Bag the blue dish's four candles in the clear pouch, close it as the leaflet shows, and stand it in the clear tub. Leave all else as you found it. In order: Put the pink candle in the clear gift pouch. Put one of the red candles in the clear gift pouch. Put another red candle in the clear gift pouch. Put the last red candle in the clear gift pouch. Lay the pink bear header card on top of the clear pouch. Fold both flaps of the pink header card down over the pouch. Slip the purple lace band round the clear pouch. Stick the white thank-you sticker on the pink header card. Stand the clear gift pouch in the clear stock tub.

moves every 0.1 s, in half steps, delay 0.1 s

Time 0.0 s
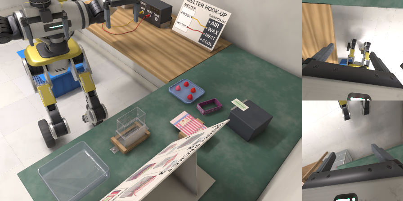C545 R422619432500600500583500556110e351578423 L482615464500600500417500444110e496579532

hold
B503500501
B512500504
B525500507
B537500511
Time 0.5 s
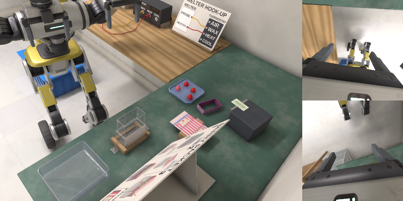C545 R424619430500600500582500557110e353578421 L484614463500600500418500443110e497579531

B547501514
B554501516
B559501517
B563501519
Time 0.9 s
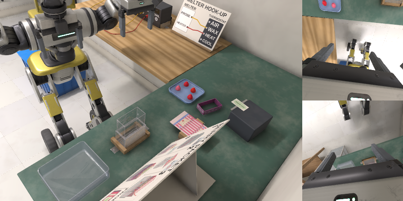C545 R440619413500600500580500560110e368578404 L499615449500600500420500440110e508579519

B563501519
B561501518
B557501517
B550501515
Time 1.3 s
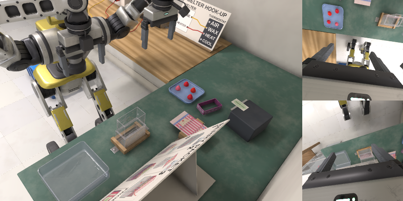C545 R462619394500600500576500565110e390578380 L519615432500600500424500435110e523579503

B541501512
B531500509
B519500506
B507500503
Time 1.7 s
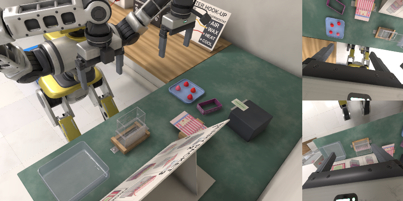C545 R476619382500600500574500567110e407578364 L531615423500600500426500432110e535579493

hold
hold
hold
hold
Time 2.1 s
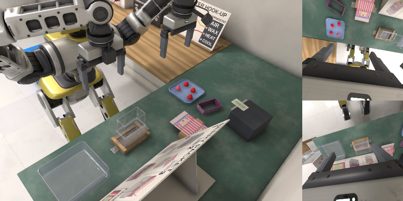C545 R477619382500600500574500568110e408578363 L531615423500600500426500432110e536579492

hold
R497506495505508503488 L503512507500500500460e513512505
R494512489513518507500 L507530514500500500460e526528514
R494520480522530511500 L517558526500498500460
R491524476530540515500 L523580536500496500466
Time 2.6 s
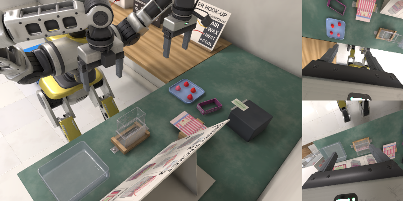C545 R476620381498600505578499562098e408579362 L532618424500600500426500432070e538582494

R489526473533544517500 L528594543
R491528474534544515500e490526471 L529602547500498500500
R493526474532542511500e483528474 L528606549500496500500e536576553
R493526474533542509500e476534470 L528604549e530580551
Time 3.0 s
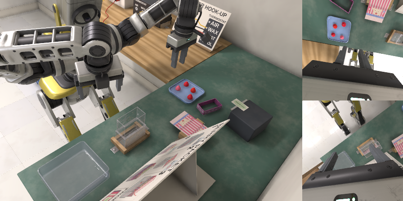C545 R474626375492595530594497534098e407585355 L538638433500600500428500431036e546594504

R496526472536544506500e469540471 L527598545500498500500e516570548
R498524471536544502500e463540472 L524586540502498500500e512566541
R498522471535544499500e458542475 L518562530e508558528
R500524471535542497500e454544478 L510538519500498500500
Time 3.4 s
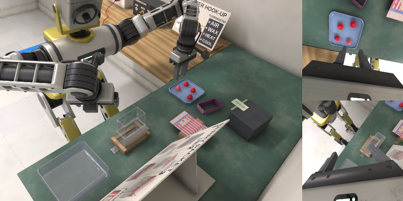C545 R473632369502583556600497500098e401593349 L544659443500600500429500429036e550611515

R500524469534542493500 L504516509
R501522467535544491500 L502504502
R501522465534544487500
R501522465532544484500e436564493
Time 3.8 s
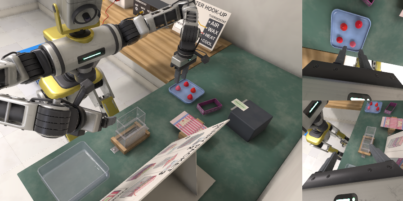C545 R473637362527565571594498467098e390604345 L545665446500600500430500429036e551616518

R502520464530542484500e437564499
R502518464530542484500
R502516472524534485500
R500512480515522489500
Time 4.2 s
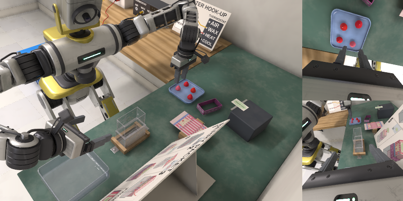C545 R474641354557542570578499437098e376617344 L545665446500600500430500429036e551616518

R500506490507512495500
R501500496
hold
hold
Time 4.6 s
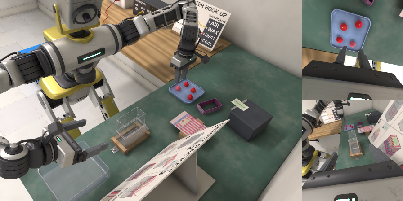C545 R474643352567534566570500429098e372621345 L545665446500600500430500429036e551615518

L500512500
L500526500
L500542500
L500550500
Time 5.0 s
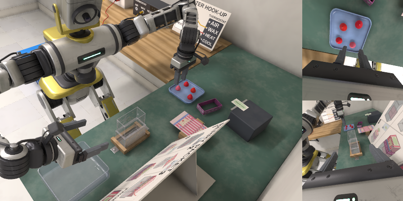C545 R474643351567534566570500429098e372621345 L545667446500600500430500428036e551616518

L500544500e506522499
L500530500
L500516500
hold
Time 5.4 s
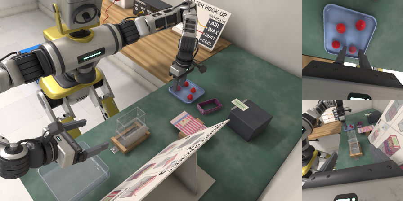C545 R474643351567534566570500429098e372621345 L545676446500600500430500428036e552620518

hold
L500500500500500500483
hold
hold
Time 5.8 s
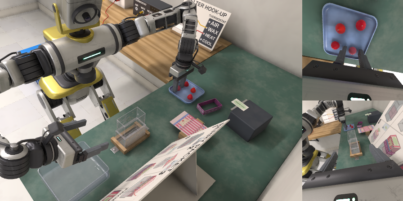C545 R474643351567534566570500429098e372621345 L545677446500600500430500428025e552620518

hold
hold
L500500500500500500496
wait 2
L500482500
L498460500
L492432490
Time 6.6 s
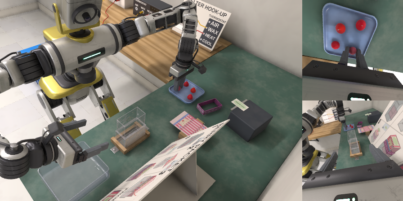C545 R474643351567534566570500429098e372621345 L545676446500600500430500428022e552620518

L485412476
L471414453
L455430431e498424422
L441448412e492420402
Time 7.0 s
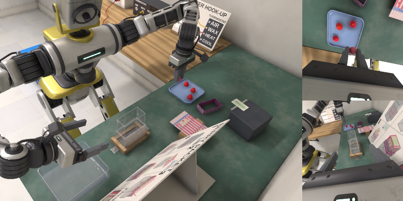C545 R474643352567534566570500429098e372621345 L542659440500600500430500428022e553612511

L433460400e487430391
R500500500 L430468395e480442385
L431470393498502500500e470450383
L431470393e463460386
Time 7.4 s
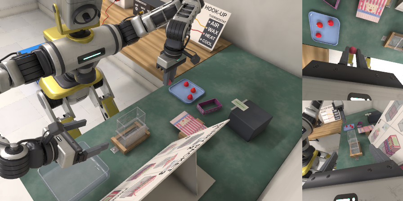C545 R474643352567534566570500429098e372621345 L528649419500600501430501428022e549596488

L432470396e454468390
L432472396e445478392
L434474396e440488397
L440484405e440496407
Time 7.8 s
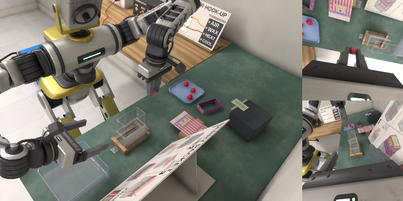C545 R474643352567535566570500429098e372621345 L513642396500600501429501429021e539588463

L448500417e447504421
L464524441
L479548465
L495568485
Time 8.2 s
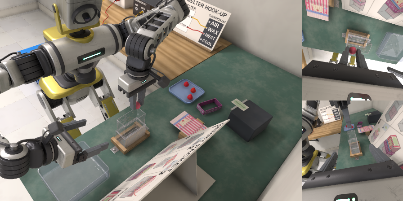C545 R474643351567534566570500429098e372621345 L501642378500600501429501429021e528589445

L499580494
L502584498e513526488
L502582500e511524488
L502566500e508522490
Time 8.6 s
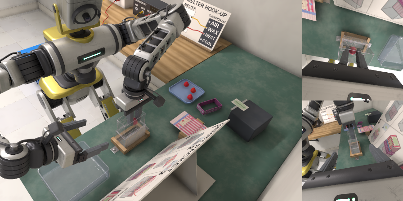C545 R474643352567534566570500429098e372621345 L500659376500600500429500429021e530595441

L502546500
L500522500
hold
hold
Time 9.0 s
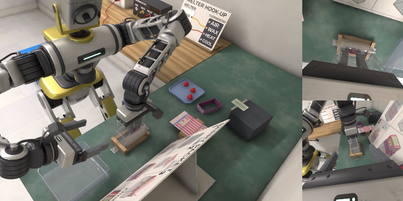C545 R474643351567534566570500429098e372621345 L500669376500600500429500429021e531598439

L500500502500500500510
L500500500500500500505
hold
L500500500
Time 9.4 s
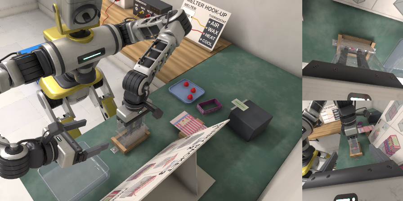C545 R474643352567534566570500429098e372621345 L500669376500600500429500429027e532598439

L500498502
L500486500
L500466500
L500436500
L500412500e485468513
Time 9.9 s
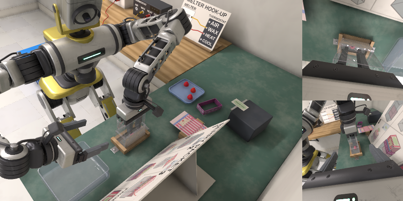C545 R474643351567534566570500429098e372621345 L500666376500600500430500429026e531597440

L500402500e481464514
L503408503e483470513
L514436513e496478518
L525468526
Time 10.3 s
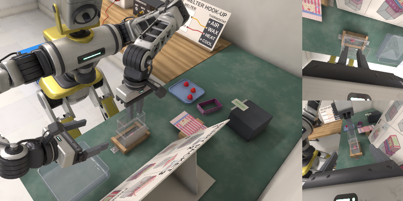C545 R474643352567534566570500429098e372621345 L500646377500600500429500429026e528590443

L544498544
L563518560500500500509
L577532572e559512576
L580536576e556514583
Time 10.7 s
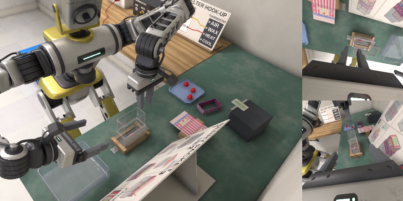C545 R474643351567534566570500429098e372621345 L510643386500600499429500429026e536589453

L581536581e553522587
L583536581502498500500e549530588
L583536581e540534588
L581536581e532538589
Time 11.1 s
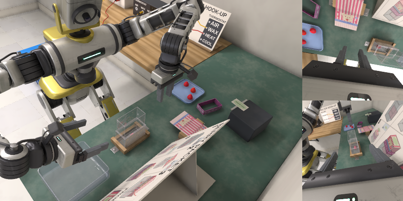C545 R474643352567534566570500429098e372621345 L528651403500600499430500429035e548594473

L581536581e526540589
L581534579e518542586
L576532574
L567530568
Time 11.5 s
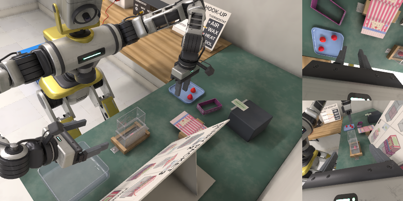C545 R474643352567534566570500429098e372621345 L546659421500600500430499429035e553603493

L549522549
L531514529
L516506514
hold
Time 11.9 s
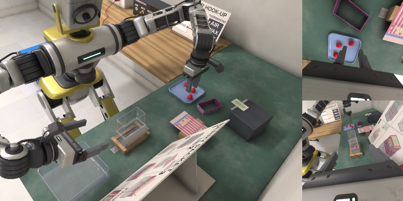C545 R474643352567534566570500429098e372621345 L557664433500600500430500429035e554611505

hold
hold
hold
L498512498
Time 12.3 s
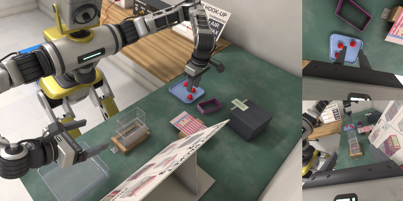C545 R474643351567534566570500429098e372621345 L557665433500600500430500429035e554611505

L498526498
L500540500
L500548500e502508498
L500544500
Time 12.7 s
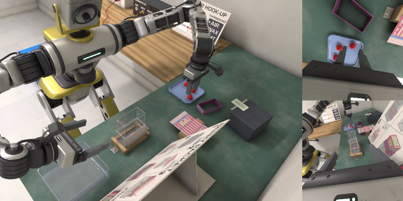C545 R474643352567534566570500429098e372621345 L557670433500600500430500429035e555613505

L500530500
L500516500
hold
hold
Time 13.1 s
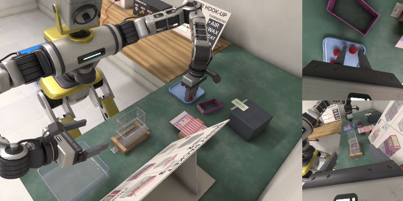C545 R474643352567534566570500429098e372621345 L557677433500600500430500429035e555614504

L500500500500500500483
hold
hold
hold
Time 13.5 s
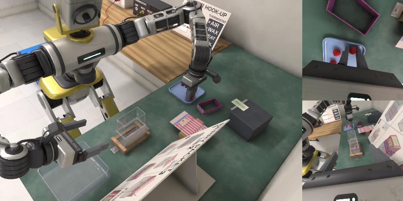C545 R474643352567534566570500429098e372621345 L557677433500600500430500429022e555614504

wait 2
L500486500
L498466500
L493438494
L485418485
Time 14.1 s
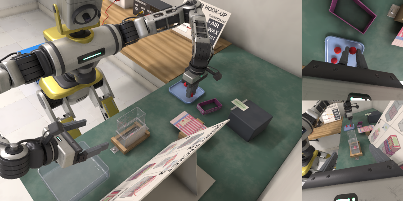C545 R474643352567534566570500429098e372621345 L557672433500600500430500429022e555614505

L468416469e491454467
L451428453e488446450
L434446437e488448432
L422460426e485452419
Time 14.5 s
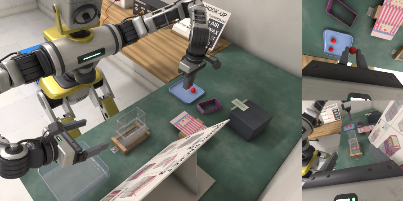C545 R474643352567534566570500429098e372621345 L549655424500600500430500429022e553604498

L415468420e478456411
L413472418e472460410
L415472418e464464409
L415472420e458468411
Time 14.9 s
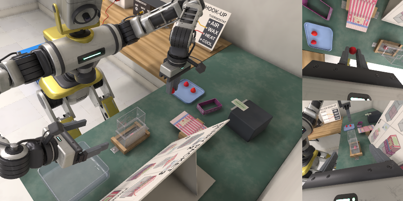C545 R474643352567534566570500429098e372621345 L530648407500600501430501429022e548594479

L415472420e451474412
L415472418e445480413
L417476421e440486416
L422482426e439492422
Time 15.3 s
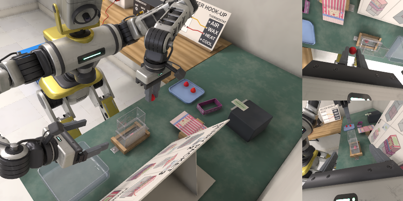C545 R474643352567534566570500429098e372621345 L511641389500600501430501429022e537588458

L432494436e445500433
L446510448
L464534466
L481554482
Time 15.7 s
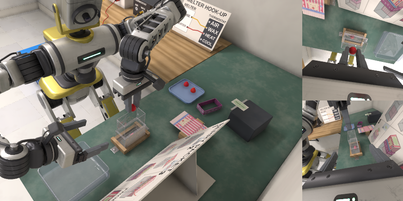C545 R474643351567534566570500429098e372621345 L497642376500600501430501429022e525588443

L495568493
L498576498e510522490
L500580500e510522490
L500576500e511524488
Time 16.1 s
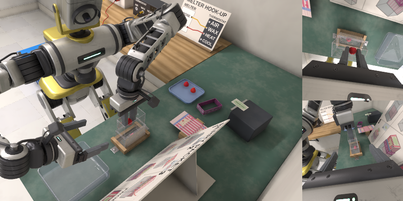C545 R474643352567534566570500429098e372621345 L496657374500600500430500429022e526593439

L502558500e508520490
L500540500
L500520500
hold
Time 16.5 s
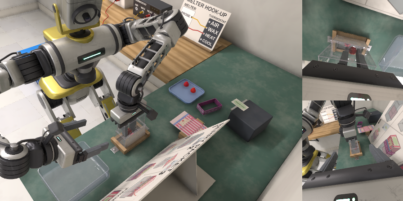C545 R474643352567534566570500429098e372621345 L496669374500600500430500429022e528598436

hold
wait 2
L500500500500500500510
L500500500500500500505
hold
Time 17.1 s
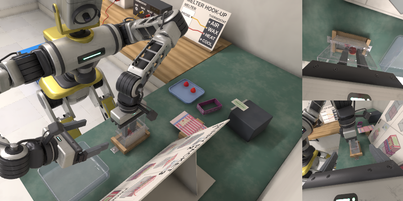C545 R474643352567534566570500429098e372621345 L496669374500600500430500429032e528598436

hold
L500492500
L500478500
L500450500
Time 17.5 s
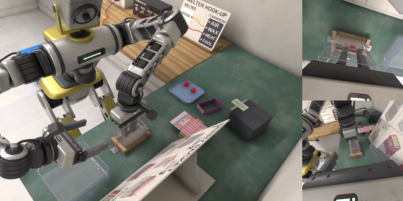C545 R474643351567534566570500429098e372621345 L496668374500600500430500429027e528598436

L500420500
L500404500e484464517
L502404502e480464516
L508422510e490474518
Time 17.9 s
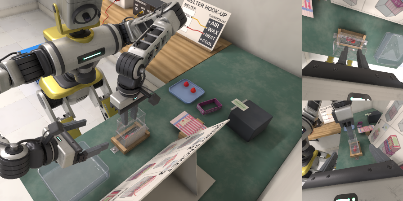C545 R474643352567534566570500429098e372621345 L496650374500600500430500429027e526592439

L520452521e507482524
L537482539e530490539
L555508559e551496558
L570524572500500500509e562504575
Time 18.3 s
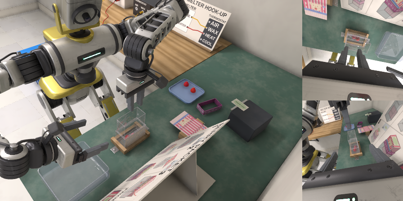C545 R474643351567534566570500429098e372621345 L502641381500600500430500429027e528588446

L579530580e564510583
L580532585e561518589
L580530585e554524591
L582530585e547528594
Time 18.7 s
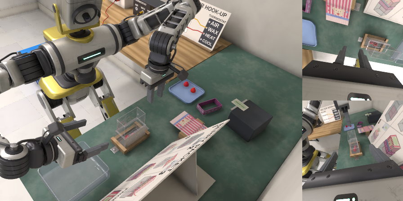C545 R474643352567534566570500429098e372621345 L519648399500600499430500429036e542590464

L582530585e541534595
L580532585e533540595
L580532585e525544595
L582530585e517548594
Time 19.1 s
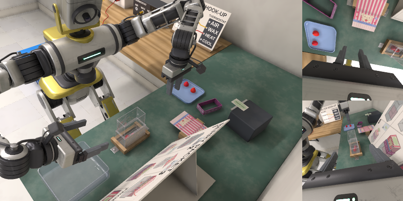C545 R474643351567534566570500429098e372621345 L537655418500600500430499429036e551598486

L582530585e509552590
L579530582e503552582
L574526577
L560522562
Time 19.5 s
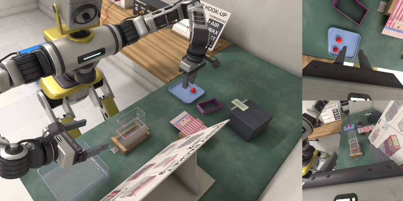C545 R474643352567534566570500429098e372621345 L554662436500600499430499429036e553609506

L540516541
L522506521
L509502508
L502500500
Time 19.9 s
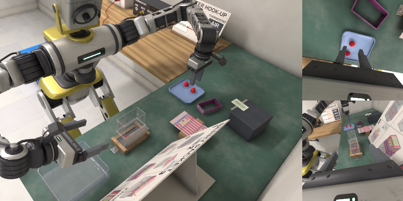C545 R474643352567534566570500429098e372621345 L562664444500600500430500429036e552616515

hold
hold
hold
L500512500
L500526500
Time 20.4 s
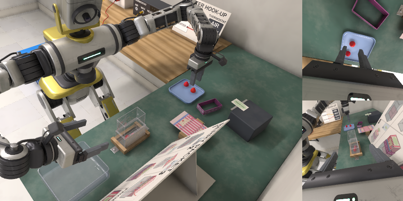C545 R474643352567534566570500429098e372621345 L562664444500600500430500429036e552616515

L500542502
L502548500
L500544500
L500532500
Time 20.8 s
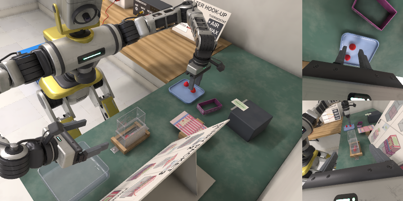C545 R474643352567534566570500429098e372621345 L562673444500600500430500429036e553619516

L500516500
hold
hold
L500500500500500500482
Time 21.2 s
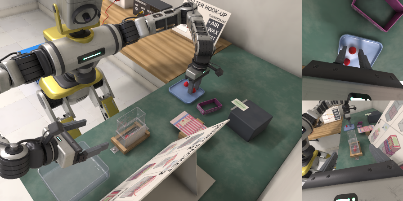C545 R474643352567534566570500429098e372621345 L562677444500600500430500429036e553620516

hold
hold
hold
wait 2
L500482500
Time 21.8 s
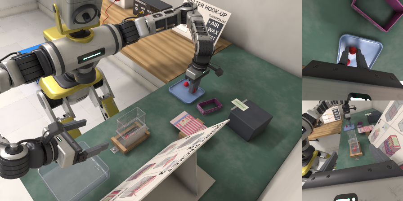C545 R474643352567534566570500429098e372621345 L562677444500600500430500429022e553620516

L498460500
L491434492
L484414480
L464416460
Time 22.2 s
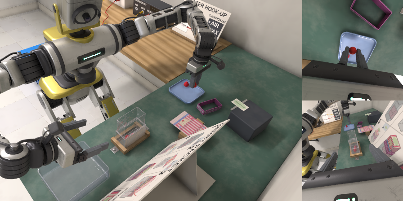C545 R474643352567534566570500429098e372621345 L561666443500600500430500429022e553618515

L445432441
L428452423
L419466411e494440411
L415472408e488442403
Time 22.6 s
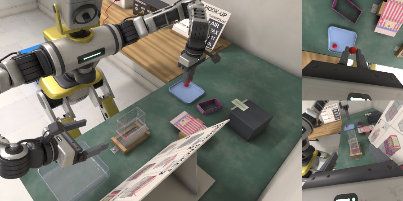C545 R474643352567534566570500429098e372621345 L548652429500600501430501429022e554607502

L413472408e481448400
L414474406e473456398
L414474406e462462398
L416474406e456468399
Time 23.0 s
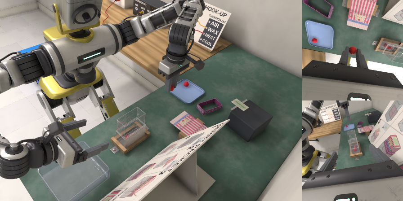C545 R474643352567534566570500429098e372621345 L529646408500600501430501429022e549595480

L416474406e448474399
L415476408e441480402
L417478411e436488407
L425488419e436496417
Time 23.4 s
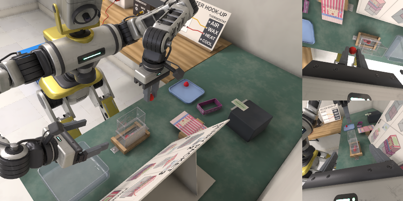C545 R474643352567534566570500429098e372621345 L510640388500600501430501429022e538589457

L437502429e443506431
L456524450e464514449
L474548470e486518468
L491568486e504522482
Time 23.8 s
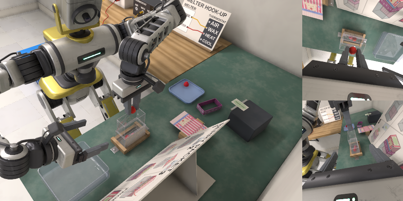C545 R474643351567534566570500429098e372621345 L497643374500600501430501429022e526590441

L499580496e515526489
L502584500e517528489
L502580500e515528489
L500564500e510524490
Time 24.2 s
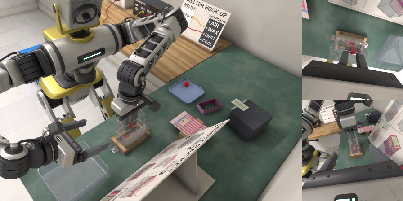C545 R474643352567534566570500429098e372621345 L497661373500600500430500429022e528596438

L500544500e506516493
L500522500
hold
hold
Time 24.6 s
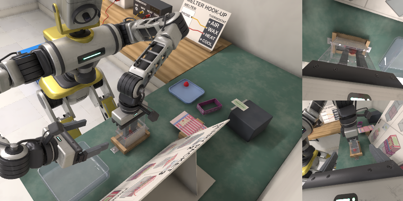C545 R474643352567534566570500429098e372621345 L497669373500600500430500429022e529599436

hold
L500500500500500500510
L500500500500500500505
hold
hold
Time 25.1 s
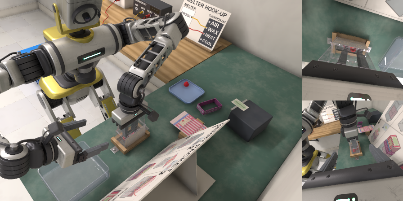C545 R474643352567534566570500429098e372621345 L497669373500600500430500429027e529599436

L500492500
L500476500
L502450500
L500420500
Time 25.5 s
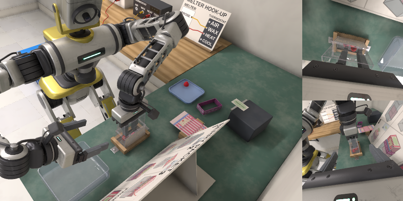C545 R474643351567534566570500429098e372621345 L497665373500600500430500429027e529599436

L500402500e483464515
L502402502500502500500e480464516
L508424512500504500500e492474519
L519456527500508500500e511482527
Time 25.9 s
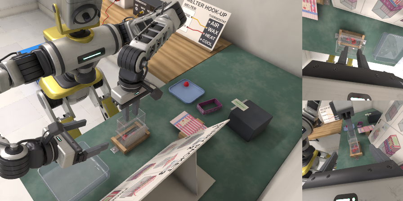C545 R474643352567534566570500429098e372621345 L497645374500600500429500429027e526592440

L535486546500514500500
L551510568500522500500
L564524583502526500509
L570530593502528500500e569518590
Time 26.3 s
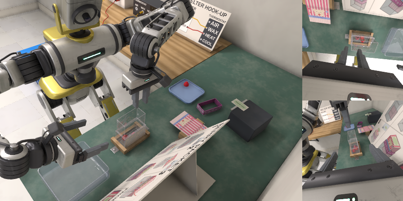C545 R474643351567534566570500429098e372621345 L506643386500600499421500439027e533590450

L571532597502530500500e563522599
L571532597500530500500e558530602
L571532597500530500500e550538603
L571532597502530498500e541546605
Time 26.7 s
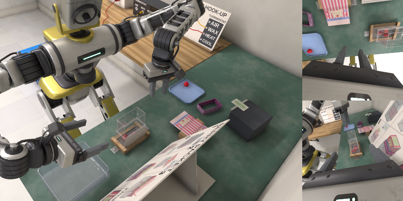C545 R474643351567534566570500429098e372621345 L522650407500600499409499459036e548595471

L571532597502530498500e530552607
L571530597502530500500e520556609
L573530597502530500500e508558608
L573532597502530498500
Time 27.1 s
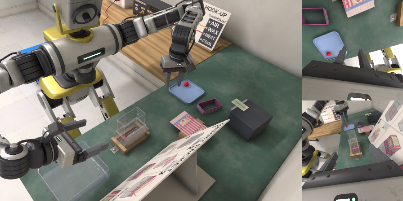C545 R474643352567534566570500429098e372621345 L537657428500600499402499481036e555607495

L570530595502530498500
L565528588502528500500
L554522571502522500500
L537516549502514498500
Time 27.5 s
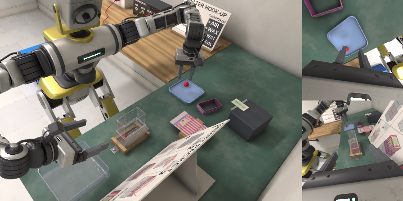C545 R474643352567534566570500429098e372621345 L551663448499600499400499502036e552621517

L521508527500508498500
L508504510
hold
L500500500502500500500
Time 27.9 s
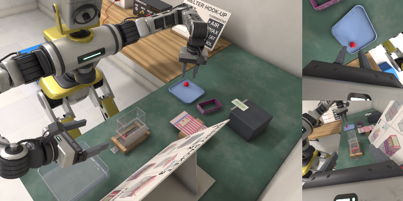C545 R474643352567534566570500429098e372621345 L555665453500600499400500508036e550626524

hold
hold
L500512500
L500526500
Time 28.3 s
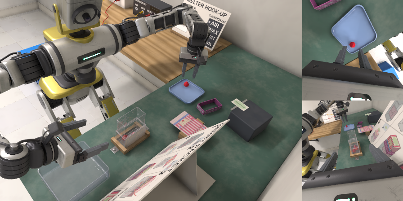C545 R474643352567534566570500429098e372621345 L555665453500600500400500508036e550626523

L500540502
L500548502
L500544500
L500532500
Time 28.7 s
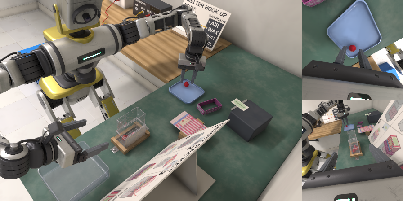C545 R474643352567534566570500429098e372621345 L555674454500600500400500508036e550628525

L500516500
hold
hold
L502500500500500500482
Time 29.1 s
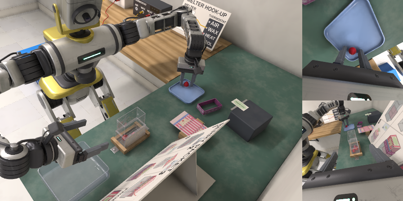C545 R474643352567534566570500429098e372621345 L555677454500600500400500508036e549629525

hold
L500500500
hold
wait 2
L500484500
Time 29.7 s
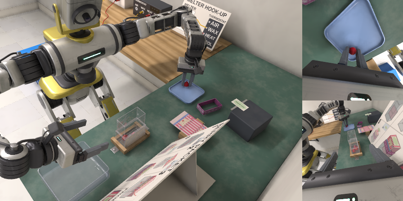C545 R474643352567534566570500429098e372621345 L555677454500600500400500507022e549629525

L498464498
L493438492500498500500e504476489
L488418481500492500500e509462475
L473418462500484500500e514446456
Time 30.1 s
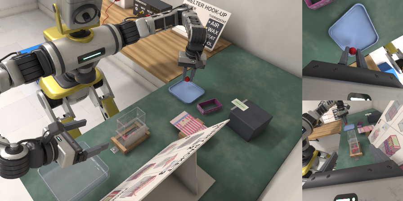C545 R474643352567534566570500429098e372621345 L554667452500600500400500506022e550627524

L457430442500478500500e517442438
L443448422500472500500e515434419
L434464408500466500500
L429472403500464500500
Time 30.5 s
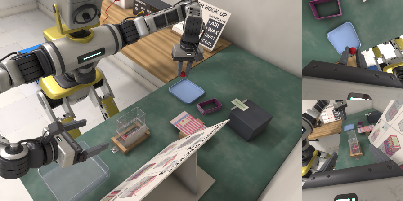C545 R474643352567534566570500429098e372621345 L544653438500600501401500487022e553614511

L427474403498462502500
L427476401498462502500e481440396
L427476401498464502500e470442393
L429474401498464500500e461450396
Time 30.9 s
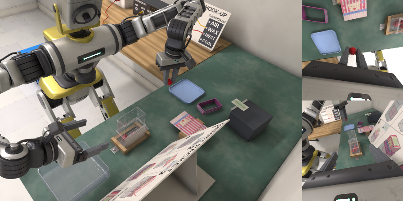C545 R474643352567535566570500429098e372621345 L528647416500600501408501460022e552600487

L429474401498462500500e452458398
L429474401498462500500e444466400
L429476401498466500500e437474403
L434484408498476502500e437484411
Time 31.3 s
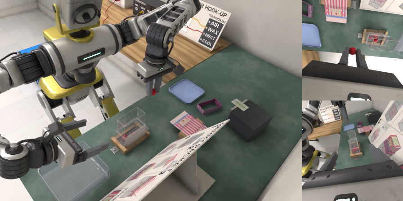C545 R474643352567534566570500429098e372621345 L513641395501600501423501436022e541590464

L442494418498486502500
L457512435
L471532455
L487556477
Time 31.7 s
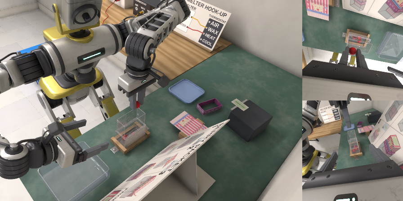C545 R474643351567534566570500429098e372621345 L501642379500600501429500429022e529589446

L496572491e509522488
L500580498e512522490
L500578500e512524490
L500562500
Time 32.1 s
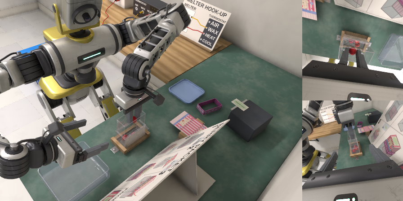C545 R474643352567534566570500429098e372621345 L500657377500600500429500429022e530594442

L502542500
L500520500
hold
hold
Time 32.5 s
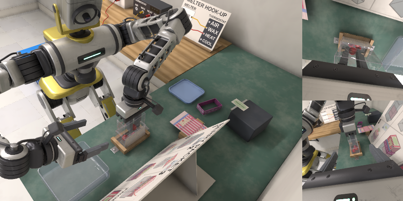C545 R474643352567534566570500429098e372621345 L500665377500600500429500429022e532597440

hold
hold
L500500500500500500510
L500500500500500500505
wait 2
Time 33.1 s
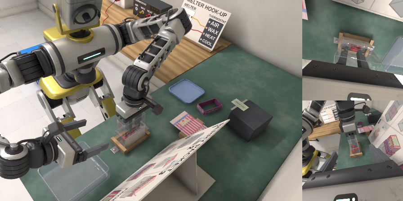C545 R474643352567534566570500429098e372621345 L500665377500600500429500429027e532597440

L500490500
L500474500
L500448500
L500416500
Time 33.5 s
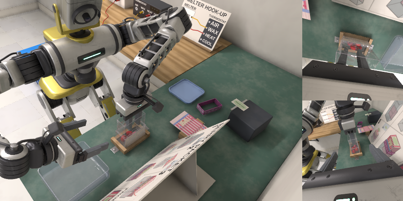C545 R474643352567534566570500429098e372621345 L500661377500600500429500429027e531597441

L503406503e483464515
L509418506
L526446512
L548478523
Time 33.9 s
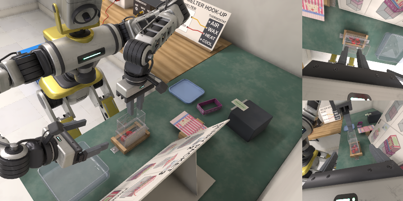C545 R474643352567534566570500429098e372621345 L501643378500600500429500429027e529590444

L574506534500498500540
L596526541500500500540e554514554
L610540540502500500540e554522554
L613546534502500500540e549532547
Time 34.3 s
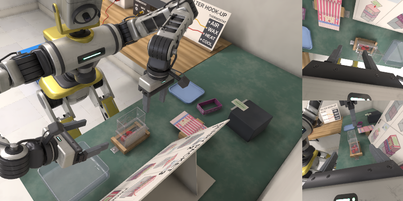C545 R474643352567534566570500429098e372621345 L519645385500600500429499429067e537591453

L611548526500500498532e543536540
L604546520e536536530
L585538516e526528522
L559528511
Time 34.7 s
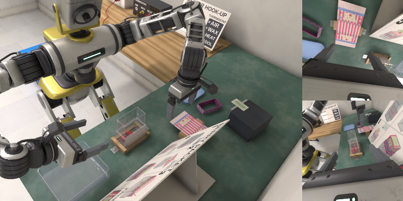C545 R474643352567534566570500429098e372621345 L542655391500600500430500429103e547599462

L532514505
L512504503
L502500500
hold
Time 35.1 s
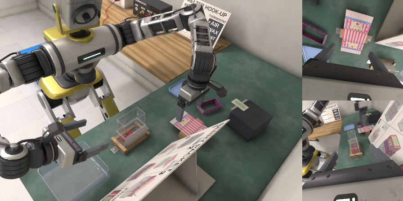C545 R474643352567534566570500429098e372621345 L549658392500600500430500429103e550602464

hold
hold
hold
L498500500
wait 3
L500514500
L500532500
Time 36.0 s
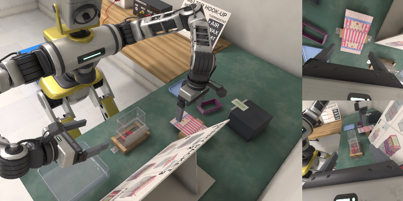C545 R474643352567534566570500429098e372621345 L548658392501600500430500429103e549602464

L500552500
L500562500
L500556500e507518497
L500538500e503510495
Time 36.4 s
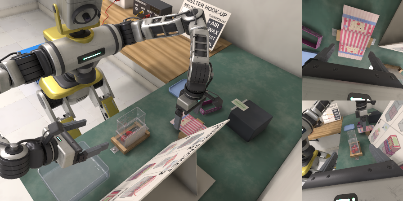C545 R474643352567534566570500429098e372621345 L548670392500600500430500429103e551606464

L500518500e502504498
hold
hold
L500500500500500502481
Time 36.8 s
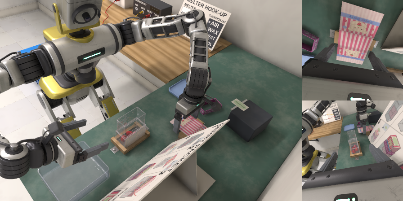C545 R474643352567534566570500429098e372621345 L548673392500600500430500429103e552607463

hold
L500500500500500500500
hold
L500500500500500500497
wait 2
L494486499
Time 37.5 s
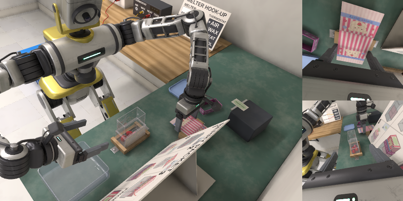C545 R474643352567534566570500429098e372621345 L548673392500600500430500429087e552608463

L488466497
L478440495
L471420494
L463410492e473456492
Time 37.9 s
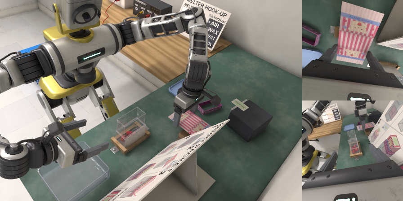C545 R474643352567534566570500429098e372621345 L545664391500600500430500429087e551605463

L453412490
L437424489
L423440486
L410464481
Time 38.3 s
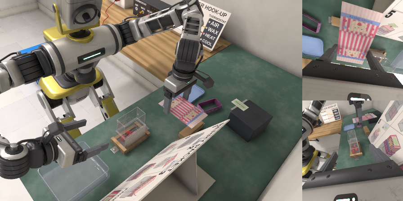C545 R474643352567534566570500429098e372621345 L533646389500600500430500429087e545596461

L402484479e462474465
L398496480e458476465
L400500481e459482463
L404502480e457488460
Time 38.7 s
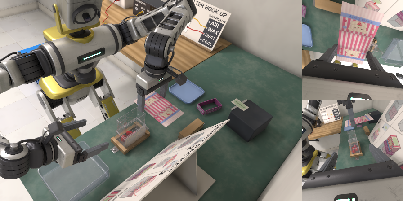C545 R474643352567534566570500429098e372621345 L511642385500600500430500429087e536590453

L410504481e459490463
L433508488
L459514493
L480522496
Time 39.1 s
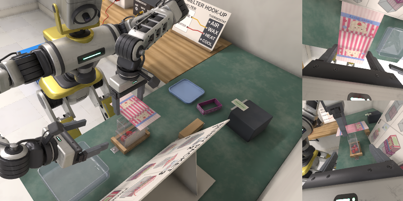C545 R474643351567534566570500429098e372621345 L494644381500600500430500429087e528588446

L493528496
L498526500
L500522500
L502514500
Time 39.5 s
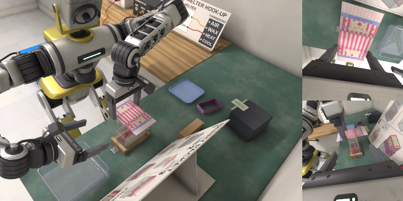C545 R474643352567534566570500429098e372621345 L492649381500600500430500429087e527589443

hold
hold
hold
L500498500500500500513
hold
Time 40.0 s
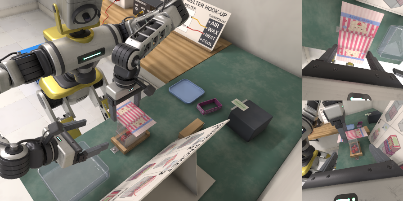C545 R474643352567534566570500429098e372621345 L493650381500600500430500429087e528590443

L500500500
hold
L500492500
L500476500
L504462501
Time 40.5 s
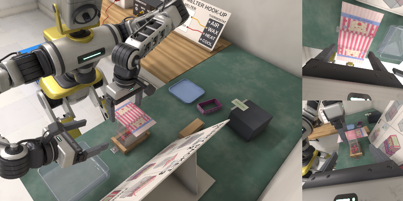C545 R474643351567534566570500429098e372621345 L493650381500600500430500429100e528590443

L513454507500502500500e495482515
R505500505500500500497 L534460515500504500500
R515500515 L558480527500506500500
R532500531 L578496535500508500500
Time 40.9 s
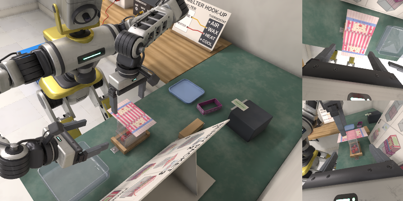C545 R474643352567534566570500429097e372621345 L496641382500600500429500430100e528587447

R551500550 L589504542500510500500
R562500562e541478488 L593506544500510500500e549514559
R564502565e548474488 L594510547502510500500e544516561
R554500554 L595514545500510498500e543522558
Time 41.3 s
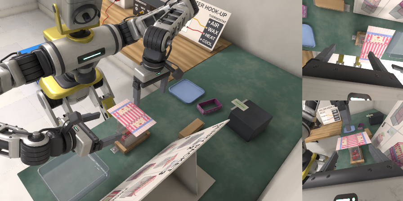C545 R485643362566535566571500429095e378618343 L515641391499600499424499435100e540590459

R537500537 L593522544500510498500e539528555
R520506521 L591528544500510500500e535530555
R509516508 L591532542502508500500
R502524500 L589536542502508498507
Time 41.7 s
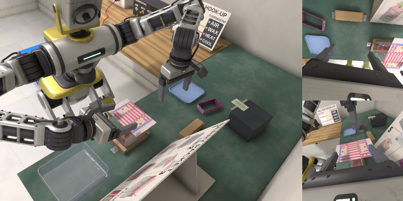C545 R493644371567535566571500429095e385615341 L535645401499600499419499442100e548596472

R500530498 L587540541500510498500
R500530500500500500497 L587540541500510500500
R498528500 L590540540500508500500e516530540
R498528500500500500485 L588540539500508498500e511524535
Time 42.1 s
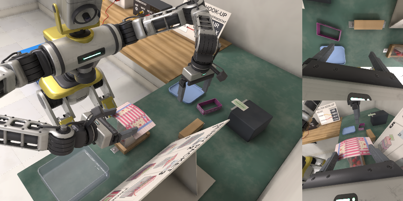C545 R494649371567534566570500429092e386618340 L555654411499600500415499448107e554605482

R500528500 L583538540500510498500
R500528500500500500490 L571532533500508500500
R500526500500500500485 L550522523500504500500
R500524500500500500486 L526512512500502498500
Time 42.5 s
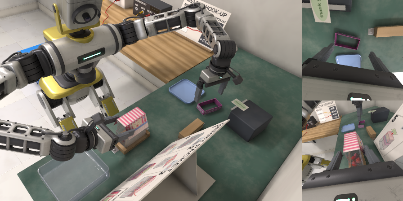C545 R493656371567534566571500429067e386621340 L573662419499600500412499453107e557611489

R500520500 L509504504
R500514500
L500500500
hold
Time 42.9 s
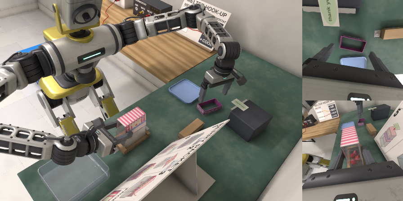C545 R493660371567534566571500429053e387623339 L576664421500600500411500454107e557612490

R500500500500500500490
hold
R500502500
hold
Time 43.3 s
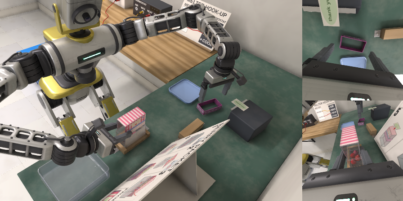C545 R493660371567534566571500429043e387623339 L576664421500600500411500454107e557612490

hold
hold
L500514500500500500497
L500530500
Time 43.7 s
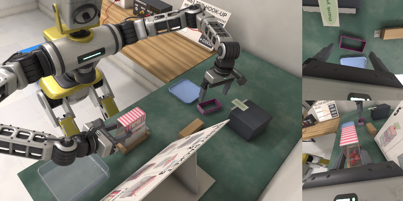C545 R493660371567534566571500429043e387623339 L576664421500600500411500454107e557612490

L500546500
L500552498
L500548500e502510500
L500534500
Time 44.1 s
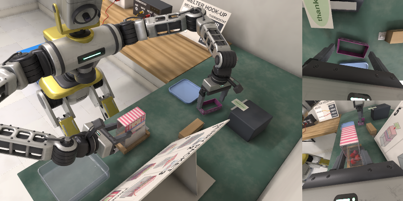C545 R493660371567534566571500429043e387623339 L576674420500600500411500454104e558615490

L500516500
L500506500
hold
L500500500500500500486
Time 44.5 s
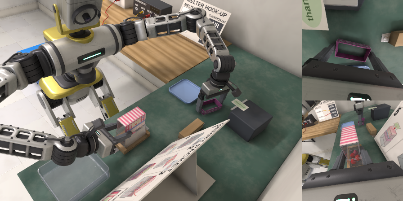C545 R493660371567534566571500429043e387623339 L576677420500600500411500454104e558616490

hold
hold
hold
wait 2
L493486496
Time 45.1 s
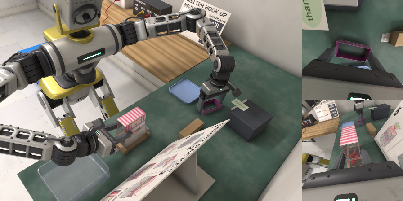C545 R493660371567534566571500429043e387623339 L576677420500600500411500454092e558616490

L482470490
L467446481500496500500
L454426474500494500500
L447414470500494500500
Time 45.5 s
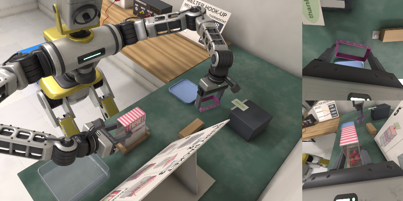C545 R493660371567534566571500429043e387623339 L571669418500600500412500452092e558614489

L443416469500494500500e483454472
L438424464500492500500e480452467
L429434460500492500500e480458461
L420448454500492502500e477464454
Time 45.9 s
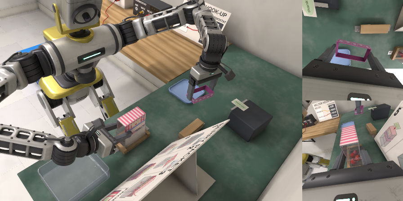C545 R493660371567534566571500429043e387623339 L558651410501600500415501448092e554604483

L414462451500490502500e474466449
L410478450500488500500
L409488448500490500500
L407494447500490500500
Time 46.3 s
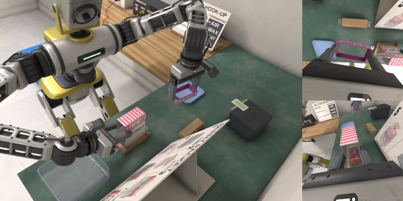C545 R493660371567534566571500429043e387623339 L539644399501600500419501441092e549597472

L407496447500490502500e462478439
L407498447500490502500e456478437
L407496447500488500500e452482437
L407496447500490500500e448488436
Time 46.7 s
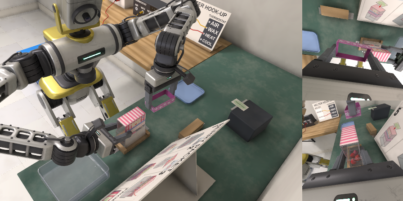C545 R493660371567534566571500429043e387623339 L518643387500600501424501435092e540592458

L410498450498490500500e445492439
L427502460498492500500e453496453
L447506470500494502500e466500466
L471514482
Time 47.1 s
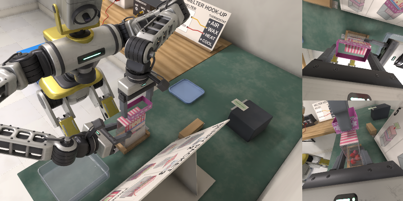C545 R493660371567534566571500429043e387623339 L500643377501600501429501430092e529590445

L489518494
L498514500
hold
hold
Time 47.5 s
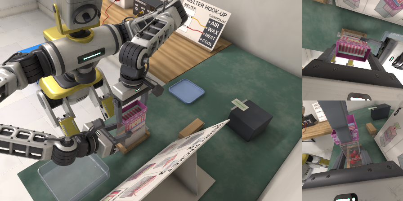C545 R493660371567534566571500429043e387623339 L498646376500600501430500429092e527591441

hold
L502500500495500505500
L503502503490500508500
L503506503492500507500
L500508500497500503500
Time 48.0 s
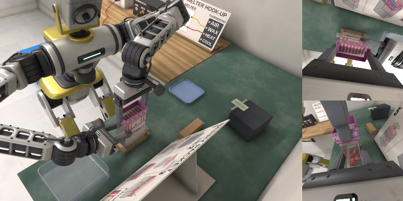C545 R493660371567534566571500429043e387623339 L498646376497600497430495429092e530591444

L497508497
L497508497
L498508498
L500508500503500497500
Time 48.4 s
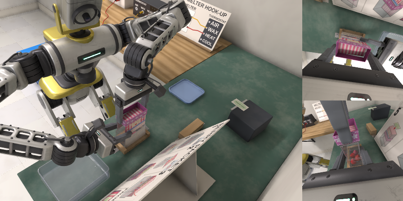C545 R493660371567534566571500429043e387623339 L498647376495600495430493429092e531592444

L500508502506500493500
L500506500508500491500
hold
L502502500
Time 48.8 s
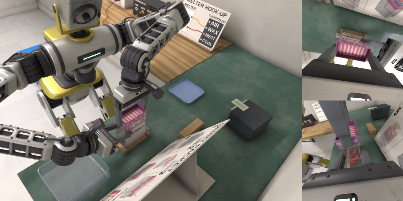C545 R493660371567534566571500429043e387623339 L498649376499600499430499429092e529592442

hold
hold
L500514500
R500500500500500500523 L500526500
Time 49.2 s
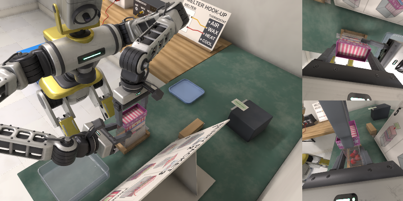C545 R493660371567534566571500429043e387623339 L498649376500600500430500429092e528593441

L500520500
hold
hold
R498500498500500500538 L500504500
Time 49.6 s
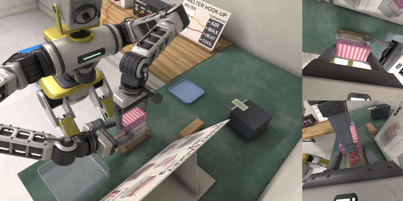C545 R493660371567534566571500429066e387623339 L498653376500600500430500429092e529594441

R493496492 L500516500
R483490482 L500528500e501504496
R468484469 L500532500
R456476456e465492513 L498530500
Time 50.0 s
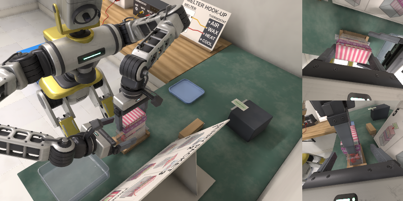C545 R492659369567534566571500429104e385623340 L498656376500600500430500429092e530595440

R451474451 L500524500
R451474453 L500516502
R463482463 L500508500
R478488479 L500504500
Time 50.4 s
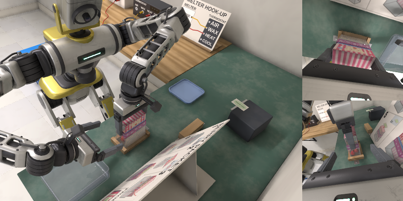C545 R481654359567534566570500429104e376623343 L498662376500600500430500429092e530596440

R490494492
L500502500
hold
hold
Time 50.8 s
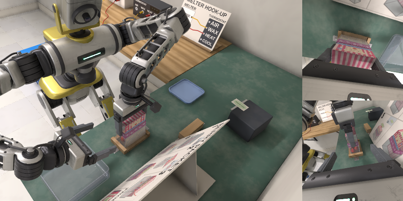C545 R478652356567534566571500429104e374623344 L498662376500600500430500429092e530597439

L500502500500500500515
hold
hold
hold
R498500498496494501500 L500490500
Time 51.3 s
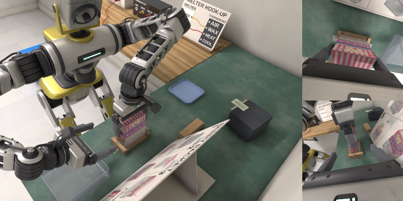C545 R478652356567534566571500429104e374623344 L498662376500600500430500429107e530597439

R495498497487486501500 L500476500
R489496494478478499500 L500452498
R484496490467468499500 L500426500e485472511
R482494490463462500500 L503420503e485470513
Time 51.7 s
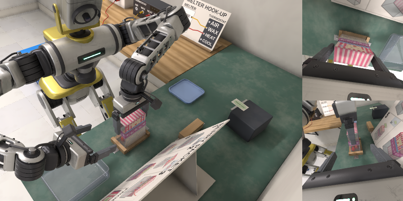C545 R477652355560540569577494437104e377621343 L498657376500600500430500429107e530595440

R482494488461462500500 L511436506e493480513
R481496486461462500500 L532462511500502500500e510490519
R481494486461460502500 L557486520e530500531
R483494486461460502500 L582504530500502500460e544508542
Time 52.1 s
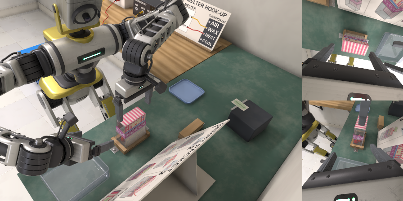C545 R473651352540561569591479466104e384615342 L501643377500600500429500429107e529590444

R483494484461462500500 L600512538502504500460e553514550
R481494482461462500500 L610514540500504500460e553518556
R481492482461460500500 L612514542500504500468e549522556
R483492482461460502500 L612514542e544524552
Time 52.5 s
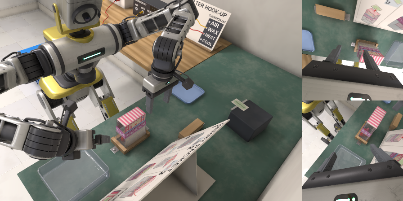C545 R469649349521580557597474502104e389609342 L522645385500600500427500431067e540593455

R484492480461462502500 L612514542500504498500e537522549
R484492480463462500500 L612512542500504498500e531524546
R482492480463462500500e502476511 L610512540500504500500e528524541
R484490478461462500500e497476512 L612514540500504500500e523524534
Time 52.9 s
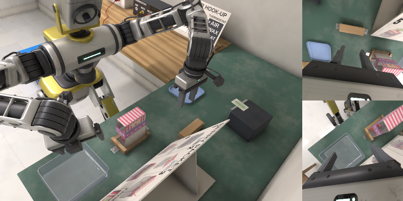C545 R465648344506594535591480537104e392604344 L547647394500600500425500433046e548598466

R486490479461462500500e494480511 L612514542500504498500e518522528
R488490479465466501500 L612512542e516522522
R491492484473472500500 L610512542500504500500e514522513
R494494491484482501500 L608514541500504500500
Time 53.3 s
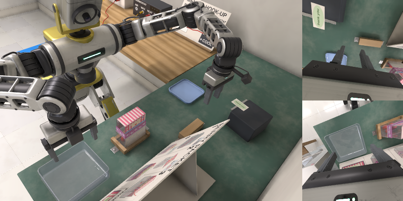C545 R462645340500600508576495565104e391600346 L572650404500600500424500435046e553604473

L603512536500504498500
L584508530
L555506520
L530504511
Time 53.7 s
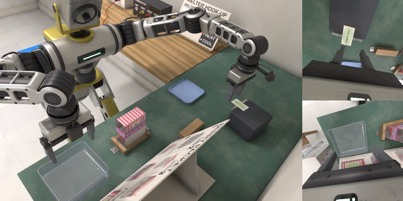C545 R461644338500600500570500571104e390599347 L593653412499600500422499438046e555609472

L512500503
hold
hold
hold
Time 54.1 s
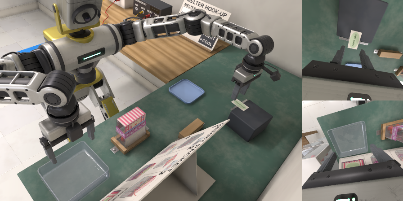C545 R461645338500600500571500571104e390599347 L597653414500600500422500438046e555610471

L500508498
L500518498
L500526500
L500528500
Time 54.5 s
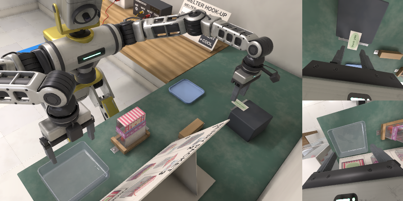C545 R461645338500600500571500571104e390599347 L597655413500600500422500438046e555610471

L500524500
L500518500500502500500
L500510500e500498500
L500504500500500500500
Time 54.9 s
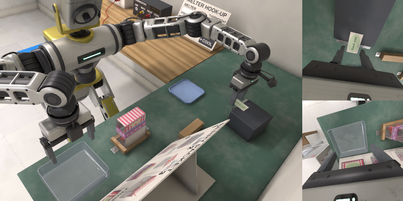C545 R461645338500600500571500571104e390599347 L597660413500600500422500438046e556613472

hold
L500500500500500500486
hold
hold
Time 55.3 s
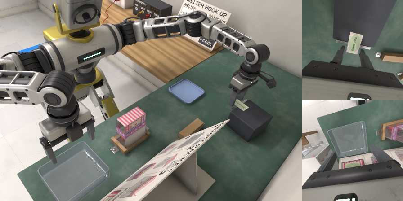C545 R461645338500600500571500571104e390599347 L597661413500600500422500438033e556612472

hold
hold
hold
L500494500
L500486500
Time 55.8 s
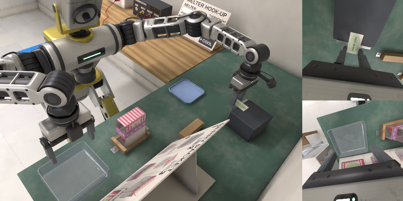C545 R461645338500600500571500571104e390599347 L597661413500600500422500438034e556612472

L498474500
L494462499500502500500
L479458493500510500500
L458462485502518500500
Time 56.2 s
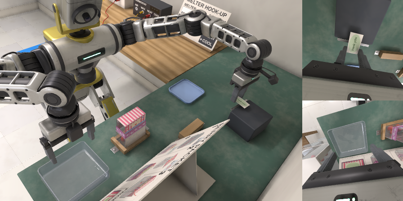C545 R461645338500600500571500571104e390599347 L597656413500600500421500439034e555610472

L437476478502526500500
L422486473502534500500e492478509
L418492472502536500500
L416492470502536500500
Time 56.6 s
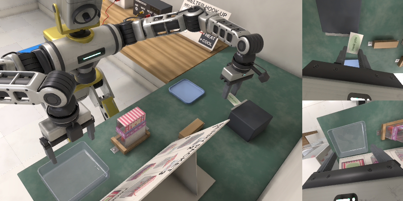C545 R461645338500600500571500571104e390599347 L584650409500600501411501455034e554606473

L416492470502538500500
L414492471502538500500
L414492471502536502500e489486485
L416492470502536502500e486484481
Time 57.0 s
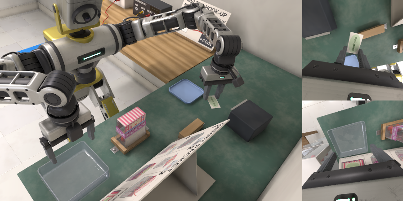C545 R461645338500600500571500571104e390599347 L565648402501600502402502482034e552603471

L416492470502536500500e485486472
L414492469502536500500e484488470
L416492470500536500500e480486467
L416492470500538500500
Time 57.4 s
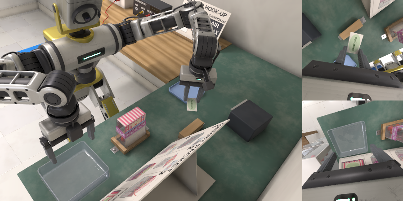C545 R461644338500600500571500571104e390599347 L546646395502600503400501510034e549600465

L414492471502538502500
L416494472502536500500
L416494470502536500500
L416492470502536500500e465488454
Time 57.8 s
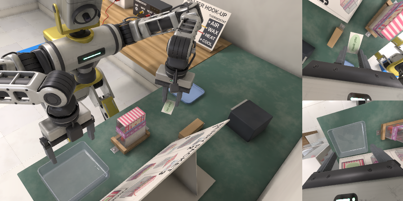C545 R461645338500600500571500571104e390599347 L528644389503600503407501538034e544598456

L416492470502536500500e461486455
L418492472502536500500e461492455
L430498475502530500500e464498460
L445504480500524502500
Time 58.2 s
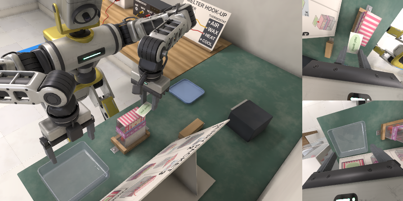C545 R461644338500600500571500571104e390599347 L509643382504600504422500562034e535596446

L468516489500514502500
L489524496
L498518500
hold
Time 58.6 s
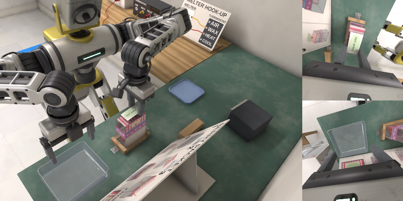C545 R461645338500600500571500571104e390599347 L501646379504600504429500571034e532597441

hold
hold
L500506498500502500500
L500510498
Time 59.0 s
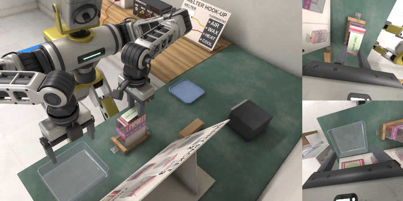C545 R461645338500600500571500571104e390599347 L501646379504600504429500571034e532597441

L500510500
L500506500498500500506
hold
hold
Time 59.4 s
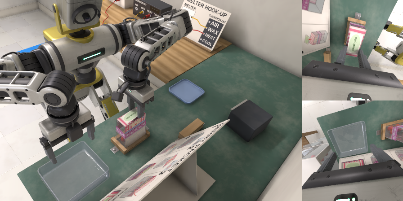C545 R461645338500600500571500571104e390599347 L501648379504600504430500571035e533598441

hold
hold
L500494500
L500490500
L495492495497500503500
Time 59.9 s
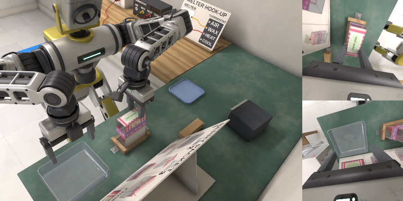C545 R461645338500600500571500571104e390599347 L501648379504600503430500571040e533598441

L491496492492500509473
L493500494
L497502497
L498506498
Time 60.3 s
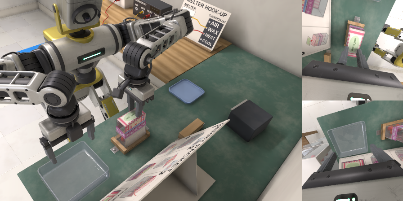C545 R461645338500600500571500571104e390599347 L500647378500600500430500571013e534598442

L500508500
L500512500
L500512500
L500508500
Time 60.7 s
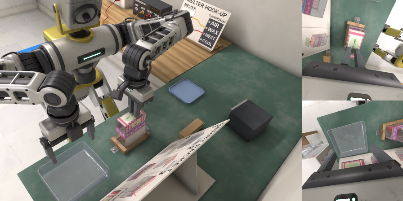C545 R461645338500600500571500571104e390599347 L500648378500600500430500571013e534599441

hold
L500498500e496492501
L497490497
L481490482
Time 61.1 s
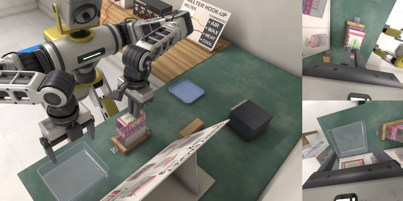C545 R461645338500600500571500571104e390599347 L500649378500600500430500571013e534599441

L471496471
L478504479
L491508492
L498510498
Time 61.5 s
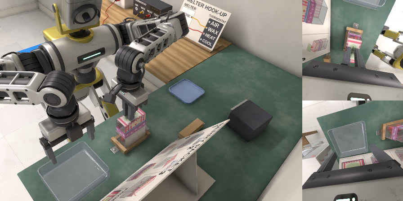C545 R461645338500600500571500571104e390599347 L495648374500600500430500571013e529599437

L500510500
L500506500
hold
hold
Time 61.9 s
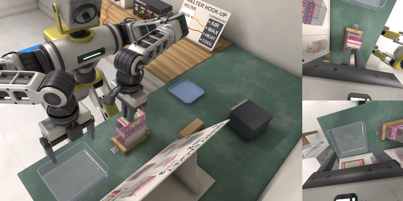C545 R461645338500600500571500571104e390599347 L495649373500600500430500571013e530599436

hold
L502488500
R502500500500500500505 L507474504
R510500510 L521472517
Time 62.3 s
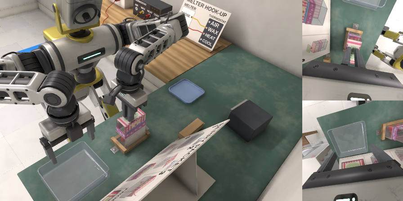C545 R461645338500600500571500571104e390599347 L496648373500600500430500571013e529599437

R524500523 L539482529e527488536
R546500545 L562492546e544492554
R562500562 L580496558e557502567
R573500571 L589500564e560508574
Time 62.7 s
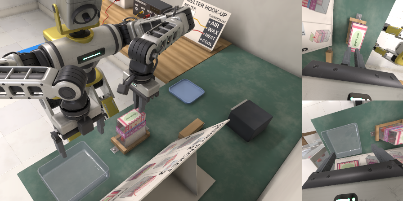C545 R468645346500600500571500571109e395597347 L506644381500600500430500571013e535597444

R572502573 L589502564e553512577
R572502573500502500500 L585502563e545514575
R574500573 L580500558e538516570
R572500573 L562498544e526512553
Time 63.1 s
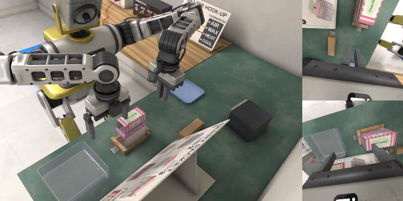C545 R484645362499600500571501570109e411591351 L525644395500600499430500571013e547600461

R566504565 L539500529
R547510547500500498500 L517500514
R530522531
R514544513
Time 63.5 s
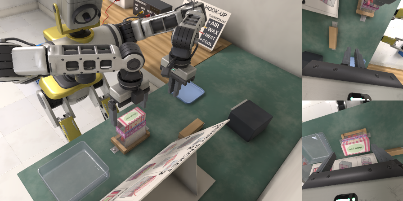C545 R497646374500600500571500570109e426589356 L533644401500600500430500571013e551602470

R503566503e510516492
R500578500
R500576500
R500560500
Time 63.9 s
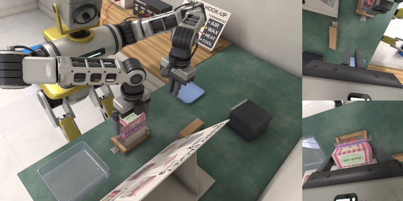C545 R498661376500600500571500570109e430592355 L533644401500600500430500571013e551602469

R498540500
R500520500
hold
R500500500
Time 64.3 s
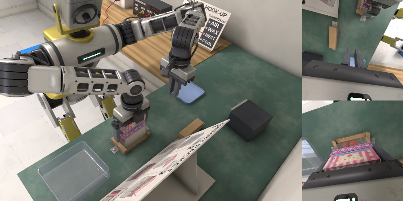C545 R498669376500600500571500570109e431596353 L533644401500600500430500571013e551602469

R500500500500500500479
hold
hold
hold
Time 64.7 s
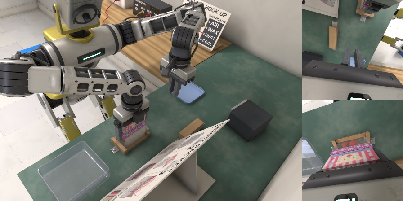C545 R498669376500600500571500570093e432596353 L533644401500600500430500571013e551602469

hold
hold
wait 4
R500486500
R500470500
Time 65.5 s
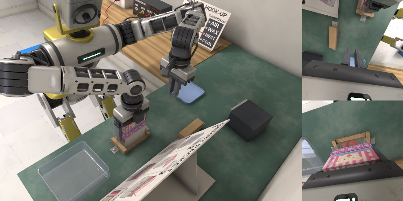C545 R498669376500600500571500570091e432596353 L533644401500600500430500571013e551602469

R500450500e490478510
R498436500e487472514
R495432495
R490440490
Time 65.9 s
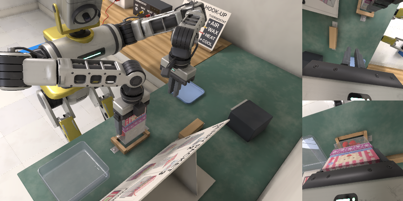C545 R498659376500600500571500570091e429592355 L532644401500600500430500571013e551602469

R475462474
R458482456
R443496441e435506478
R433502432500498500500e427510476
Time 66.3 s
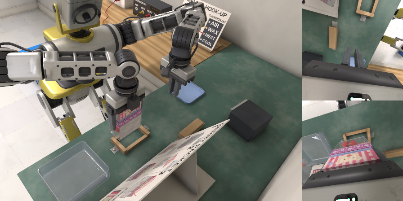C545 R492650370500600500571500570091e422591353 L533644401500600500430500571013e551602469

R429504432e423518475
R429504430e427522480
R431504430e430526485
R431502430e433526490
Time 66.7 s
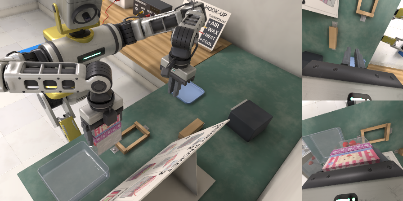C545 R477650355500600500570499571091e405594348 L532644401500600500430500571013e551602469

R433504432500498502500
R438502438
R453502453
R471500471
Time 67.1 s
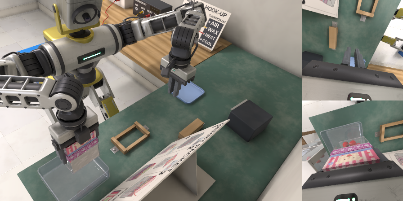C545 R463651340500600500570500572092e391601346 L533644401500600500430500571013e551602469

R487500485
hold
hold
hold
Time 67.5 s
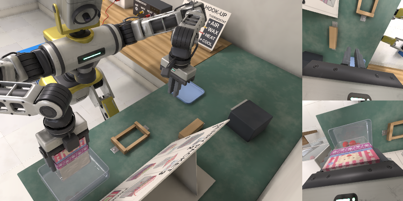C545 R459651336500600500570500572091e387603346 L533644401500600500430500571013e551602469

hold
hold
R502500502
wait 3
R498516500
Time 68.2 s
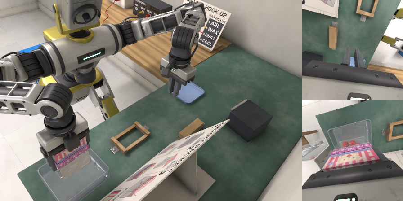C545 R459651336500600500570500572091e388603346 L533644401500600500430500571013e551602469

R498534500
R498554500e497512495
R500566500
R500554500
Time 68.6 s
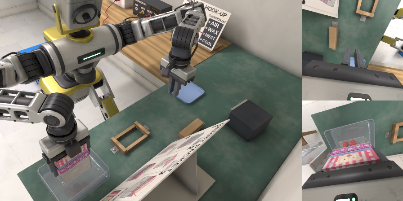C545 R458660336500600500570500572091e387605345 L532644401500600500430500571013e551602469

R500536500
R500520500
R500514500
hold
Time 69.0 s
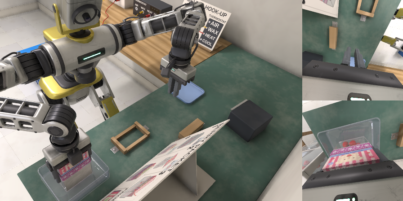C545 R458667336500600500570500572092e387608343 L533644401500600500430500571013e551602469

hold
hold
R500502500
R500502500500500500512
hold
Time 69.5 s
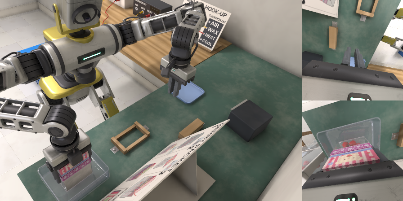C545 R459668336500600500570500572091e387608343 L532644401500600500430500571013e551602469

hold
hold
R500498500
R500488500
R500474500
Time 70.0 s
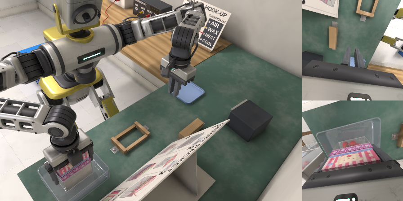C545 R458668336500600500570500572104e387608343 L533644401500600500430500571013e551602469

R500450500
R500430500e502474511
R500416500e505466513
R500412500e507468514
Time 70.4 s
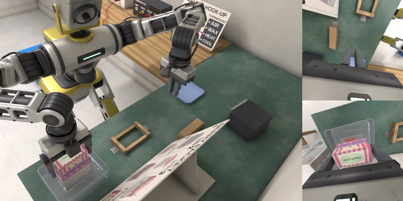C545 R458655336500600500570500572104e387605345 L532644401500600500430500571013e551602469

R500414500e509470514
R500424500e512472513
R500444502
R500466500
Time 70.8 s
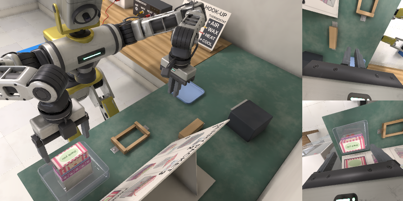C545 R458637336500600500570500572104e389598348 L533644401500600500430500571013e551602469

R500484500
hold
hold
hold
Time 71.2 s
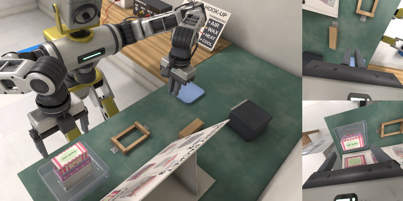C545 R458634336500600500570500572104e389596349 L532644401500600500430500571013e551602469

hold
hold
hold
hold
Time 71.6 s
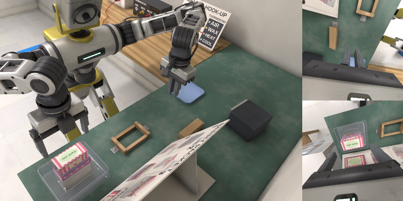C545 R458634336500600500570500572104e389596349 L533644401500600500430500571013e551602469

hold
hold
hold
hold
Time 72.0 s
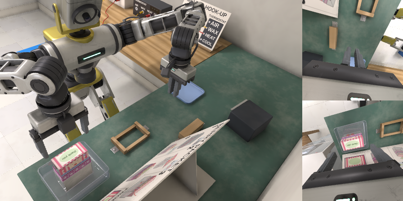C545 R458634336500600500570500572104e389596349 L533644401500600500430500571013e551602469

done
